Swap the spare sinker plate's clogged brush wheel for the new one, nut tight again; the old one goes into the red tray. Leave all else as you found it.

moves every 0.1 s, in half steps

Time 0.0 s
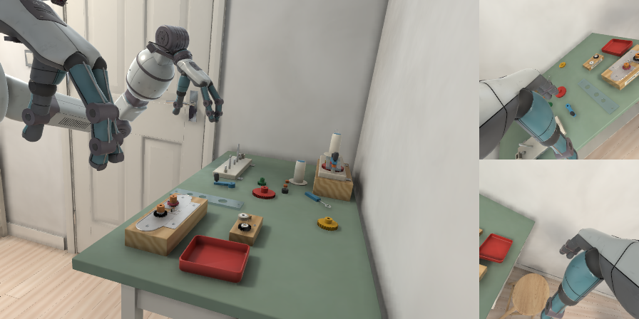C516 R449531345500600500589500455119t521486652i530630654m506630655e356503267 L467542500500600500411500545119t521513652i530370654m506370654e381568557

hold
Li499500500m500502500
Li497500500m500524498
Li494500500m500554482
Li493500499m502565454
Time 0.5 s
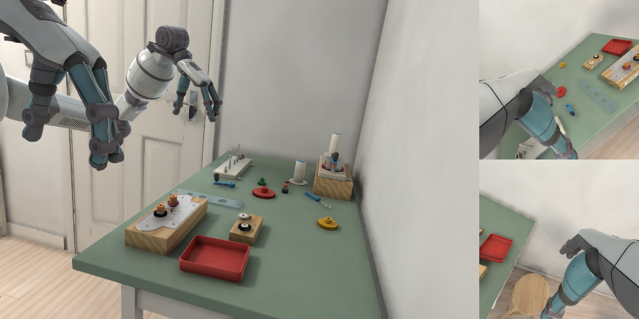C516 R449531345500600500589500455119t521486652i530630654m506630655e356503267 L467542500500600500411500545114t521514652i528371653m506387653e381568557

Lm503546449
Lm502519465
hold
Lm500501493
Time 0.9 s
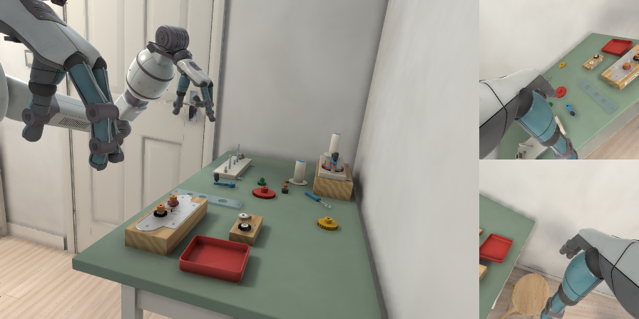C516 R449531345500600500589500455119t521486652i530630654m506630655e356503267 L467542500500600500411500545083t521514652i522374654m508446598e381568557

Lm500500495
Ri499500500m500498500
Ri497500500m500476498
Ri494500500m501446482 Lm500500499
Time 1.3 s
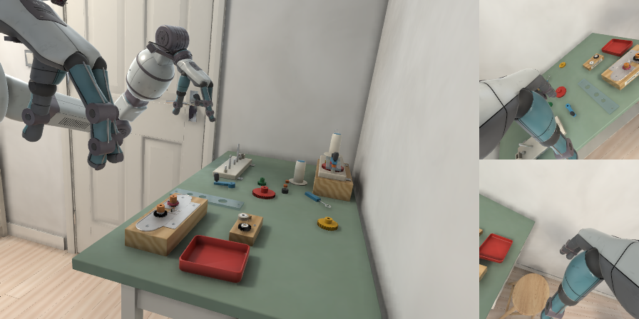C516 R449531345500600500589500455119t521486652i529629654m506622654e356503267 L467542500500600500411500545083t521514652i522374654m508446594e381568557

Ri493500499m502435454
Rm502454449
Rm502481465
hold
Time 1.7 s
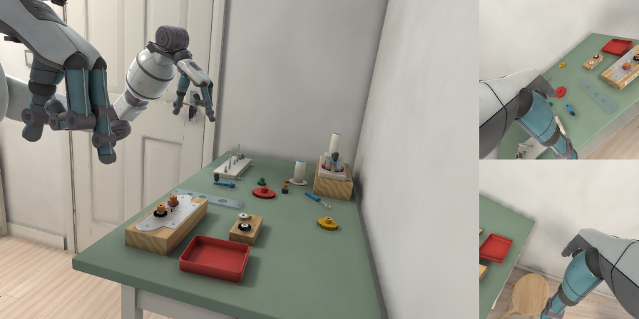C516 R449531345500600500589500455084t521486652i522626654m508556605e356503267 L467542500500600500411500545083t521514652i522374654m508446593e381568557

Rm500499493
Ri499499500m500500495 Li500501500
R499504503500498500500t500503501i500496501m500500496 L500502491500504500500t500497501i500504501
R500508509500496500500t500507501i500494500 L498504477500508500500t500493501i500506500
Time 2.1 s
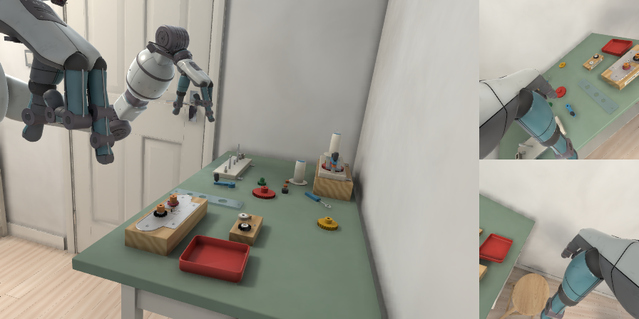C516 R449531345500600500590500456080t521487652i521621655m508554594e356503267 L467543500500600500411500546080t521513652i522380656m508446593e381568557

R500516515500492500500t500510501i500493499 L496508453500516500500t500490501i499506499
R502524523500486500500t500510501i500493499 L496514429500524500500t500490501i500507499
R503532530500480500500t500510500i500492499 L495518409500530500500t500490500i500508499
R503540536500478500500t500510500i500491500 L495520399500534500500t500490500i500509500
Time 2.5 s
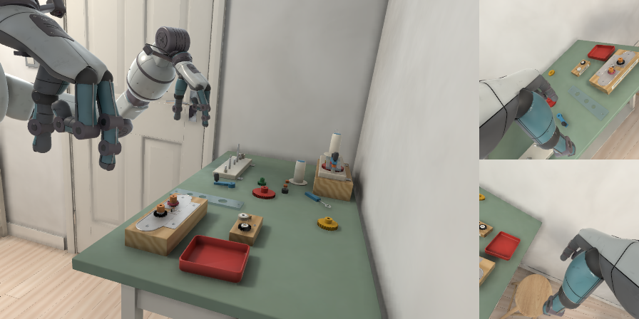C516 R449536350500600500593500464063t522500654i522611655m508554593e357506267 L467545487500600501419499559063t522500654i522389655m508446593e383564557

R502546541500476500500t500510499i500490495 L492520393498536501500t500490500i500510500
R501548546502474499500t500509499i501490490e509528500 L494520392498538501500t500490500i500510500
R503548545502472499500t500509493i502491485 L493520391498538501500t500490500i500510500
R503546545502472499500t501511486i502492486 L493520391498538501500t500490500i500510500
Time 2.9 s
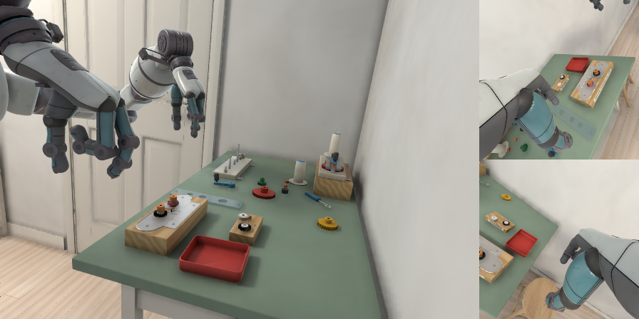C516 R449545358501600500598499481042t522513651i523596644m508554593e360511268 L466549465500600502437498578043t522487654i522402655m508446593e388550558

R501550546501472502500t502510483i501497492 L491522391496538500500t500490500i501511500
R503548545502474499500t502506487i501496496 L494520392496536500500t500490500i501511500
R503548545502474499500t501505493i501496499 L492526393496536500500t500490500i501505500e528352480
R502546543502474499500t500504498e512528508 L493532395498536501500t500490500i500505500e536350463
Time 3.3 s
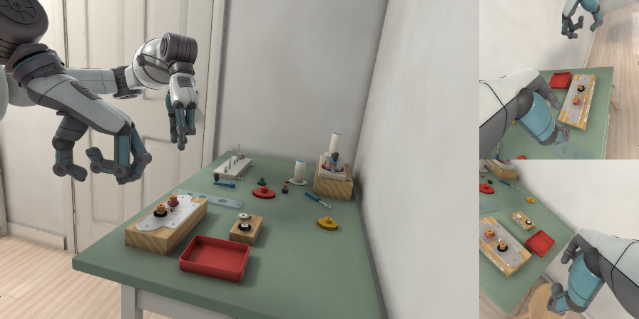C516 R450555368500600500600500500028t524524634i525590635m508554593e363519270 L465553443500600501459499591025t522475654i523414655m508446593e393523556

R500542538500476500500 L494546406498532501500t500499500i500501500e540378453
R502532532500480500500t500502500 L498556419496528500500t500493498i501511498m500500498
R501528526502486499500t500501501i500496499m500500499 L499558445496518500500t500499500i500502500m500500501
R502518519502490499500t500501500i499500500m500501500 L499548474497510499500t500496500i500501500m500500501
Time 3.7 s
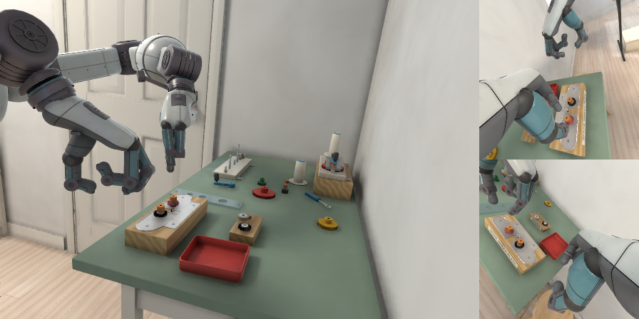C516 R450562374500600500599500514023t524527634i525587635m508554593e366523271 L465563427499600501477499597015t522468653i523421654m508446592e401503547

R499510512502494499500i500501500m500500501 L498530492t500499500i500501500m500500501
R500504504m500500501 L499514498t501486497i502514497m500500497
Lt500499500i500499500m500499500
R500500500500500500500 Lt500496500i500501500m501500500
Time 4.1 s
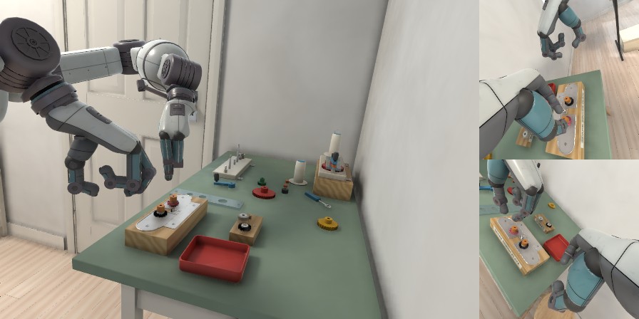C516 R450564376501600500599499517023t524528633i525588635m508554593e366524272 L465567426500600501479499598004t522461652i524427653m508446591e402503546

Lt499505502i498492502m500500502
L502502499i499495501
L506516495
L513532490t500501500
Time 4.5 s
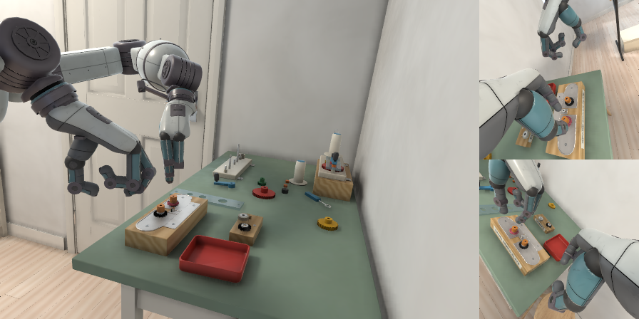C516 R450564376501600500599499517023t524528633i525588635m508554593e366524272 L465568426500600501478499598013t521465654i523418655m508446593e403503546

L519550484
L519556484
L511548490
L504532498
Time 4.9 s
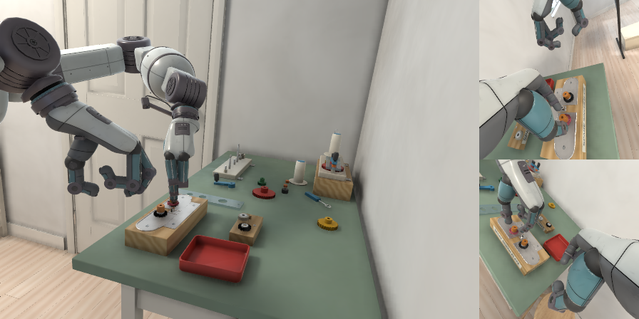C516 R450564376500600500599500517023t524528633i525588635m508554593e366524272 L469578423500600501479499598013t521465653i523418655m508446593e407501542

L500514500
hold
L500500500
hold
Lt500499500
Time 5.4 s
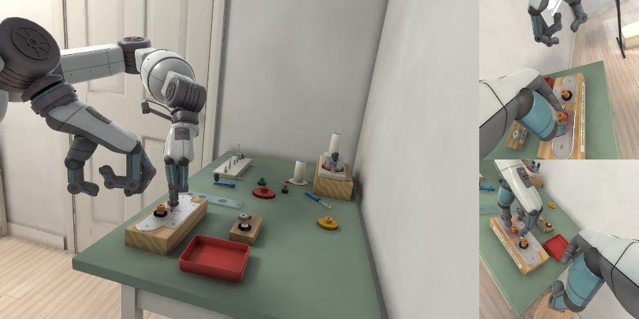C516 R450564376500600500599499517023t524528633i525588635m508554593e366524272 L469580423500600501478499598013t521465653i523418655m508446593e407501542

Lt500495500i500504500
Lt500494500i501505500
Lt500494500i501505500
Lt500495500i501505500
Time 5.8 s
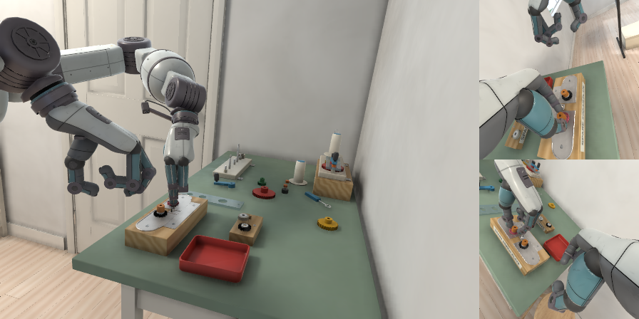C516 R450564376501600500599499517023t524528633i525588635m508554593e366524272 L469580423500600501478499598005t521460654i524423655m508446593e407501542

Lt500500499i500505500
Lt500500499i500505500
Lt501492498i501505498m500500499
Lt501482495i502513495m500500496
Lt503474492i504521492
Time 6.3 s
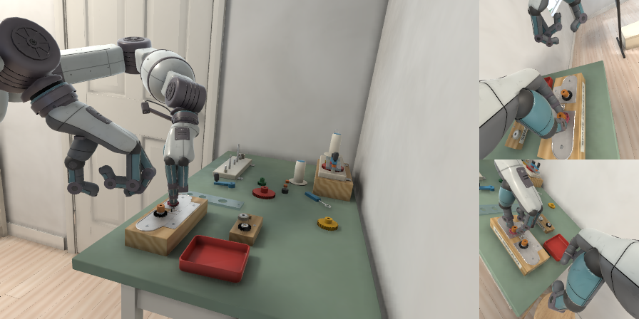C516 R450564376500600500599499517023t524528633i525588635m508554593e366524272 L469580423500600501478499598002t521458653i524426655m508445592e407501542

Lt503474491i504522491m500500496
L500500500498484501500m500500496
L500500500500460500500t503476491i503523491m500500496
L500498500500442500500t504476491i503522491m500500496e480454500
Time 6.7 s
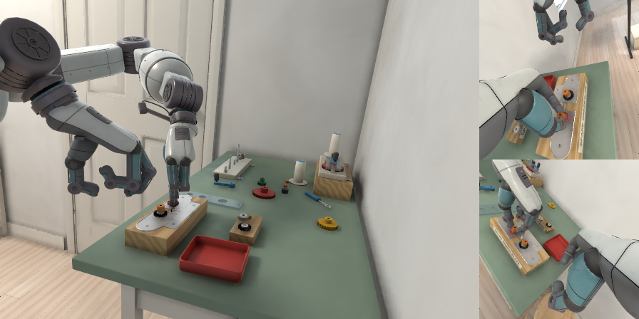C516 R450564376500600500599500517023t524528633i525588635m508554593e366524272 L469580423499600500467500594000t520457653i524427654m508445586e406500543

L498498501499438498500m500500496e480432490
L498500501499440498500e487452491
L498500501500442500500t508476492m500500496e498500501
L498500501500438500500e510542508
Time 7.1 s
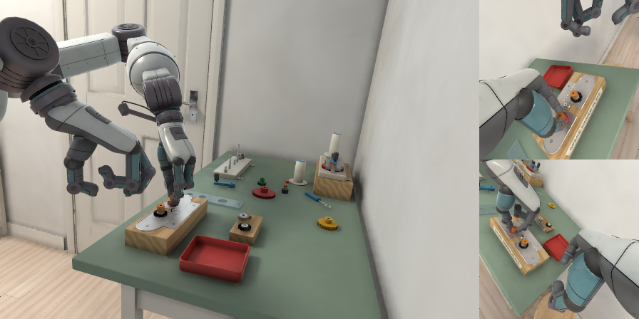C516 R450564376501600500599499517023t524528633i525588635m508554593e366524272 L468580423499600500431499573000t516456652i524427654m509445582e403493542

L498500501502430499500e522546501
L498500501501436497500m500499498e525522486
L498500501501462497500
L498498501502486499500t510476492i503521492
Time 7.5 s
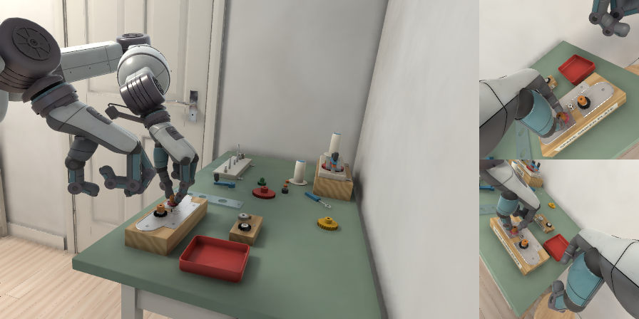C516 R450564376500600500599500517023t524528633i525588635m508554593e366524272 L468580423500600500409500540000t517456653i524427654m509444579e407498541

Lt510481494i502517494
L500500500500500500500
R500500500 Lt508480493i503518493
Lt506481494i503517494
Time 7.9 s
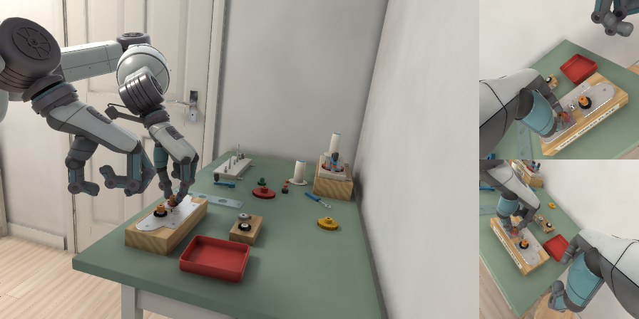C516 R450564376501600500599499517023t524528633i525588635m508554593e366524272 L468580424500600500408500539001t521457653i524426654m509444579e407498541

Lt502492498i501507498
Lt499500500i500500501
Lt500501500i500499500
hold
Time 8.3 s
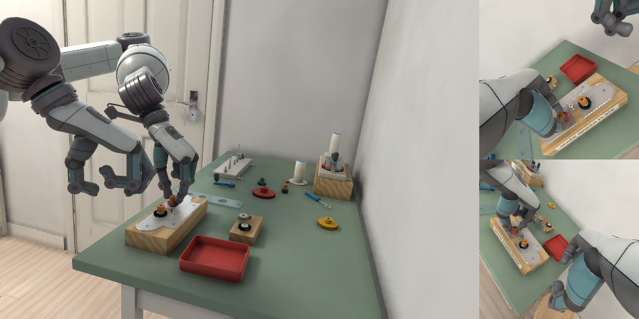C516 R450564376501600500599499517023t524528633i525588635m508554593e366524272 L468580424500600500408500539004t520459653i524424655m509444579e407498541

Lt501500500i500500499
Lt501502500i500498500
Li500498500
hold
Lt500502500m500501503
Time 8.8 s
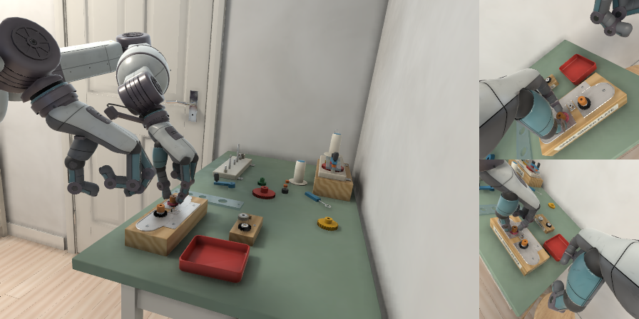C516 R450564376500600500599499517023t524528633i525588635m508554593e366524272 L468580423500600500408500539007t520461653i524422655m509444579e407498541

Lm500500505
L494500487t501501500m500501510
L485498472t501500500
L475498474m500498505
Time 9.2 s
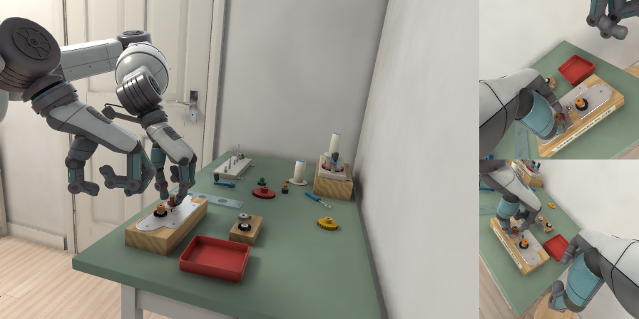C516 R450564376500600500599500517023t524528633i525588635m508554593e366524272 L467580421500600500408500539008t521462653i524422655m509446588e409495538

L468498493m500500503
L482500517m500500503
L507500534
L521500545m500500502
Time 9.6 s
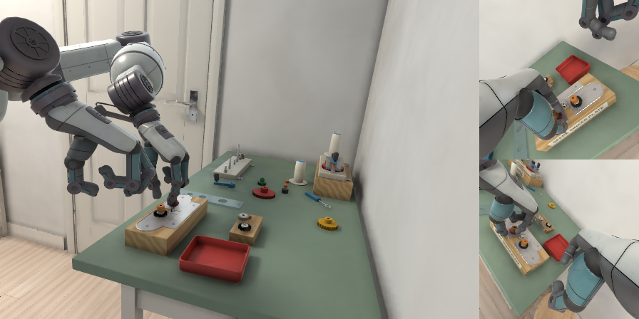C516 R450564376501600500599499517023t524528633i525588635m508554593e366524272 L463580422500600500408501540009t521462653i524422655m509445592e407498541

L524502551
L536504534i499507499
L550502499i499509499
L538498467i499503500
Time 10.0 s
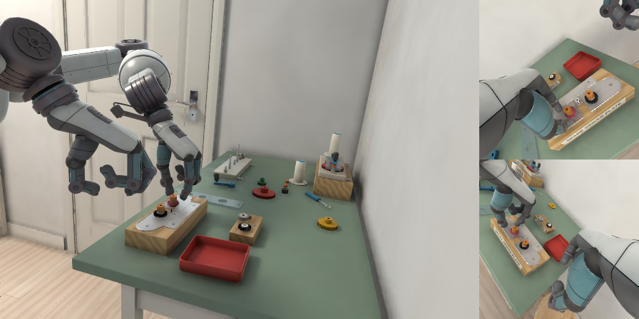C516 R450564377501600500598499517023t524528633i525588635m508554593e366524272 L471580428500600500408500539008t521462653i523422655m509445593e405501544

L503500454i500500499
L482500451i500499500
L477498451t506497500i500499500
L465498472t510492499
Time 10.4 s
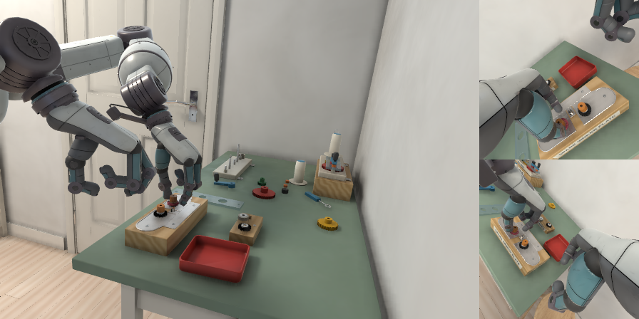C516 R450564377501600500599499517023t524528633i525588635m508554593e366524272 L470580419500600500408500540015t518469654i523422655m509445593e411492535

L449500504t507490498e486522522
L464500532t501497499e472546548
L496500544t499500500e473548546
L518500549t498501501e473550541
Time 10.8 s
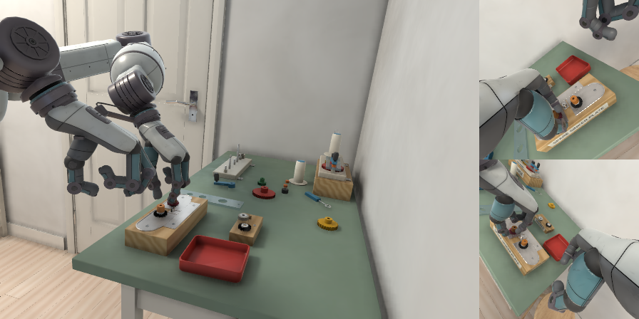C516 R450564376501600500599499517023t524528633i525588635m508554593e366524272 L464580422501600500408501540007t523460653i524421655m509445593e407498541

L523502549
L537504531i499508498
L550502499i500509498
L537498470
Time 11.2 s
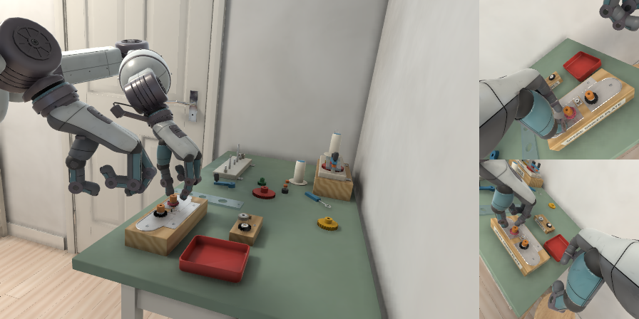C516 R450564377501600500598499517023t524528633i525588635m508554593e366524272 L471580428500600500408500539007t522462654i523423655m509445593e405501544

L501500455i500500501
L482500451i500499501
L477498451i500499500
L465498472t510492499
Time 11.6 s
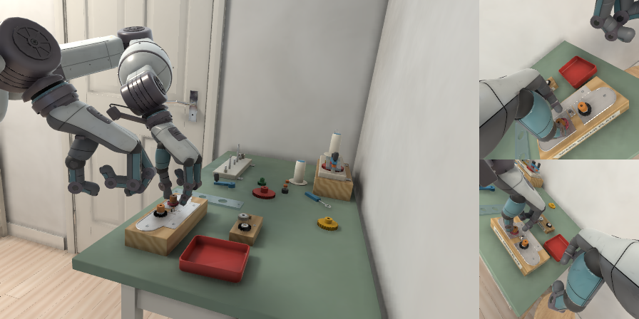C516 R450564377501600500599500517023t524528633i525588635m508554593e366524272 L470580420500600500408500539015t517469655i524423655m509445593e411492535

L450500501t507490498
L463502530t502497499
L496498544t499500500
L518498549t498502500
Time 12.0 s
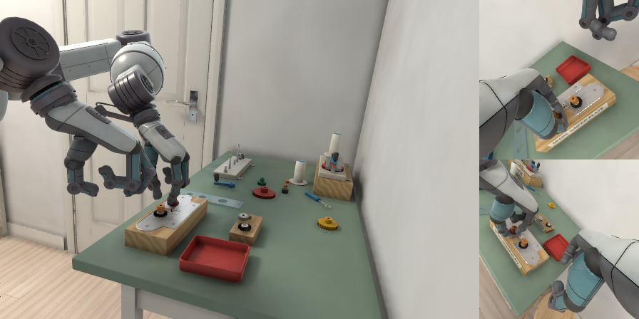C516 R450564376501600500599499517023t524528633i525588635m508554593e366524272 L464580422501600500408501540006t523460653i524422655m509445593e407497541

L523502549
L538504533t499501500
L551502501i500509498
L537498470
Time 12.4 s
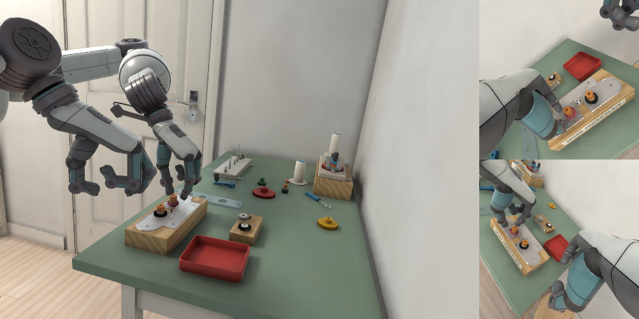C516 R450564377501600500598499517023t524528633i525588635m508554593e366524272 L471580428500600500408500539008t522462653i523422655m509445593e405500544

L503500454i500501500
L482500451i500499500
L477500451
L464498470t510492500
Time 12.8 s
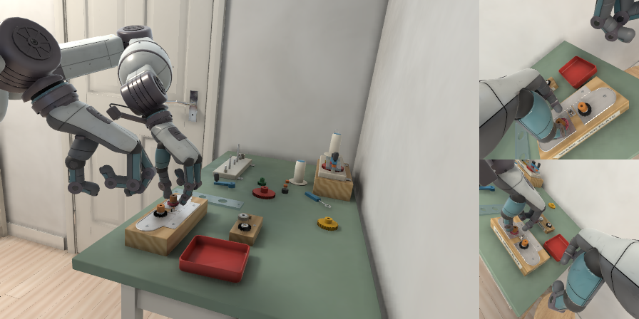C516 R450564377501600500599500517023t524528633i525588635m508554593e366524272 L470580419500600500408500540015t518469654i524423654m509445593e411492535

L448500502t507490499
L464500532t502497500
L497500546t499500500e472552548
L518500549t498501500
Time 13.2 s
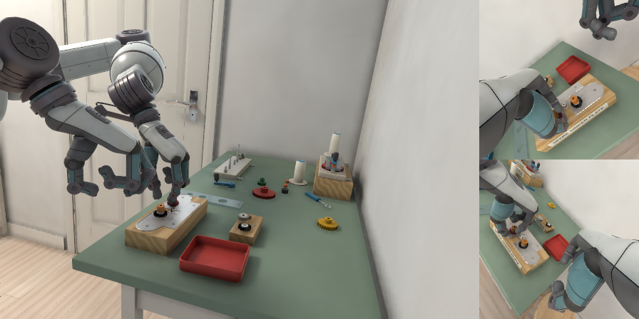C516 R450564376501600500599499517023t524528633i525588635m508554593e366524272 L464580422501600500408501540007t523461653i524422655m509445593e407497541

L523500549
L538502533i499507499
L551502501i500510499
L537498470i500504500
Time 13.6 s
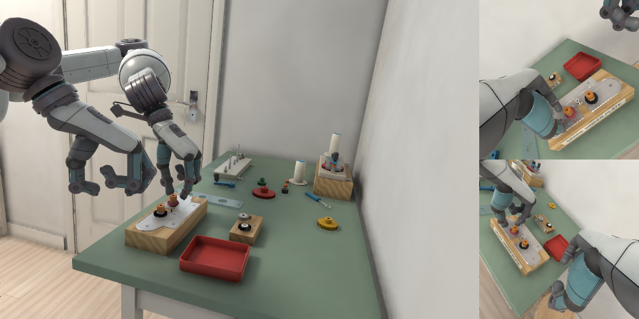C516 R450564377501600500598499517023t524528633i525588635m508554593e366524272 L471580428500600500408500539007t522461653i524422655m509445593e405501544

L503500454i499500500
L482500451i500499500
L477500451
L464498470t510492499i500499500
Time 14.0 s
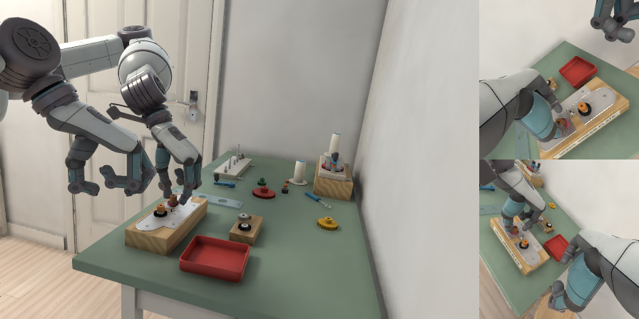C516 R450564377501600500599500517023t524528633i525588635m508554593e366524272 L470580420500600500408500540015t518469654i524423655m509445593e411492535

L450500501t507490499
L464500532t501497500
L497500546t499500500
L518500549t498502500
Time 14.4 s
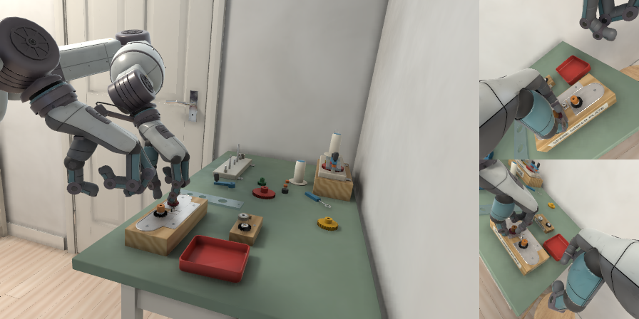C516 R450564376501600500599499517023t524528633i525588635m508554593e366524272 L464579422500600500408501540007t523460653i524421655m509445593e407497541

L521500550
L514504544i499508498
Li500510498
hold
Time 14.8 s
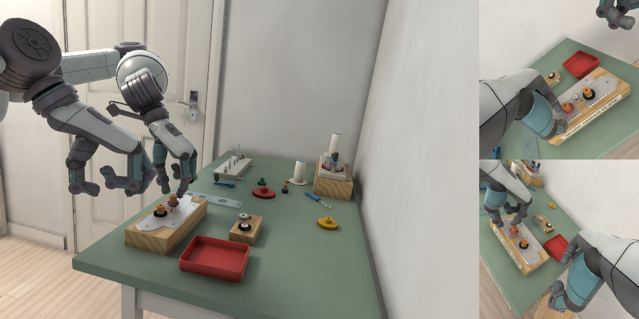C516 R450564376500600500599500517023t524528633i525588635m508554593e366524272 L466580430500600500408500540008t522462653i523422655m509445593e402505548

Li500500501
Li500498501
hold
hold
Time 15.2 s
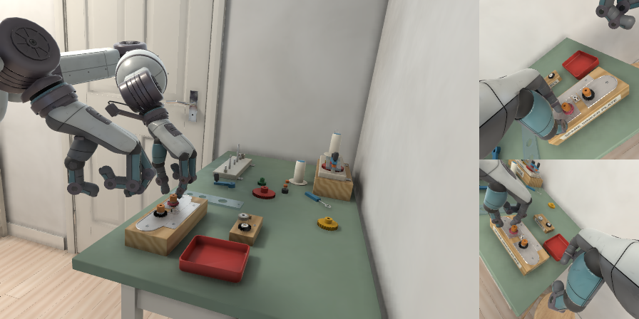C516 R450564376500600500599499517023t524528633i525588635m508554593e366524272 L466580429500600500408500539008t522462653i524422655m509445593e402505547

L499500503
hold
hold
hold
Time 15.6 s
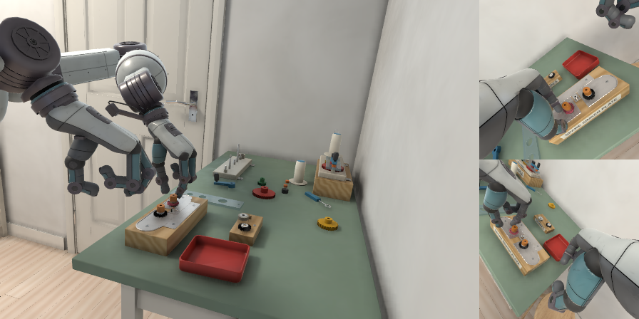C516 R450564376501600500599499517023t524528633i525588635m508554593e366524272 L466580430500600500408500539008t522462653i524422655m509445593e402505547

L529500487
L552500474
L535500462
L498500457
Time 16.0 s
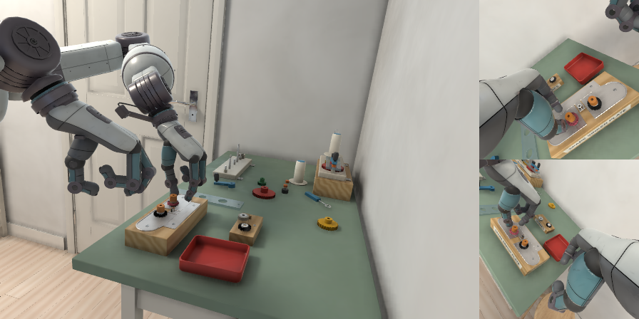C516 R450564376500600500599500517023t524528633i525588635m508554593e366524272 L473580426500600500408499539008t521462653i524422655m509445593e407496540

L478498453500500500500
L475498452
L462498476t509492499
L450500510t506491499e481530531
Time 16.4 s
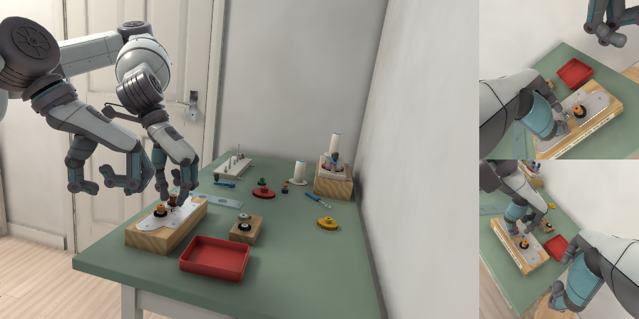C516 R450564376501600500599499517023t524528633i525588635m508554593e366524272 L468579418500600501408499540009t521463653i524422655m509445593e411490534

L469500537t501498500
L502500547
L521500550t498502500
L527502549i499502499
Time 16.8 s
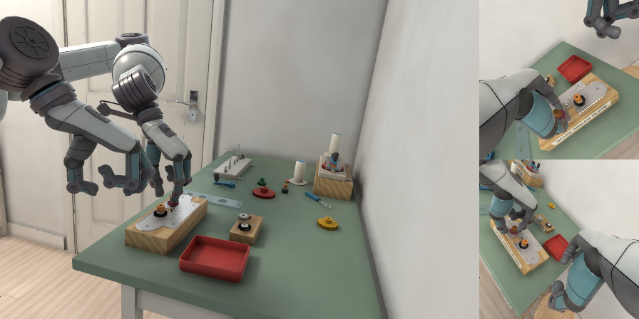C516 R450564376501600500599499517023t524528633i525588635m508554593e366524272 L465579424500600500408500540011t522461653i524414657m509445593e405499543

L539504526i499510498
L549500492i500509498
L531498463i500502499
L498500453i500499500
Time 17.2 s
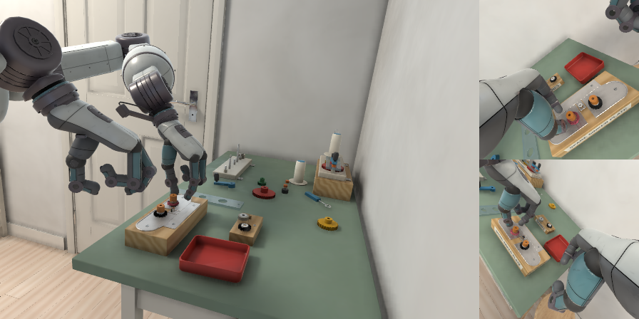C516 R450564377501600500598499517023t524528633i525588635m508554593e366524272 L472579427499600500408499539007t522462653i524424655m509445593e407496541

L479500450
L477500456t506497500
L463498477t509491499
L450500510t506491499
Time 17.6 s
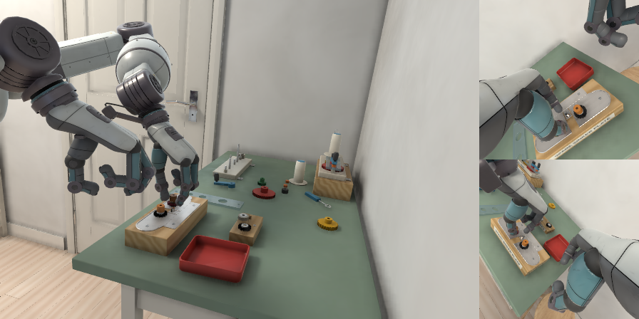C516 R450564376501600500599499517023t524528633i525588635m508554593e366524272 L468580418500600501408499540009t521463653i524423655m509445593e411490534

L468500535t501498500
L501498546t499501500
L521498550t498502500
L527502549
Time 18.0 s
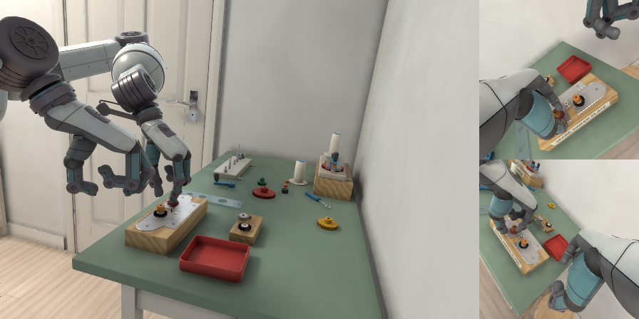C516 R449564375501600500599499517023t524528633i525588635m508554593e366524271 L465579424500600500409500540011t522461653i525414656m509445593e405498543

L542504529i499508498
L550502494i500509498
L530498466i500502499
L496500453i500500501
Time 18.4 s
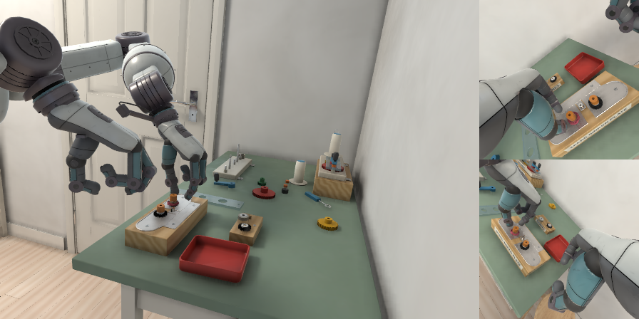C516 R450564377501600500598500517023t524528633i525588635m508554593e366524272 L473579426499600500408499539007t522462653i524423654m509445593e407496540

L479500450
L476500454i500499500
L463500477t508491500
L451500509t505492499
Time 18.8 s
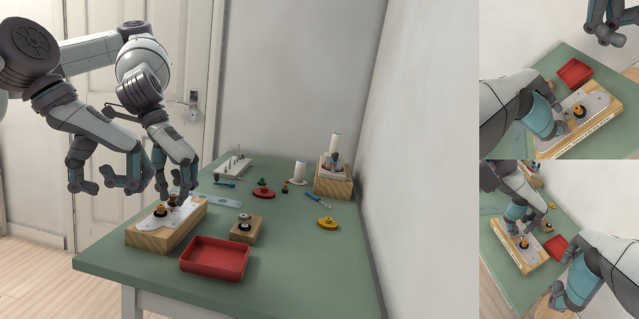C516 R450564376501600500599499517023t524528633i525588635m508554593e366524272 L468579418500600501408499540009t521463653i524422655m509445593e411489534

L469500537t501498500
L501498546t499501500e472550548
L521498550e472558548
L527502549
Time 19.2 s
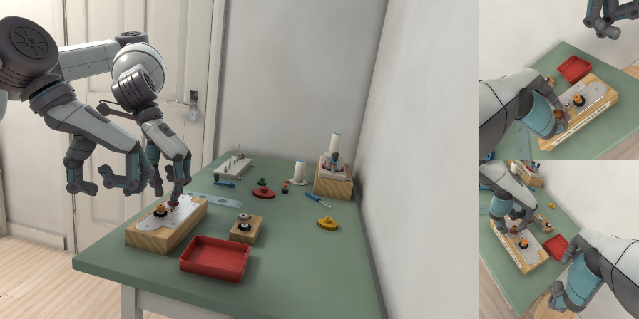C516 R449564375501600500599499517023t524528633i525588635m508554593e366524271 L465579424500600500408500540012t522461653i524414656m509445593e405499543

L541504527i499509499
L549502492i500509499
L531498463i500503500
L498500453i500499500
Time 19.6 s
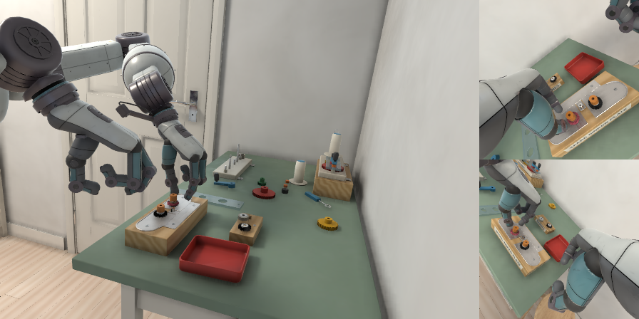C516 R450564377501600500598500517023t524528633i525588635m508554593e366524272 L473579426499600500408499539007t522462653i524424655m509445593e407496540

L480500452
L475500456i500499500
L461498478t509491499
L450500510t504493499
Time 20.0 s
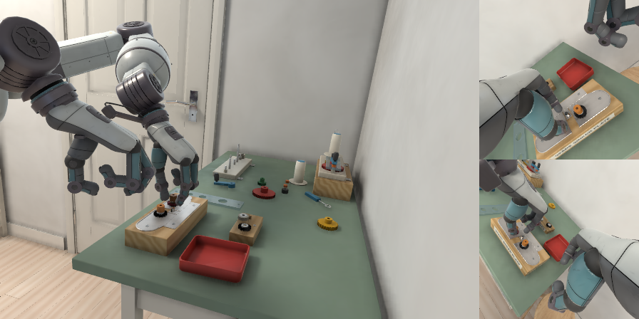C516 R450564376501600500599499517023t524528633i525588635m508554593e366524272 L469579418500600501408499539010t521464654i523422655m509445593e411490534

L470500534t500498500
L503498545t499501500
L520500548t498501500
L525504548
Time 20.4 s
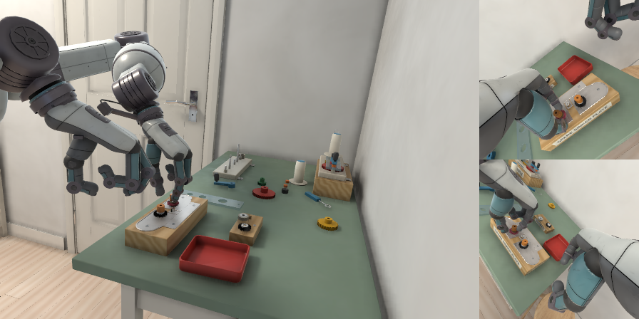C516 R450564376501600500599499517023t524528633i525588635m508554593e366524272 L465579424500600500408500540011t522461653i524415656m509445593e405498543

L539506526i499509498
L551500492i500508498
L531498463i500502500
L496500453i500499500
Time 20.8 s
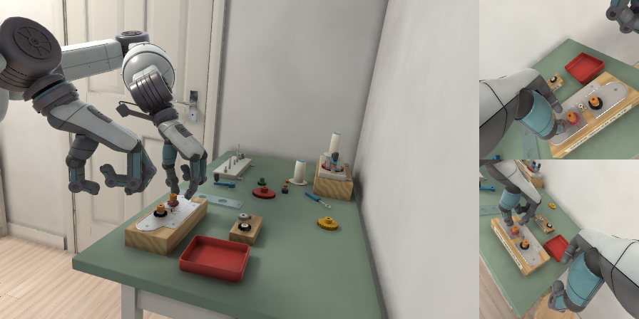C516 R450564377501600500599499517023t524528633i525588635m508554593e366524272 L473579426499600500408499539007t521462653i524424655m509445593e407495540

L480502452
L479500455t506497500i500499500
L477500475t509492499
L478502504t505492499
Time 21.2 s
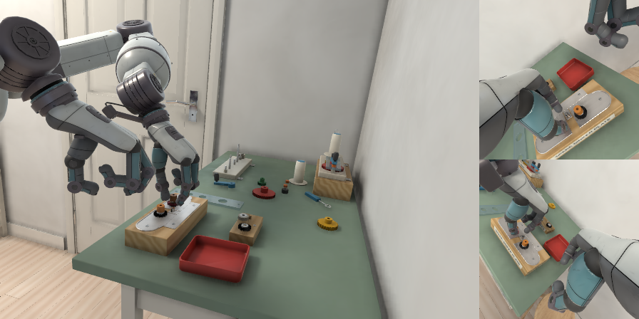C516 R450564376501600500599499517023t524528633i525588635m508554593e366524272 L469579418500600501408499540009t522463653i524422655m509445593e411489533

L489504529t501498500
L504504538t499501500
L508504527t498502500
L504504509
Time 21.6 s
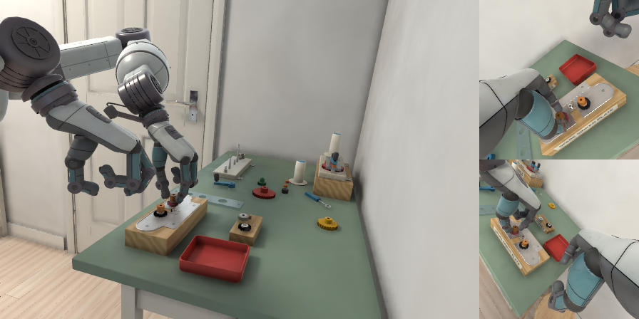C516 R450564376501600500599499517023t524528633i525588635m508554593e366524272 L468580424500600500408500539007t522461653i524422655m509445593e407495540

hold
hold
hold
hold
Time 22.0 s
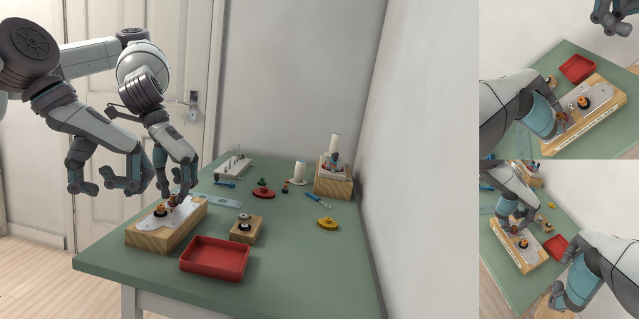C516 R450564376500600500599499517023t524528633i525588635m508554593e366524272 L468580423500600501408499539008t522462653i524422655m509445593e407494539

L501500502t500498500i500501500
Lt499495500i500504500
L503498501i500504500
Lt500495500i501505500
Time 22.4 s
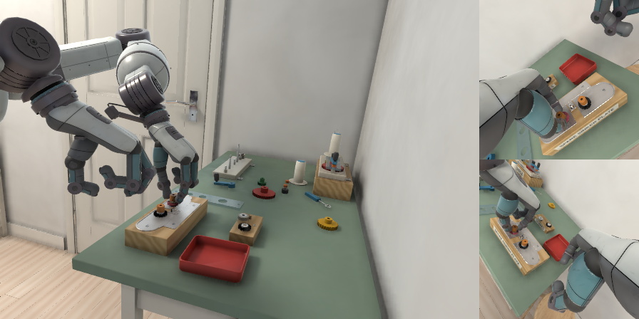C516 R450564376500600500599499517023t524528633i525588635m508554593e366524272 L468580424500600500408499539004t521459653i524424655m509445593e407495540

Lt501497499i501503499
Lt501492497i501508497m500501497
Lt502487495i502513495m500501496
Lm500500496
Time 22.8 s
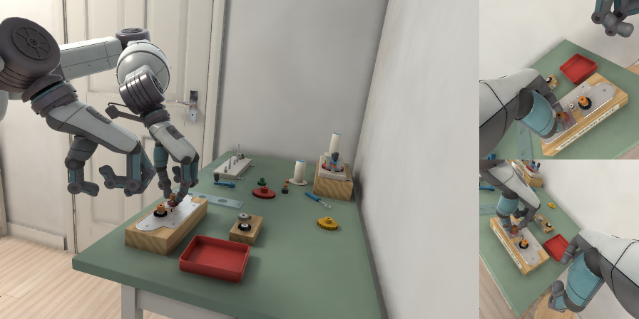C516 R450564376501600500599499517023t524528633i525588635m508554593e366524272 L468580424500600500408499539001t521458653i524426654m509446590e407495540

L498494501t501487496m500500496
L498486501m500500496
L500478500m500500496
L501474502m500500496
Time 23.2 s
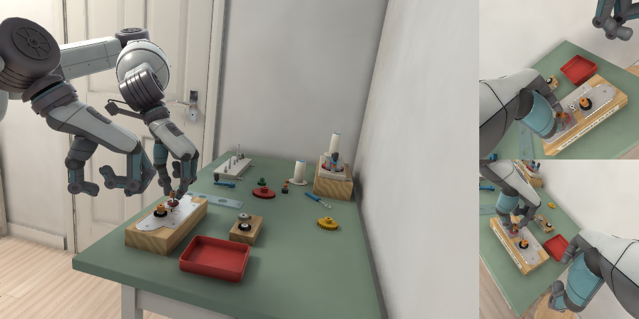C516 R450564376500600500599499517023t524528633i525588635m508554593e366524272 L468578424500600500408499539001t521458652i524426654m509446585e406494540

L506460513
R501500502 L512452530t503487496m500500496
R505504515 L523460564e462568555
R511508533 L534480592e454618572
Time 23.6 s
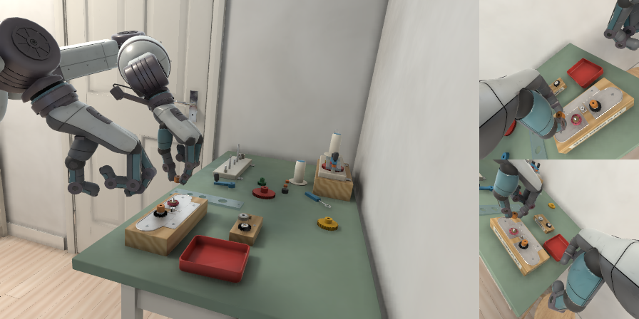C516 R450564377501600500599499517023t524528633i525588635m508554593e367524272 L470569430500600501408500540001t521458652i524426654m509445581e401499546

R522516556 L539496608m500499498
R528520575e554502554 L541502607
R532526589e562502568 L540502605e462676533
R536528596e565506578 L541502607e465662519
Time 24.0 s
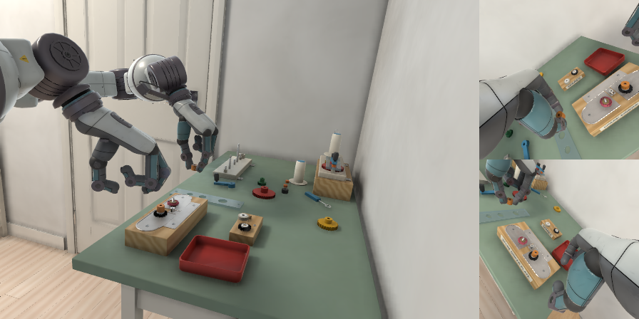C516 R455568391500600500599500517023t524528633i525588635m508554593e377525283 L478569451499600500408500540002t522457652i524426654m509445579e392533557

R538530601e566512586 L538502606e466630507
R537530604e564512590 L536502602e471600500
R536528600e556512587 L529500581e477564502
R532528593e550512583 L523500558
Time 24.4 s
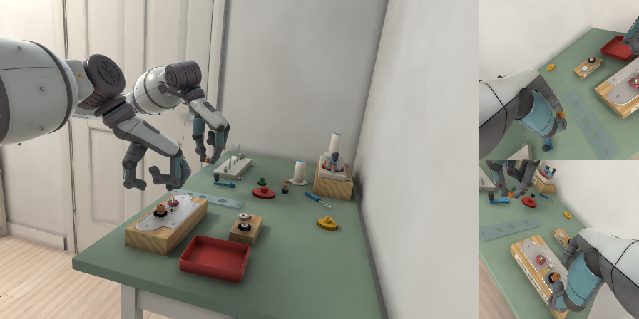C516 R461573409500600500599500517023t524528633i525588635m508554593e389527301 L484569469499600499408500540002t522457652i524426654m509445579e386556558

R527520571e535510565 L513500532
R518514549
R509506524
hold
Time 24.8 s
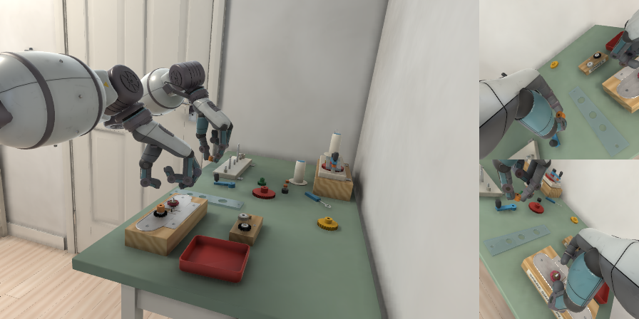C516 R466577423500600500599500517023t524528633i525588635m508554593e394529312 L486569475499600500408499540002t522457652i524426654m509444579e385557558

hold
hold
hold
hold
hold
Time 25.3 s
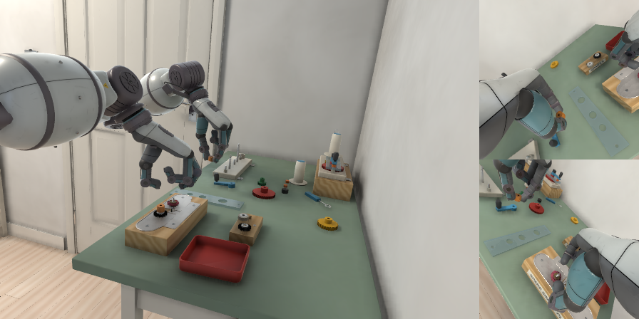C516 R466577423501600500599499517023t524528633i525588635m508554593e394529311 L486569475499600500408499539002t522457652i524426654m509444579e385557558

L501498497
hold
hold
R501500502
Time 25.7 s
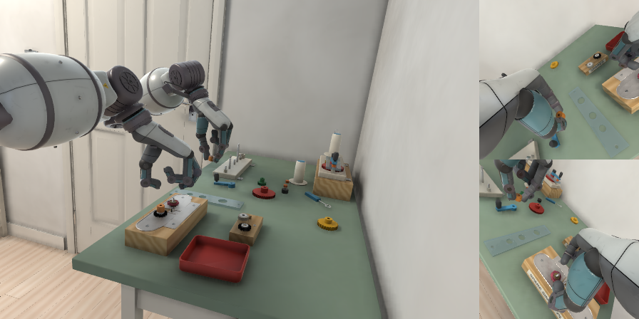C516 R466577423501600500599499517023t524528633i525588635m508554593e394529311 L486569475499600501408499539002t522457652i524426654m509444579e385556558

hold
hold
R508512494
R515528491
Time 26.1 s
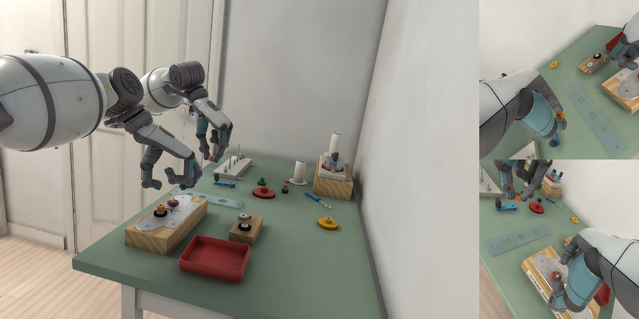C516 R467579422501600500599499517023t524528633i525588635m508554593e394529312 L486569475499600500408499539002t522457652i524426654m509445579e385557558

R517542490
R513544494
R505536497e500514500
R500524500
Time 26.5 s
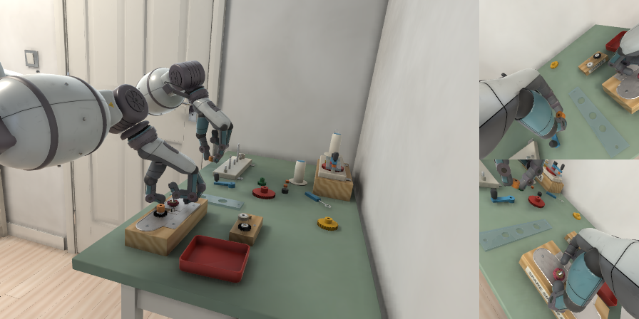C516 R469587421500600500599500517023t524528633i525588635m508554593e394534311 L486569475499600500408499539002t522457652i524426654m509444579e385557558

hold
R500504500
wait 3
Rt500504500i500497501
Rt500505500i500496501
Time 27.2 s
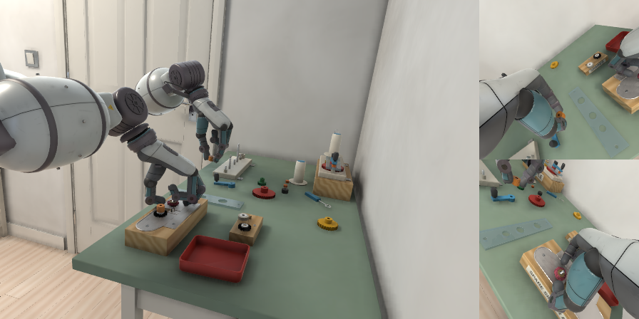C516 R469587421501600500599499517022t524529633i525588635m508554593e394534311 L486569475499600500408499539002t522457652i524426654m509444579e386557558

Ri500495501
Rt500503500i500495500
Rt500497500i501495500
Ri501495500
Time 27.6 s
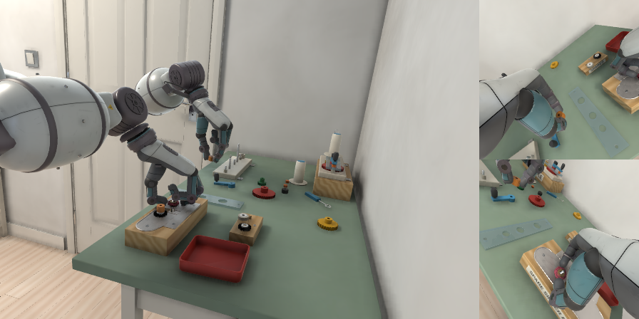C516 R469587421501600500599499517015t524532634i526582635m508554593e394534311 L486569475499600500408499539002t522457652i524426654m509444579e386557558

Ri500495500
Ri500498500
Rt500503499i500499499m500500499
Rt501505498i501497498m500499496
Rt501507498i501495498
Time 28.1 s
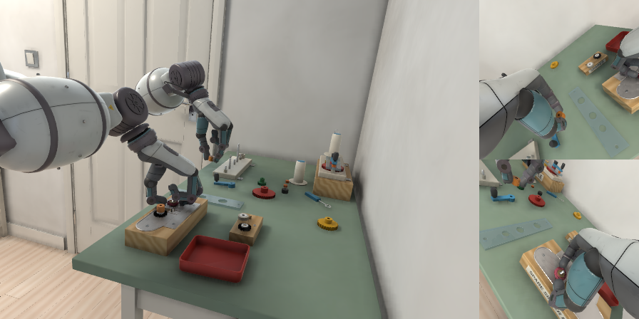C516 R469587421500600500599500517014t524532633i526578635m508554592e394534311 L486569475499600500408499539002t522457652i524426654m509444579e386557558

Rm500500496 Lt503487496
R500496500t500505499i501493498m500500496
R500488500m500500496
R500482500m500500496
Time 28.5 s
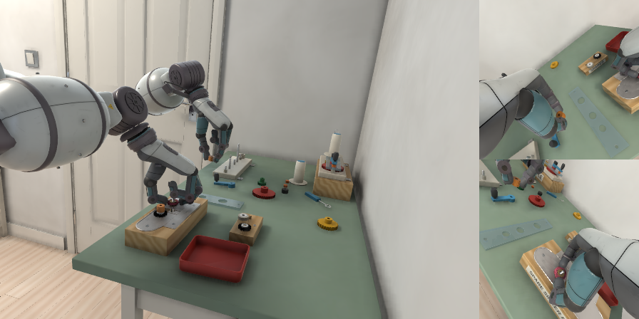C516 R469587421501600500599499517012t525534633i526578635m508554586e394534311 L486569475499600500408499539002t522458652i524426654m509444579e385557558

R500480500m500500496
R500480500
R500480500m500500496
R505474496
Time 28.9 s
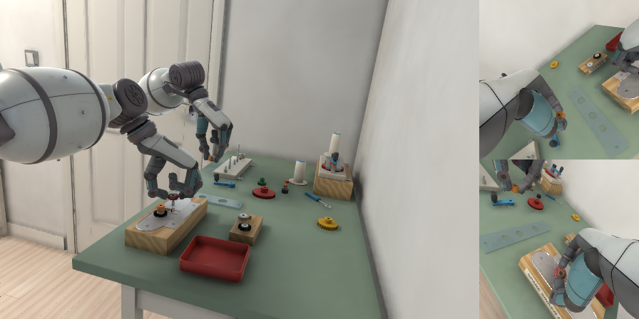C516 R469583421500600500599500517012t524534634i526578635m508554582e394532311 L486569475499600500408499539002t522458652i524426654m509444579e386557558

R509462487499500503500
R523460465498502505500m500502498e495472489
R541472437500504509500e492478482
R559486413499506512500e489490476
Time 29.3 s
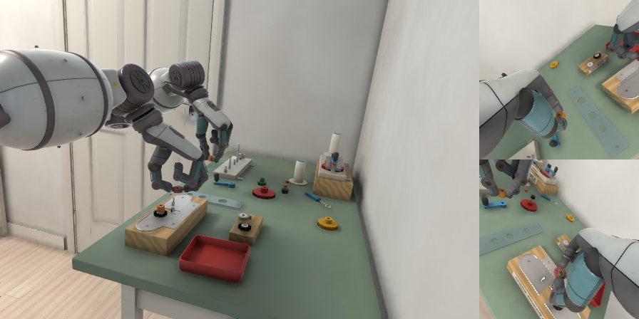C516 R474576415497600499599503516012t524534634i526578635m508556579e393528309 L486569475499600500408499539002t522458652i524426654m509445579e386557558

R566494401500506513500e486496475
R568498400499506512500
R566500401499506512500
R561514408499506512500
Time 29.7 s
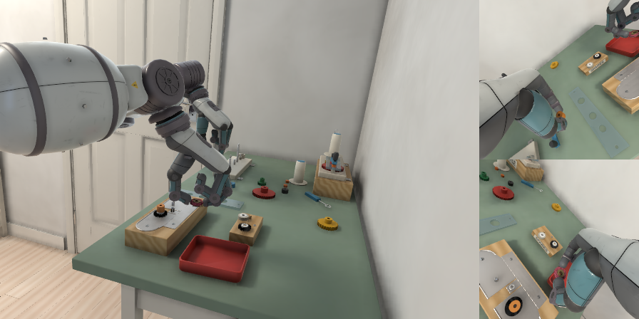C516 R487575395488599499599512512013t524534634i526578635m508556578e392528306 L486569475499600501408499539002t522458652i524426654m509444579e385556558

R554530417498504510500e503512501
R538542440499502507500e503514501
R521544468499502503500
R507534490
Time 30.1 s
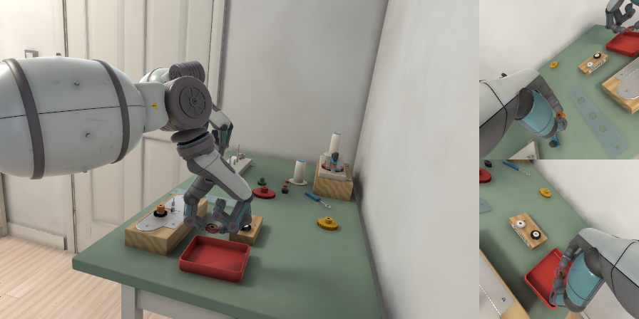C516 R495582382482598499598518510013t524534634i526578635m508556578e392531306 L486569475499600500408499539002t522458652i524426654m509445579e386557558

hold
hold
hold
hold
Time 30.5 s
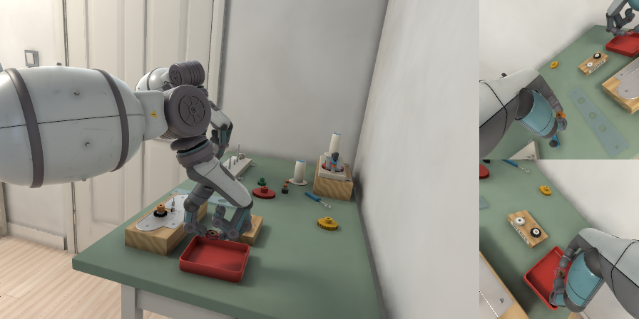C516 R495584382483598499598518509013t524534634i526578635m508556578e392532306 L486569475499600500408499539002t522458652i524426654m509444579e386557558

R501516497
R500532496
R498546496
R499544498
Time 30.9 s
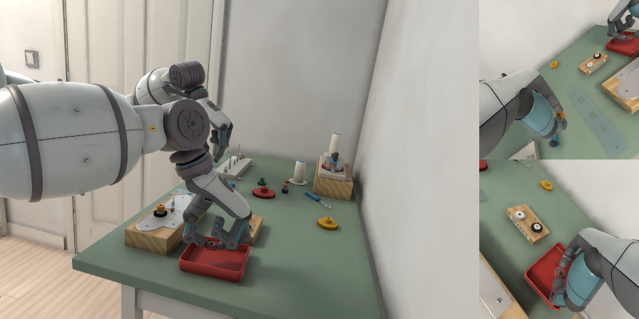C516 R495591382482598498598518509013t524534634i526578635m508556578e391535305 L486569475499600500408499539002t522458652i524426654m509444579e386557558

R500536500
R500522500
R500512500
hold
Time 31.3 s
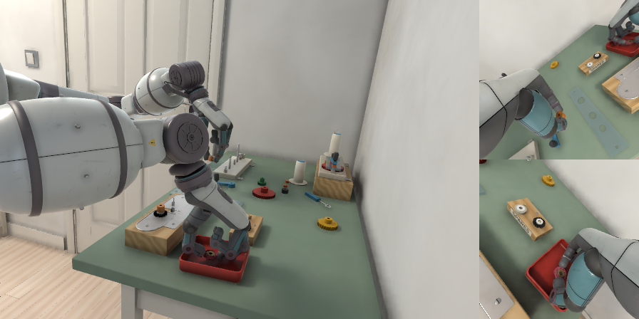C516 R495595382483598498598517509013t524534634i526578635m508556578e391539305 L486569475499600500408499539002t522458652i524426654m509444579e386557558

hold
hold
Rt500502499i500497499
Rt499500500i500499500
Rt500499500i500501500
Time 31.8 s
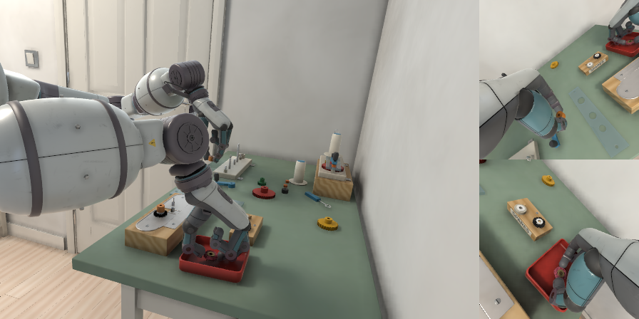C516 R495595382483598498598517509014t524533634i526579636m508556578e391539305 L486569475499600500408499539002t522458652i524426654m509444579e386557558

hold
Rt500499499i500501499
Rt500498500
Rt500495500i499505500m500500501
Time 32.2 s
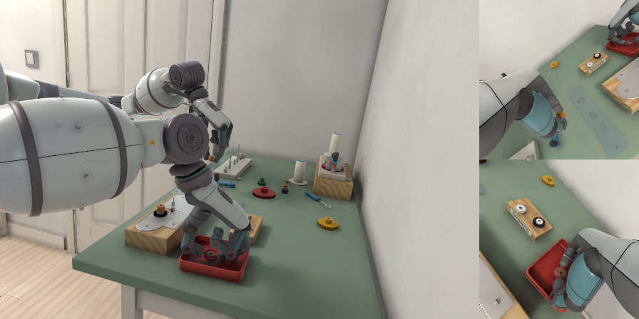C516 R495595382483598498598517509017t524531634i526581635m508556578e391539305 L486569475499600500408499539002t522458652i524426654m509444579e386557558

Rt500495500i499507500m500499506
Rt500498499i499505500m500500507
Rt500502500m500500507
R500494500t500503500m500500507e503488503
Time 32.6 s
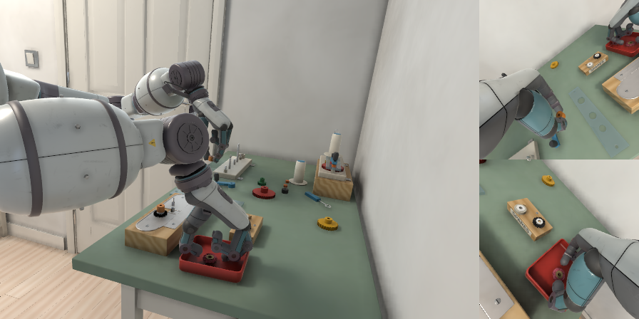C516 R495595382483598498598517509022t524529634i525587635m508555587e391539305 L486569475499600500408499539002t522458652i524426654m509444579e386557558

R500484500t500502500i500499500m500499506
R500468500m500499505
R498458501
R507450515499500498500
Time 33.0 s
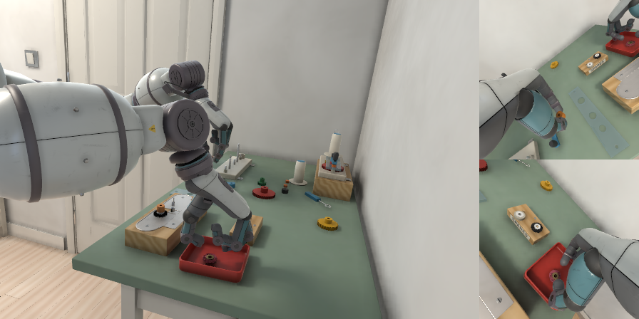C516 R495588382483598498598517509019t524530633i525586635m508554593e391535305 L486569475499600500408499539002t522458652i524426654m509444579e386557558

R517448541499500494500
R528460571501498488500e524476546
R536480591501496484500e527486558
R538496597501496482500e528498564
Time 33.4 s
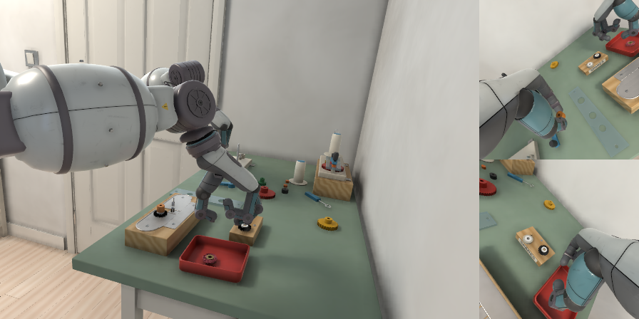C516 R501581396491600499599509511019t524530633i525586635m508554593e395531313 L486569475499600501408499539002t522458652i524426654m509444579e386557558

R538502595501498482500e523506564
R531506576502498486500e522508556
R523510553502498490500 Lt502488497
R513512527501498493500
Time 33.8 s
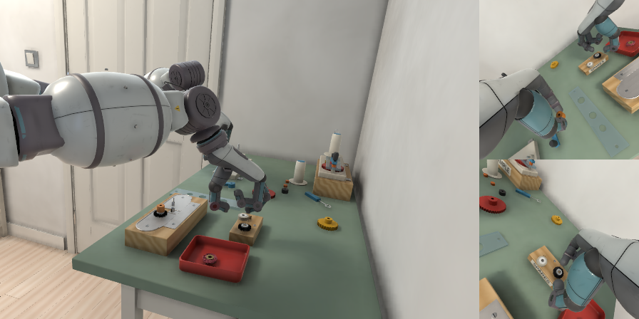C516 R507583410499600500599501512019t524530633i525586635m508554593e399532325 L486569475499600501408499539002t522458653i524426654m509445579e386557558

R505508511
hold
hold
hold
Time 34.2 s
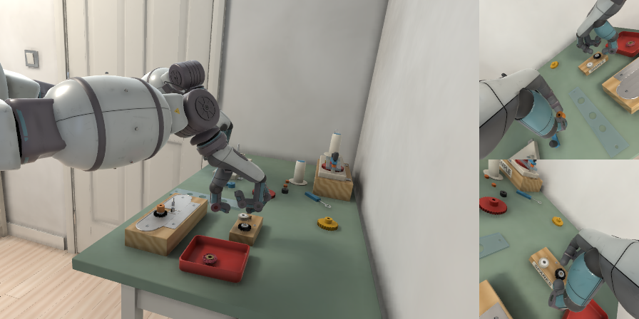C516 R508583411500600500599500513019t524530633i525586635m508554593e400533326 L486569475499600500408499539002t522458653i524426654m509444579e386557558

R507506497t500498500i500502500
R515512491t500497500i500503500
R524522485
R526530481t500499500
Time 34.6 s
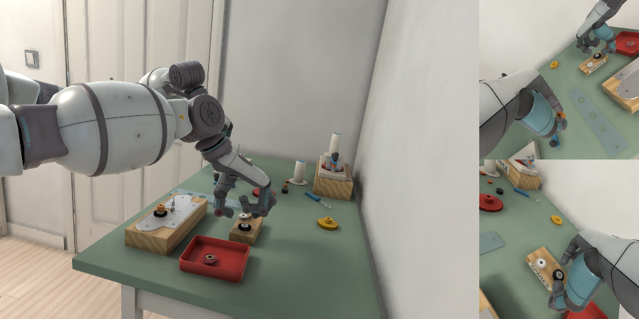C516 R510585409500600500599500513023t524528633i525588635m508554593e400535327 L486569475499600500408499539002t522458653i524426654m509445579e386557558

R518532487
R508526494
R501518502
R498514501
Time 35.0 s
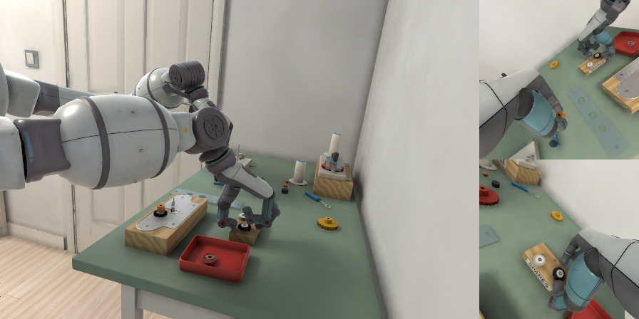C516 R513591408500600500599500513023t524528633i525589635m508554593e400538328 L486569475499600500408499539002t522458653i524426654m509445579e386557558

R498510501
hold
hold
Rt500504500i500497501
Rt500505500i500496501
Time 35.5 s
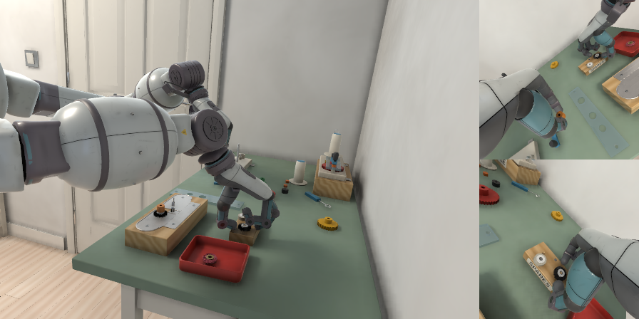C516 R513592408501600500599499513022t524529633i525588635m508554593e400539328 L486569475499600500408499539002t522458653i524426654m509445579e386557558

Ri500496501
Ri500495500
Rt500501500i500495500
Rt500502500i500495500
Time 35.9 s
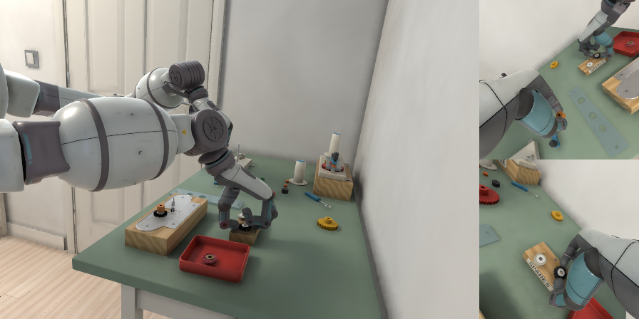C516 R513592408501600500599499513015t524533633i526582635m508554593e400539328 L486569475499600500408499539002t522458653i524426654m509445579e386557558

Rt500497500i500496501
Rt500499499i500500501
Rt500502499i500499499m500500498
Rt501506498i501497498m500499496
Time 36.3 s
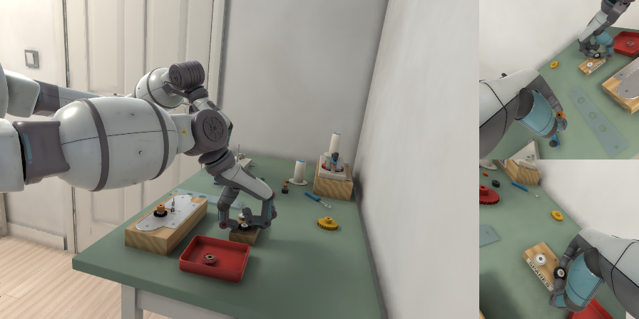C516 R513592408501600500599499513015t524532633i526580635m508554592e400539328 L486569475499600500408499539002t522458653i524426654m509445579e386557558

R500500500i501495498
R500490500t501505499i501494499m500500496e501488502
R500482500t500505499m500500496e500484500
R500478500m500500496e499484498
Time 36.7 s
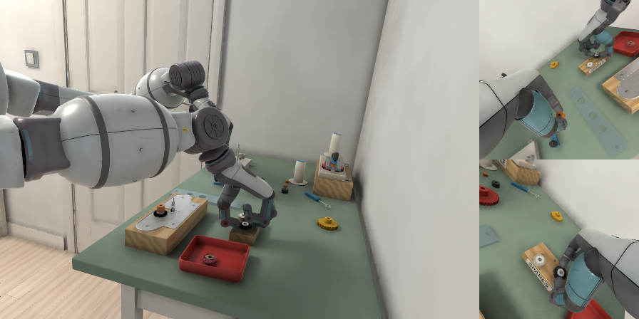C516 R513591408500600500599500513012t525534633i526579635m508554588e400537328 L486569475499600500408499539002t522458653i524426654m509445579e386556558

R498470501t500506498i501494498m500500496e503484501
R498450501m500500496e498472496
R479436507
R447438518m500501497
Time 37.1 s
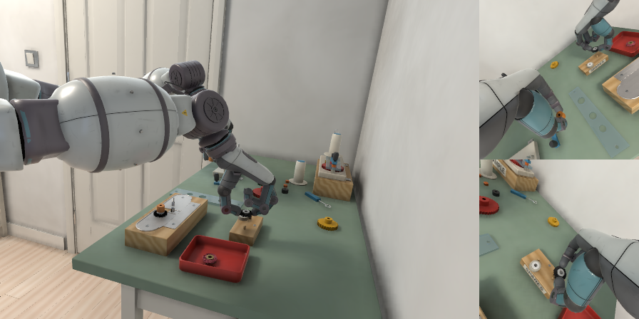C516 R512583408501600500599499513011t524535633i526579635m509554582e400532327 L486569475499600500408499539002t522458653i524426654m509445579e386557558

R418456527500498500500
R400476531500496500500e485482454
R393496535m500501498e483488455 L500500500
R389502536499496503500e484492461
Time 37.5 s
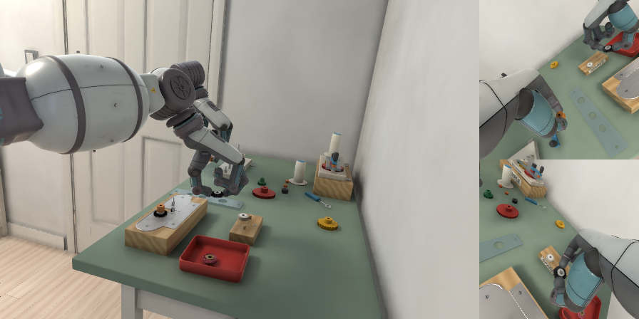C516 R493575414502600500599498514012t524535633i526579635m509555580e397528317 L486569475499600500408499539002t522458653i524426654m509445579e385557558

R393504535499496503500e488496470
R399506534499496503500e488498475
R420514526e492504484
R447522518502498504500e496510491
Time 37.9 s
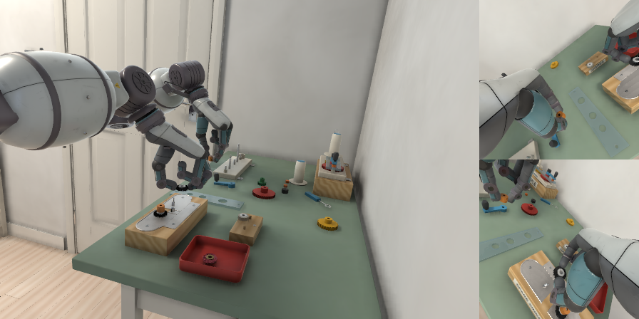C516 R473576420502600500599498517012t524535633i526579635m509556578e395528312 L486569475499600500408499539002t522458653i524426654m509445579e385557558

R475526507
R493514503
hold
Lt501487496
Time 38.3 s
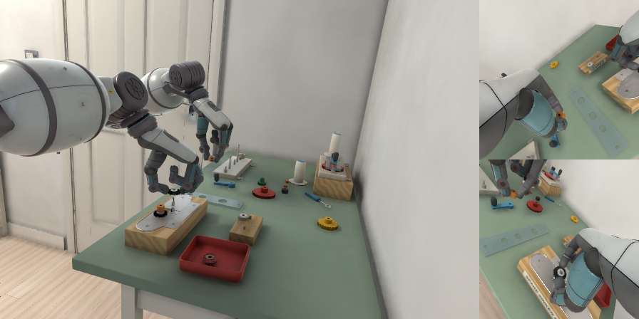C516 R469580421500600500599500517012t524535633i526579635m509556578e394530311 L486569475499600500408499539002t522458653i524426654m509445579e386557558

hold
R500502500
R499508498
R499514498
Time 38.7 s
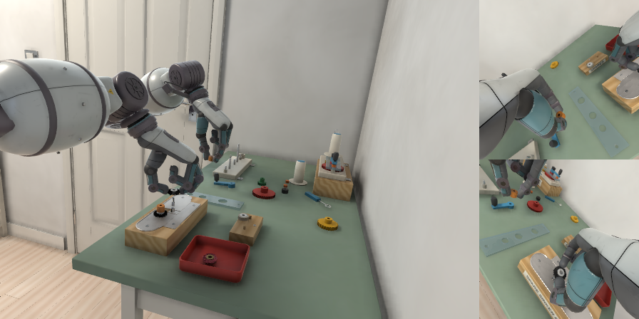C516 R469580421500600500599500517012t524535633i526579635m509556578e394530311 L486569475499600500408499539002t521458653i524426654m509445579e385557558

R499518498
R500520500
R500520500
R500520500
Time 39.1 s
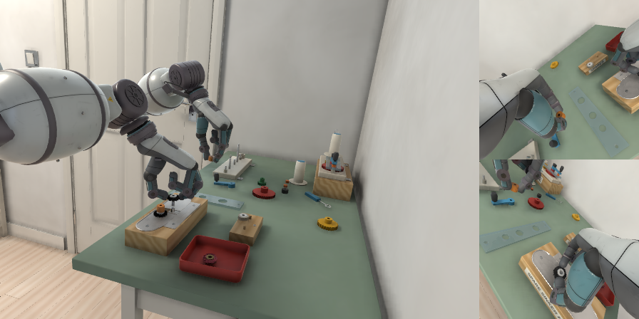C516 R469583421500600500599500517012t524535633i526579635m509556578e394533311 L486569475499600500408499539002t521458653i524426654m509445579e385557558

R500518500
R500518500
R500512500
hold
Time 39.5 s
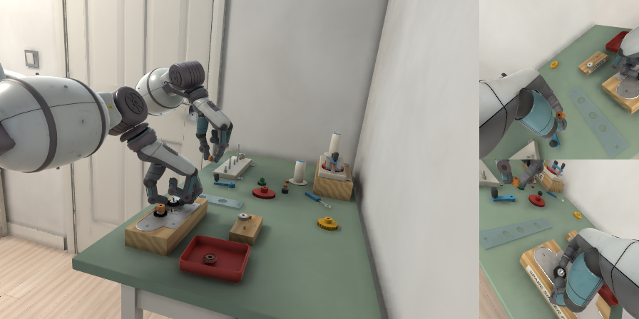C516 R469587421500600500598500517012t524535633i526579635m509556578e394535311 L486569475499600500408499539002t521458653i524426654m509445579e385557558

hold
Rt501504499i500496499
Rt500501500i500498500
Rt500499500i501500500
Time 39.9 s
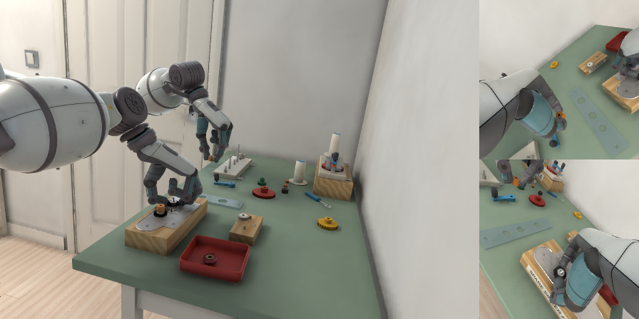C516 R469587421500600500598500517012t524535633i526579635m509556578e394535311 L486569475499600500408499539002t521458653i524426654m509445579e385557558

Ri500501500
Rt500499499
Rt500499500i500501500
Rt500497500i500503499
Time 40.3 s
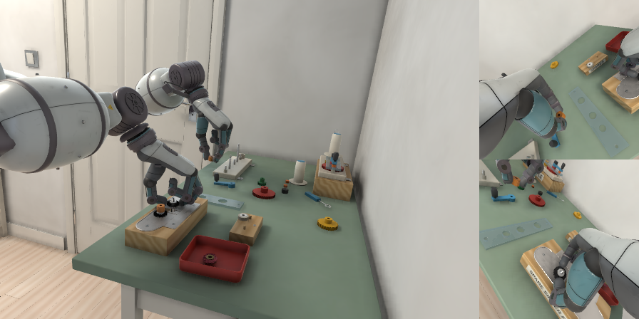C516 R469587421500600500598500517015t524533633i526581635m509556578e394535311 L486569475499600500408499539002t521458653i524426654m509445579e385557558

Rt500493500i499508499m500499504
Rt500495500i499507500m500500507
Rt500499500i499504500m500500507
R500498500m500500508
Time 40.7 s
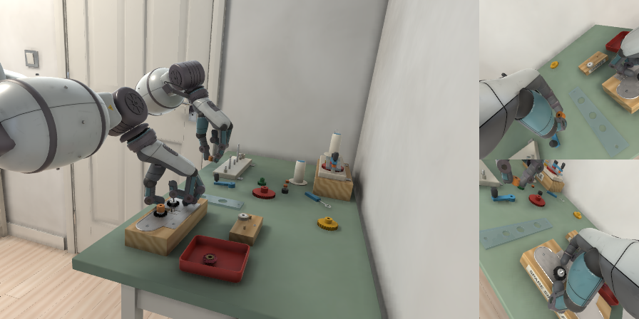C516 R469587421500600500599500517024t524527633i525588635m509555585e394535311 L486569475499600500408499539002t521458653i524426654m509445579e385557558

R500490500m500500507
R500478500i500499501m500499505e499480498
R500466500m500500503
R498456496
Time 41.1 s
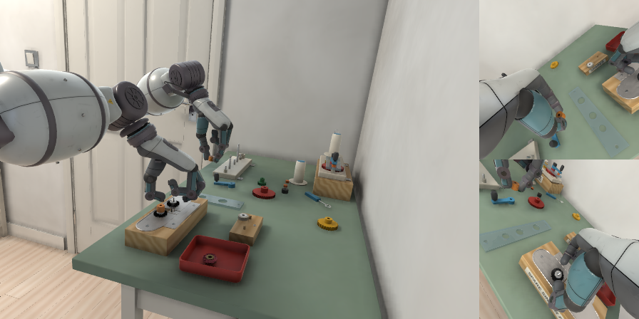C516 R469583421500600500599500517022t524529633i525588635m509554592e394532311 L486569475499600500408499539002t521458653i524426654m509445579e385557558

R492444482m500500501
R483436464 L499500498
R472448436e469468442 L494500487
R463466416e455476422 L488500470t503487496
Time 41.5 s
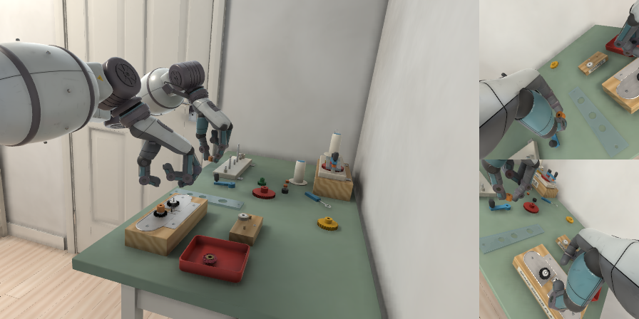C516 R467573416500600500599500517021t524529633i525587636m508554593e391526304 L486569475499600500408499539002t521458653i524426654m509445579e386556558

R459478402 L480502448
R456480401 L475504428
R457482403e441496420 L468506413
R459480407e438492423 L465506406
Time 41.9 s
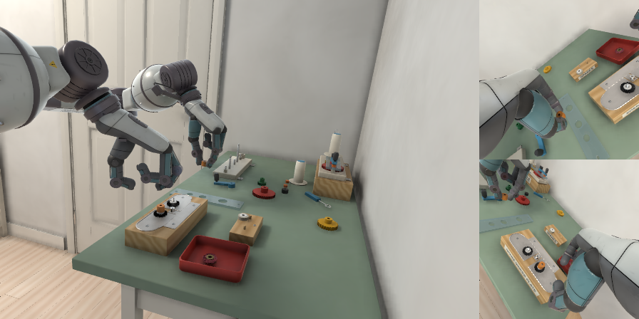C516 R458568395501600501599499517021t524529633i525587636m508554593e380525287 L481570461499600501408499539002t522457653i524426654m509445579e389546558

R461482412498500501500e439492431 L464506404
R466482421e440490437 L464504404
R474488439 L464504404
R482490457 L463506402e541350446
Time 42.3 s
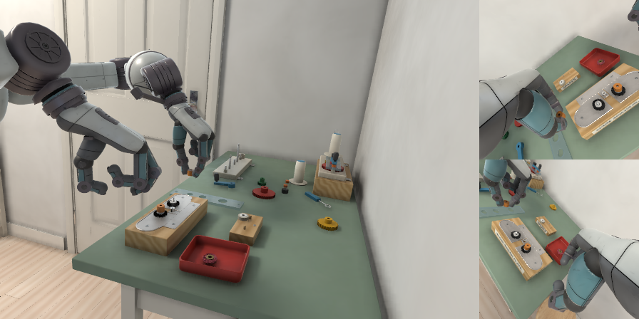C516 R451564379501600500598499517021t524529633i525587636m508554593e368523274 L474571441500600501408499539002t522457653i524426654m509444579e396514553

R491498480 L466514408
L473518418
L481524445
L488526470
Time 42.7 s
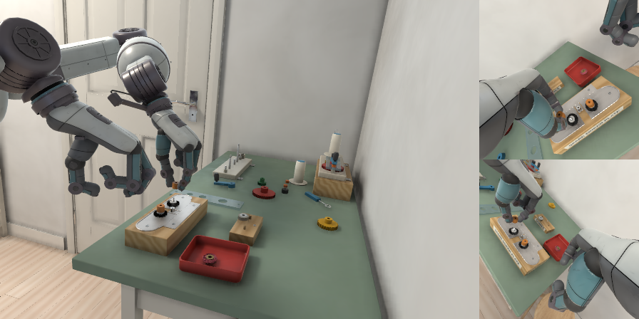C516 R450564376500600500599500517021t524529633i525587636m508554593e366523272 L469574425500600501408499539002t522457653i524426654m509445579e405493541

L496520491
hold
L500500500
hold
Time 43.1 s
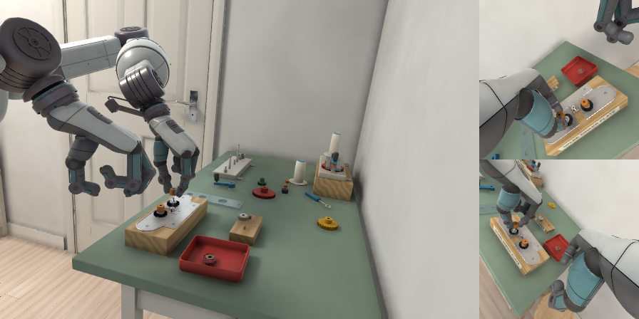C516 R450564376500600500599500517021t524529633i525587636m508554593e366523272 L468576424500600501408499539002t522457653i524426654m509445579e406493540

hold
L502506499
L502512499
L503514501
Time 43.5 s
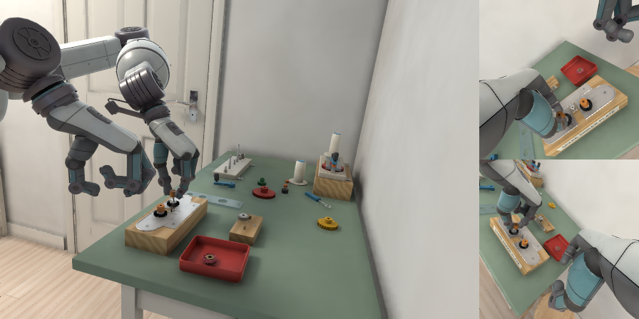C516 R450564376500600500599500517021t524529633i525587636m508554593e366523272 L468578424500600501408499539002t522457653i524426654m509445579e407493540

L500512500
L500512500
L500512500
hold
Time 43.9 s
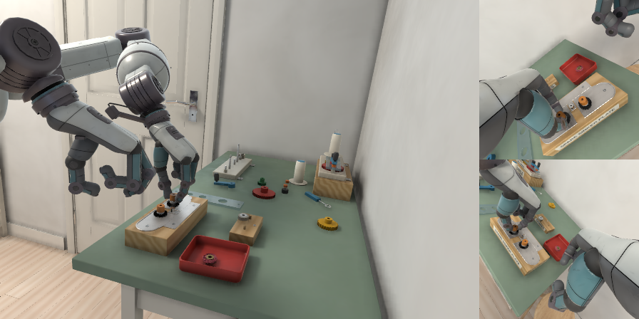C516 R450564376500600500599500517021t524529633i525587636m508554593e366523272 L468580424500600501408499539002t522458653i524426654m509445579e407494539

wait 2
Lt501493498i501506498
Lt500499500i500501500
Lt500501500i500499500
hold
Lt500500499i500499500
hold
L496500491
L488496475
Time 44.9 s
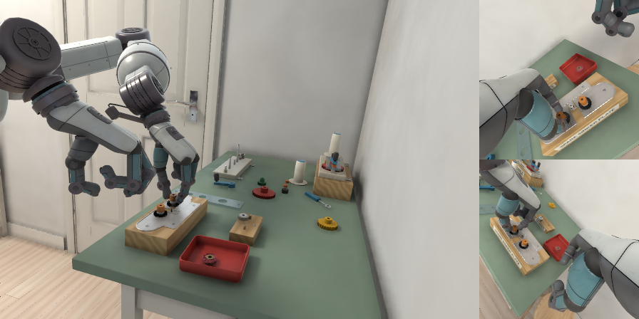C516 R450564376500600500599500517021t524529633i525587636m508554593e366523272 L468580423500600500408499539005t522460652i524425654m509445579e407494539

L493494466
L511496466t501501501m500500502
L524500489t500501501i500499500
R500500500 L522500519i499498500m500501508
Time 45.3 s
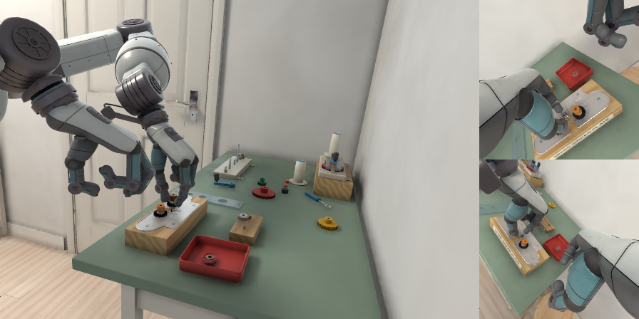C516 R450564376500600500599500517021t524529633i525587636m508554593e366523272 L469580417500600501408499540006t522461653i524424655m509445580e411488533

L520500544t499501500m500501506
L524498551m500500503
L510500550t490499499m500500503
L478502543t489491498
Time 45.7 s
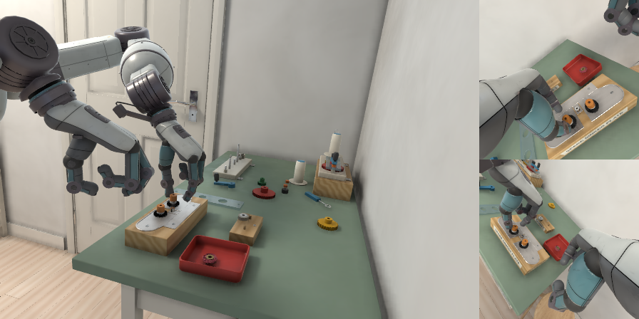C516 R449564376501600500599499517021t524529633i525587636m508554593e366523272 L472579426500600500408500539012t523466654i523422655m509446586e406495540

L456504518
L461500483t500498500m500500503
L474498459t502500500
L474500448m500500503
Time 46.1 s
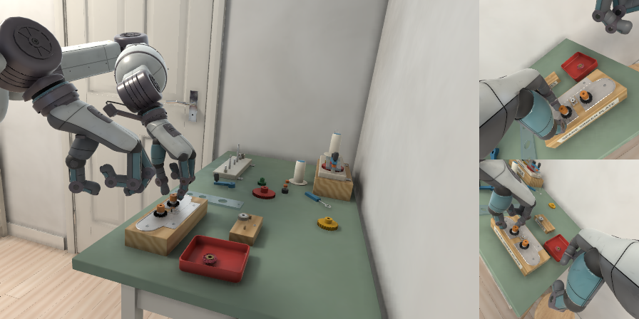C516 R450564377500600500598500517021t524529633i525587636m508554593e366523272 L466579426500600500408500539010t520461653i522415656m509446590e405496542

L488502450i501508499m500500502
L525500460i501509499
L550500484i500502500m500500501
L539502517
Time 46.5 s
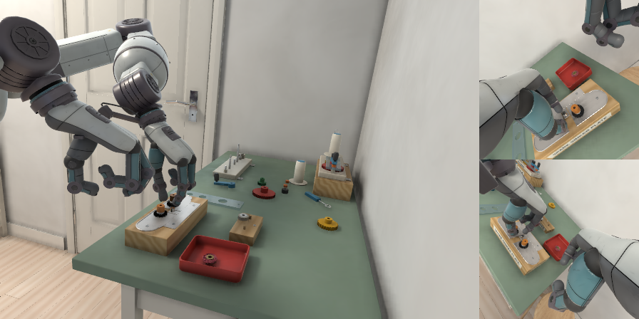C516 R450564376500600500599500517021t524529633i525587636m508554593e366523272 L469579418500600501408499539006t521461653i524423655m509446592e411488532

L526502541i500499500
L524498551i500499500
L510500550t490498500
L479502545
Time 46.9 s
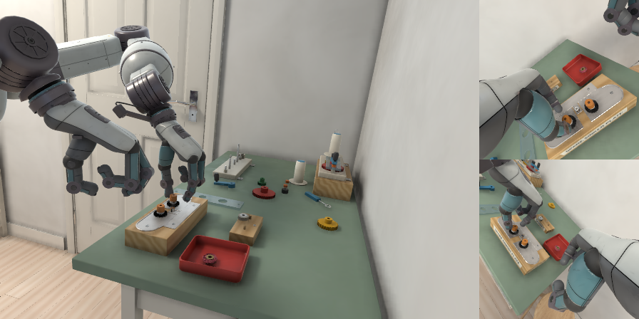C516 R449564376501600500599499517021t524529633i525587636m508554593e366523272 L472579426500600500408500539012t523466654i523422655m509446592e406494540

L456504520t496494499
L461500483t500499500
L473498457t501500500
L474500448
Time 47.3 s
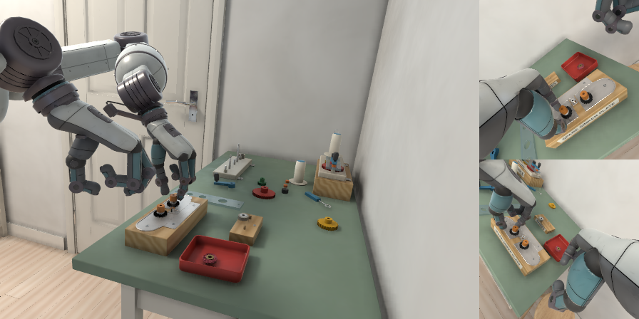C516 R450564377500600500598500517021t524529633i525587636m508554593e366523272 L466579426500600500408500539011t520461653i522415656m509446592e405495542

L489502452i501508499
L526500461i501509498
L548500484i500502499
L538502515
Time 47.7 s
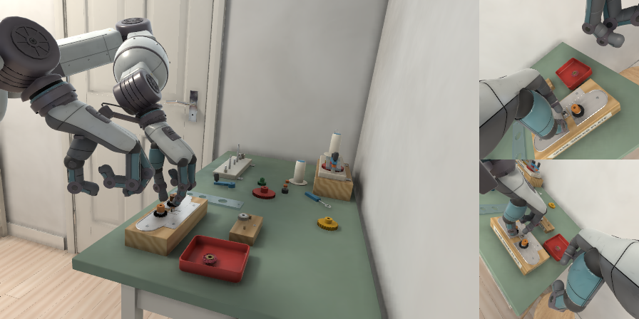C516 R450564376500600500599500517021t524529633i525587636m508554593e366523272 L469580418500600501408499539006t521461653i524424654m509446592e411487532

L526502541i500498501
L525498550
L510500550t491497499
L477502546t490490498e463564559
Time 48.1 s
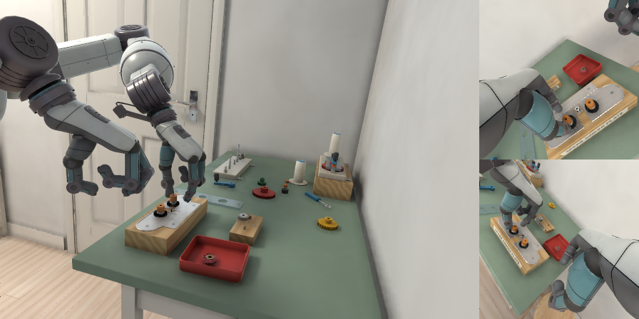C516 R449564376501600500599499517021t524529633i525587636m508554593e366523272 L472579426500600500408499539012t523466654i524422655m509446592e406494540

L456504518
L461500483t500499500
L473498457t502501500
L474500448
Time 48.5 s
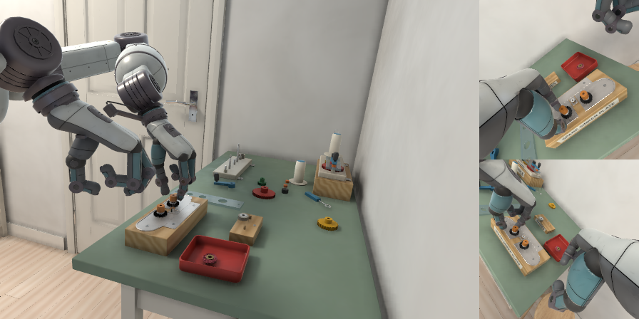C516 R450564377500600500598500517021t524529633i525587636m508554593e366523272 L466580426500600500408500539010t520461653i522415657m509446592e405496542

L489502452i501508498
L526500461i501509498
L548500484i500502499
L538502515i500499500
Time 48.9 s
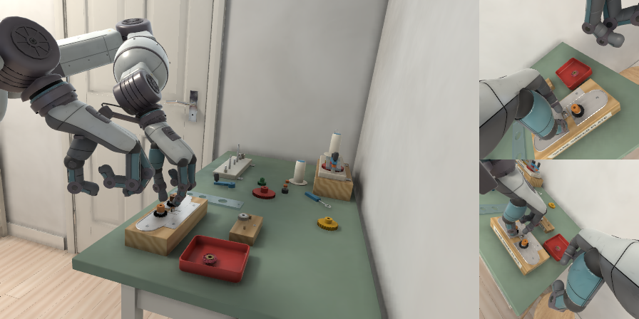C516 R450564376500600500599500517021t524529633i525587636m508554593e366523272 L469580418500600501408499539007t521462653i524424655m509446592e411488532

L526502541
L525498550
L510500550t491497499
L476502544t490490498
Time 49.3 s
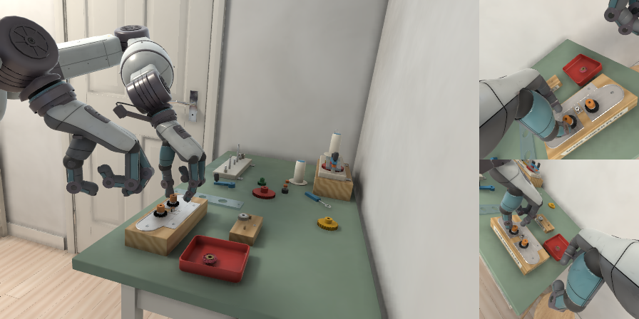C516 R449564376501600500599499517021t524529633i525587636m508554593e366523272 L472579426500600500408499539012t523466654i524422655m509446592e406494540

L456504518
L461500483t500499500
L473498457
L474500448
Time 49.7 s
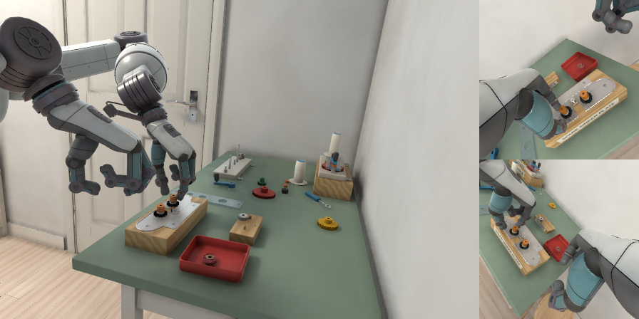C516 R450564377500600500598500517021t524529633i525587636m508554593e366523272 L466580425500600500408500539011t520461653i522415656m509446592e405495542

L489504452i501508499
L526500461i501509499
L548500484i500502500
L539500517t501500500
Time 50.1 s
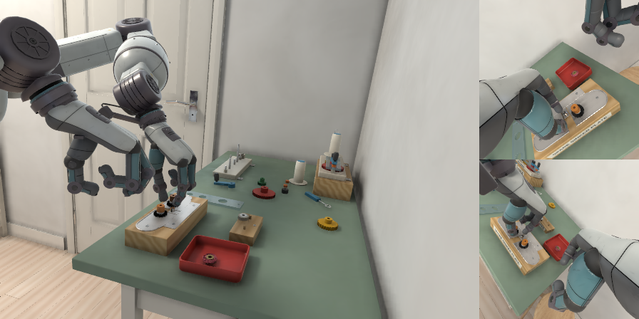C516 R450564376500600500599500517021t524529633i525587636m508554593e366523272 L469580418500600501408499539006t521461653i524424655m509446592e411487532

L526502541
L525500550i500499500
L527502543t490498499
L521502526t489491498
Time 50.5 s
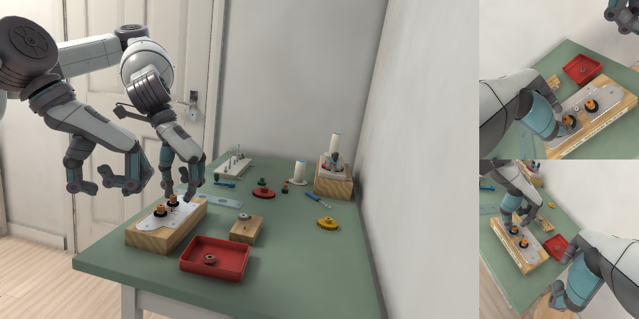C516 R449564376501600500599499517021t524529633i525587636m508554593e366523272 L472580424499600501408499539016t527470655i523423655m509446592e407493539

Lt495492498
Lt500498500
hold
hold
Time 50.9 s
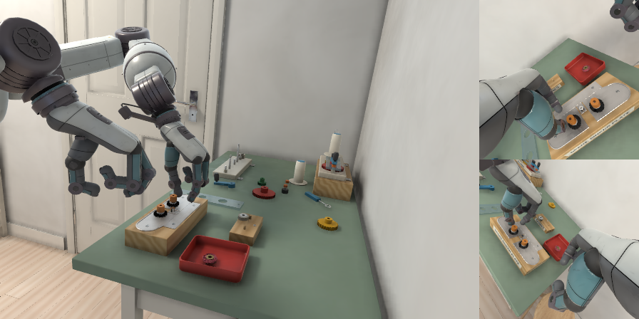C516 R450564376500600500599500517021t524529633i525587636m508554593e366523272 L474580426500600501408499539007t520461653i523422655m509446592e407494540

Lt501501500
hold
L501500502
hold
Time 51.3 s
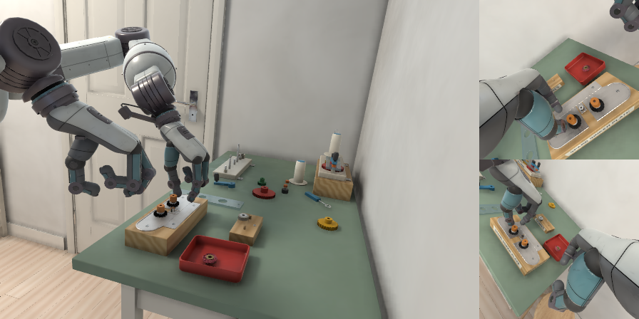C516 R450564376500600500599500517021t524529633i525587636m508554593e366523272 L474580427500600501408499539007t521462653i523422655m509446592e407494540

hold
hold
hold
L471502513
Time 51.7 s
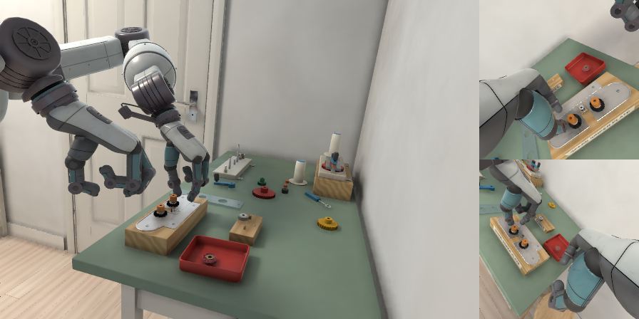C516 R450564376500600500599500517021t524529633i525587636m508554593e366523272 L474580427500600501408499539007t521462653i523422655m509446592e406494540

L446502521
L448500502
L471498471
L479502450
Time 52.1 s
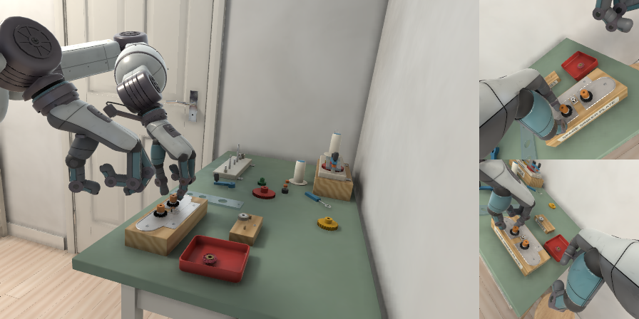C516 R450564377500600499598500517021t524529633i525587636m508554593e366523272 L466580426500600500408500539011t521462653i522416656m509446592e404497543

L477502445
L505502454i501509498
L541498470i501507498
L547500500i500501500
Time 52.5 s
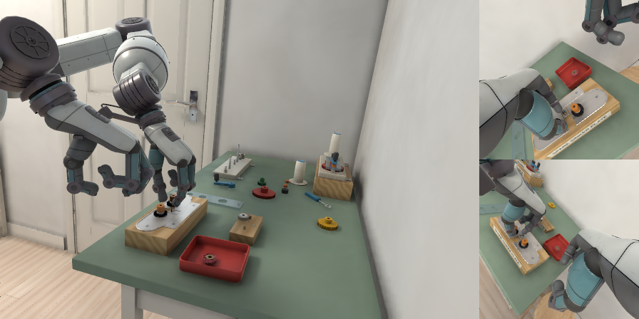C516 R449564376500600500599500517021t524529633i525587636m508554593e366523272 L469580418500600501408499539007t521462653i524424654m509446592e411487533

L532502531
L524500546
L522500552i500499500
L496502548t490492499
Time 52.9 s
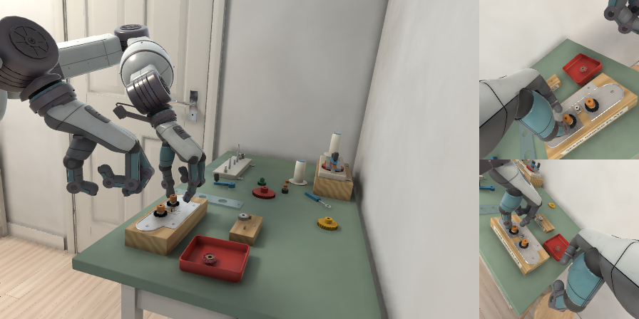C516 R449564376501600500599499517021t524529633i525587636m508554593e366523272 L472580426500600500408499539011t522465654i523422655m509446592e407492539

L463502535t494491498
L453502500t500498499
L468498469t502500500
L475500452
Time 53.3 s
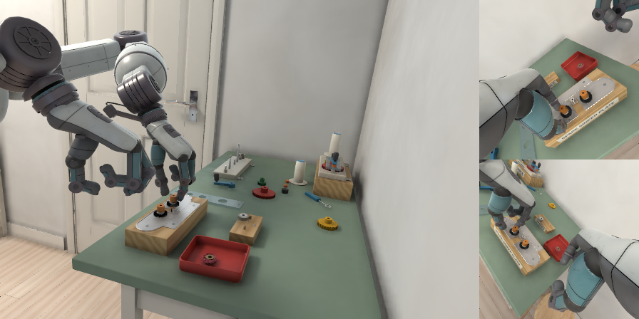C516 R450564377500600500599500517021t524529633i525587636m508554593e366523272 L466580426500600500408500539010t521461653i522415656m509446592e404496543

L478502448i501506499
L506502455t500501500i501510498
L540500468i501507499
L547500500i500501500
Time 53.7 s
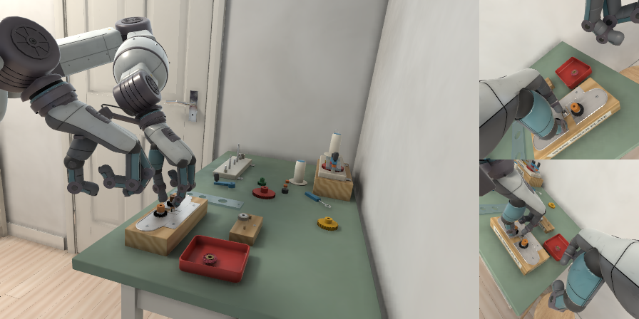C516 R450564376500600500599500517021t524529633i525587636m508554593e366523272 L469580418500600501408499539007t521462653i524424655m509446592e411487533

L531500530i500499500
L523500549i500498500
L522500552
L496502548t490493498
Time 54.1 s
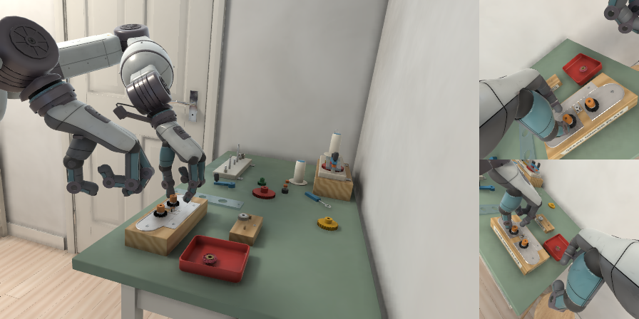C516 R449564376501600500599499517021t524529633i525587636m508554593e366523272 L473580426500600500408500539011t522465654i524422655m509446592e407492538

L462502533t495491498e466560555
L453502500t500498500e487526524
L468498469
L475500452
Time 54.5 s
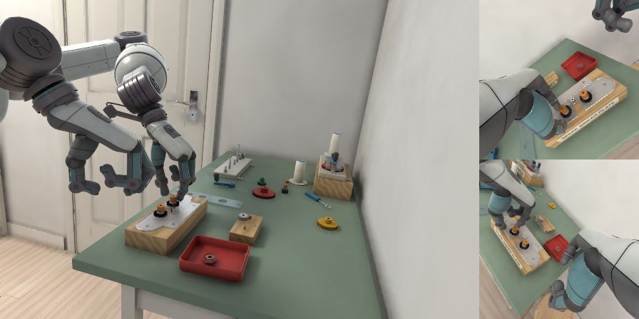C516 R450564377500600500598500517021t524529633i525587636m508554593e366523272 L466580427500600500408500539009t520461653i523417656m509446592e404497543

L476502449i501505499
L507502457i502510499
L541498470i501507499
L546500499i500501500
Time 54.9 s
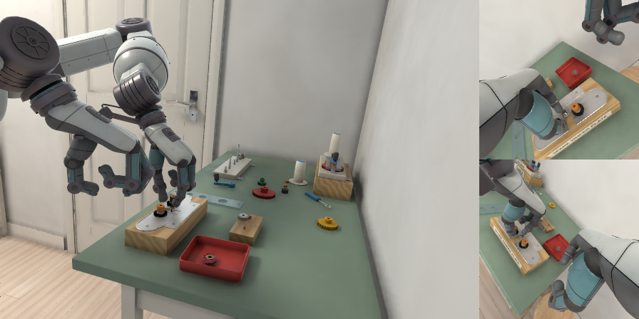C516 R450564376500600500599500517021t524529633i525587636m508554593e366523272 L469580418500600501408499539006t521462653i524424655m509446592e411488533

L531502530i499499500
L525500548i499498500
L522502552
L496502548t490493498
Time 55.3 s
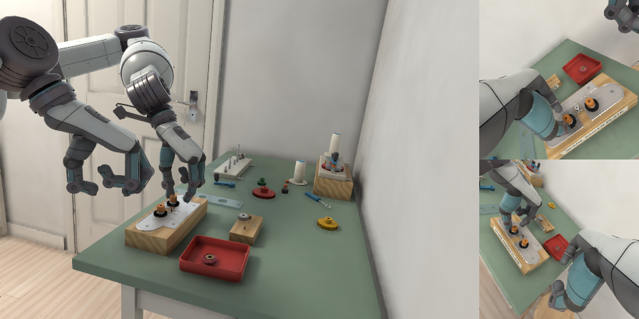C516 R449564376501600500599499517021t524529633i525587636m508554593e366523272 L472580426500600500408499539011t522465654i523422655m509446592e407493539

L462502533t494491498
L454500501t499498499
L468498469t501500500
L475500452
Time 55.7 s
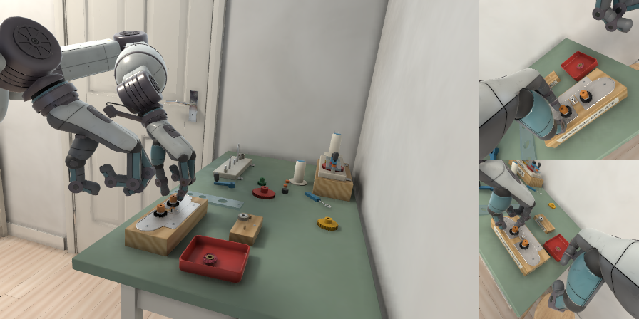C516 R450564377500600500599500517021t524529633i525587636m508554593e366523272 L466580426500600500408500539010t520461653i522415656m509446592e404496543

L476504449
L506502455i502510498
L540500468i501508499
L546500499i500501500
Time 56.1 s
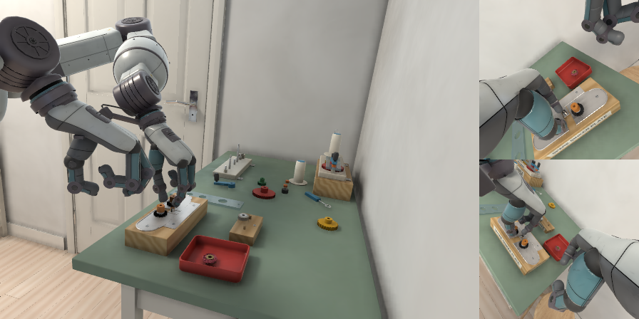C516 R449564376500600500599500517021t524529633i525587636m508554593e366523272 L469580418500600501408499539006t521461653i524424654m509446592e411487533

L531502530i500499500
L525500548i500498500
L523502553t494499500
L495502551t490499500
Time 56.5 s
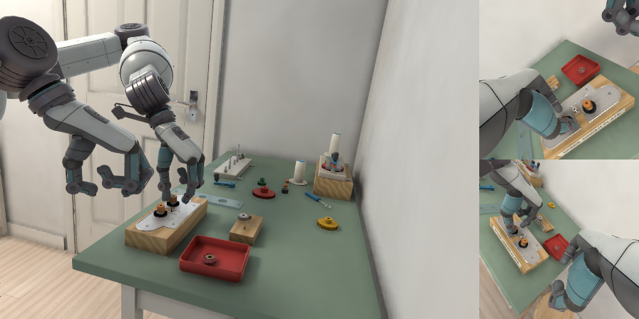C516 R449564375501600500599499517021t524529633i525587636m508554593e366523272 L472580425499600501408499539014t531469655i524423654m509446592e408492538

L467504544t483495499
L459502506t492495499
L469500470t498498499
L475498450
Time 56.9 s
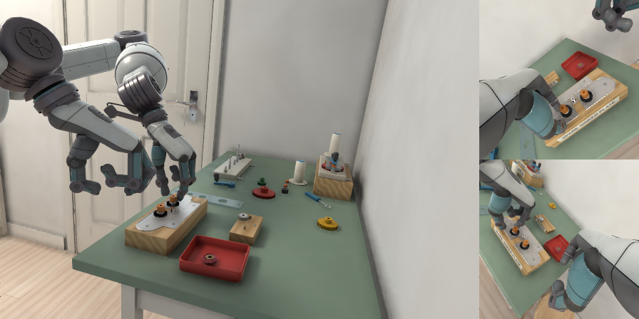C516 R450564377500600499598500517021t524529633i525587636m508554593e366523272 L466580426500600500408500539010t520461653i522416656m509446592e404496543

L474502448t502500500
L492502464i501510499
L518500487i501507499
L530500512i500501500
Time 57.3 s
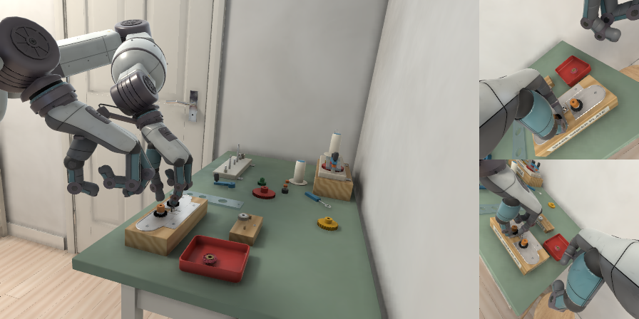C516 R450564376500600500599500517021t524529633i525587636m508554593e366523272 L466580420500600501408499539006t521461653i524424655m509446592e409489535

L524504528
L514504525
Li500499500
hold
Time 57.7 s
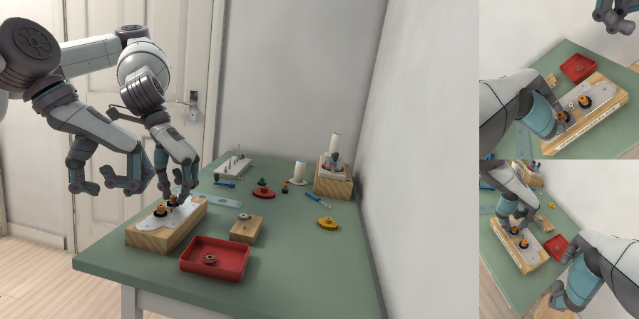C516 R450564376500600500599500517021t524529633i525587636m508554593e366523272 L468581424500600500408500539007t521461653i524423655m509446592e407492539

hold
hold
hold
L500498500t500498500i500501500
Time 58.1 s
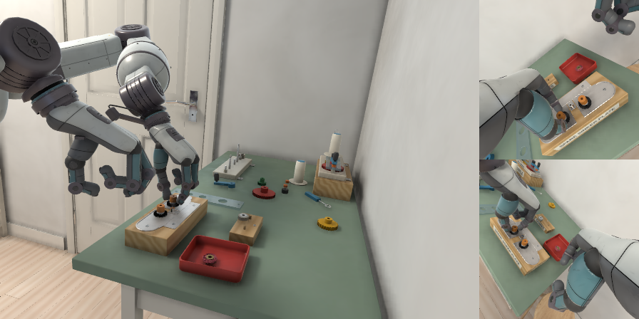C516 R450564376500600500599500517021t524529633i525587636m508554593e366523272 L468581424500600500408499539007t521461653i524422655m509446592e407492538

L500496500t500495500i500504500
hold
Lt500501500i500504500
Lt501495499i501504499
Lt501486496i502512496m500500497
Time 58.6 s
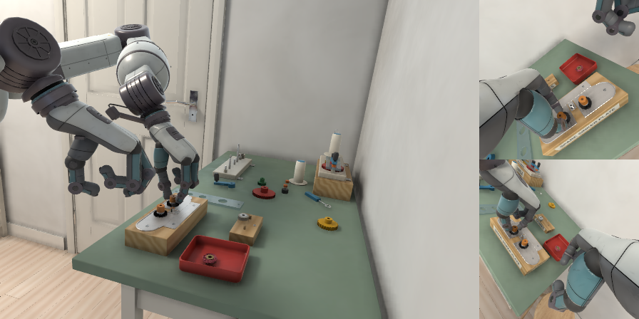C516 R450564376500600500599500517021t524529633i525587636m508554593e366523272 L469581424500600500408500539003t521459653i524426655m509446592e407492539

Lt502477492i503520492m500501496
L500500500500504500500t503475491i504522491m500500496
L500498500500526500500t503475491i504522491m500500496e489508514
L500498500500552500500m500500496e481514524
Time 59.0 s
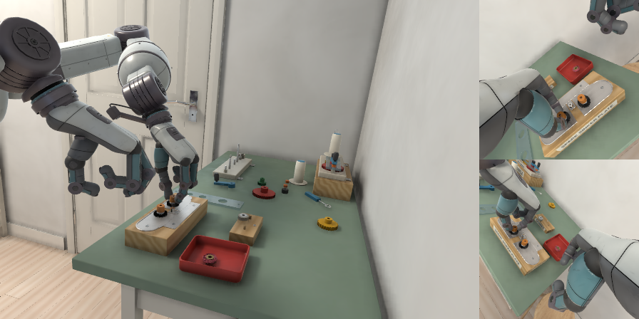C516 R450564376500600500599500517021t524529633i525587636m508554593e366523272 L468581424500600501413499550001t522457653i524427654m509446587e406492539

L500498500498564501500m500500496
R500500500 L500498500498564501500m500500496
L499498498498562501500t502480493i504521492m500500496
L498498496500562500500t501478492i504523491m500500496e506536508
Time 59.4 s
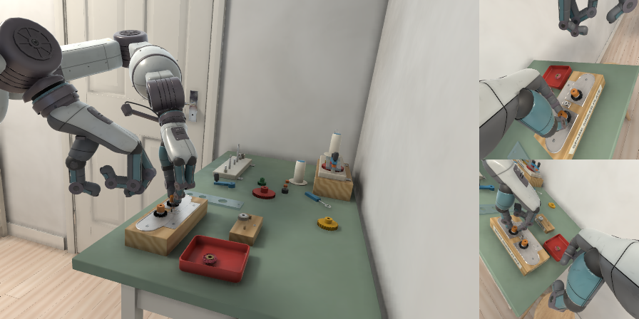C516 R450564376500600500599500517021t524529633i525587636m508554593e366523272 L469581424500600500443500582000t523456653i524426655m509446582e403496543

L497498497501564502500m500499497e516552506
L497500497499564503500
L498500496499550503500t500481493i504520492m500499498
L497498497499526503500t500479492i504522491m500499499
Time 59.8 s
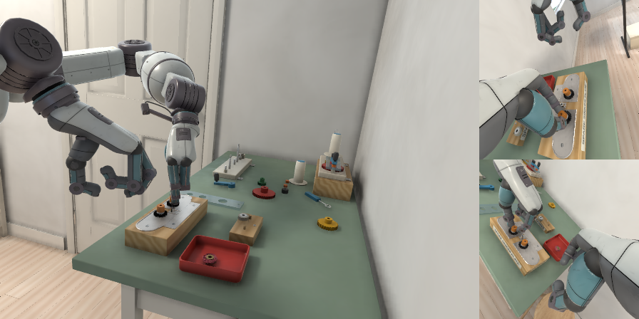C516 R450564376500600500599500517021t524529633i525587636m508554593e366523272 L470581424500600500477500597000t522456653i524427654m509445579e407503543

Lt502478492i504523491
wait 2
Lt501484495i503516495
Lt500495499i501505499
Lt500501500i500500499
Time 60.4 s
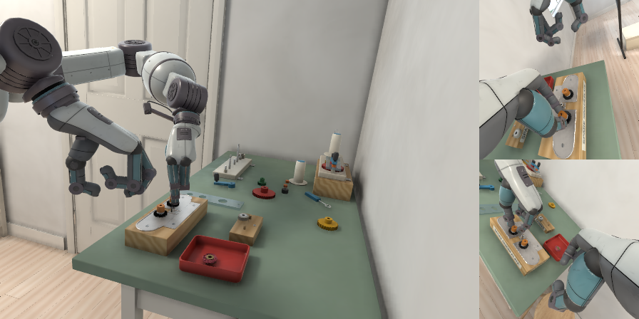C516 R450564376500600500599500517021t524529633i525587636m508554593e366523272 L469580424500600500478500598001t522457653i524426655m509444578e407504543

Li500500499
Lt500500499i500500499
Lt501500500
Lt501502500i500498500
Lt501508500i499493500m500500502
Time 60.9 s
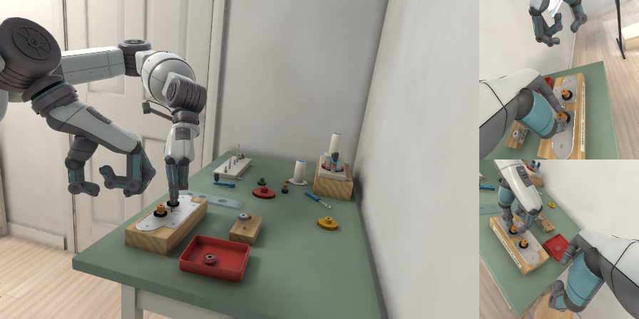C516 R450564376500600500599500517021t524529633i525587636m508554593e366523272 L469580423499600500478500598005t521459653i524424654m509444578e407503543

Lt500511500i498488501m500502509
Lt500508500i499493500m500500509
Li500498500m499500508
Li500501500m499500506
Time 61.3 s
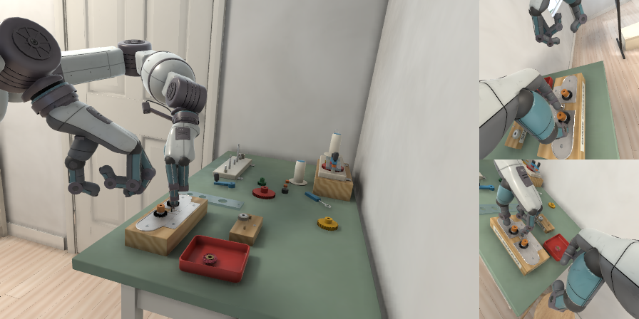C516 R450564376500600500599500517021t524529633i525587636m508554593e366523272 L469580423499600500478500598019t522469653i523414654m509445588e407503543

L500498500
L500486500
L498470501m500500502
L497454503
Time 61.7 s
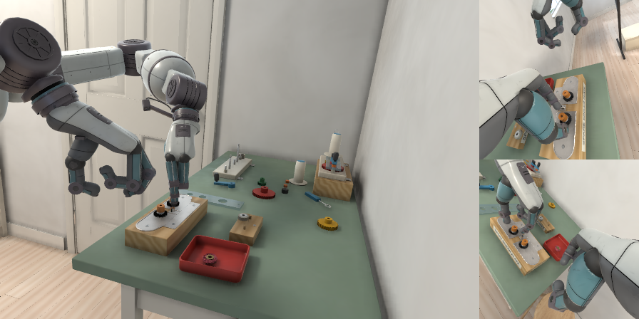C516 R450564376500600500599500517021t524529633i525587636m508554593e366523272 L469578424499600500478500598019t522470653i523414655m508446592e407503543

L493440508
L483426517
L475420523
L475434523
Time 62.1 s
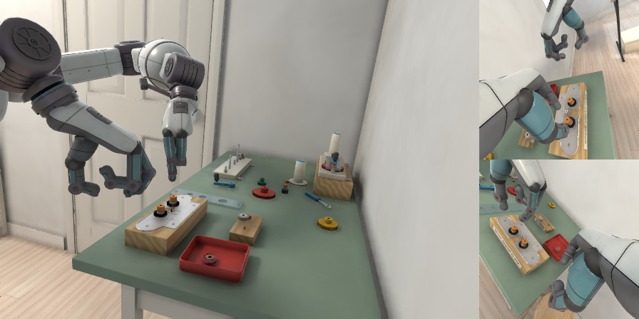C516 R450564376500600500599500517021t524529633i525587636m508554593e366523272 L466566426500600500478500598019t522470653i523414655m508446593e402504547

L482456517
L491482509
hold
hold
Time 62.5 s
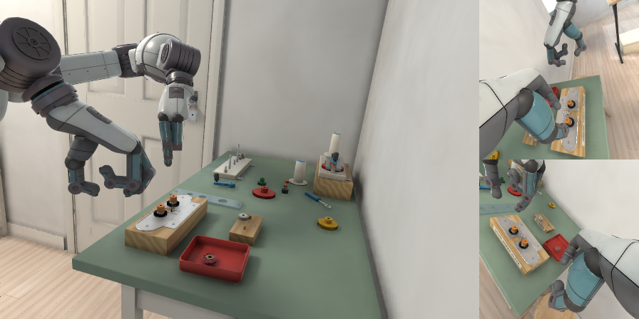C516 R450564376500600500599500517021t524529633i525587636m508554593e366523272 L463558429500600500478500598019t522470653i523414655m508446593e400506549

L500500500
hold
hold
hold
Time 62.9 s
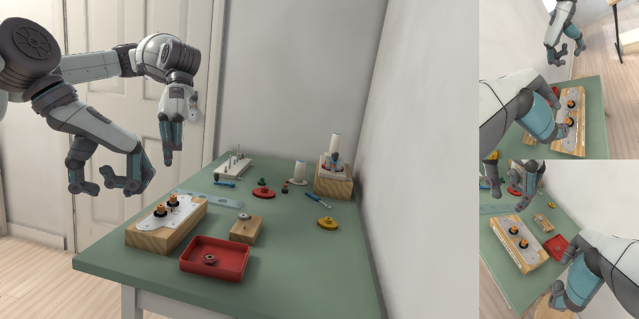C516 R450564376500600500599500517021t524529633i525587636m508554593e366523272 L463558429499600500478500598019t522470653i523414655m508446593e400506549

hold
hold
hold
hold
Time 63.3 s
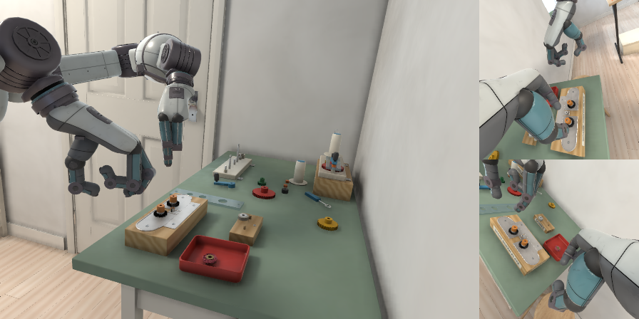C516 R450564376500600500599500517021t524529633i525587636m508554593e366523272 L463558429499600500478500598019t522470653i523414655m508446593e400506549

done
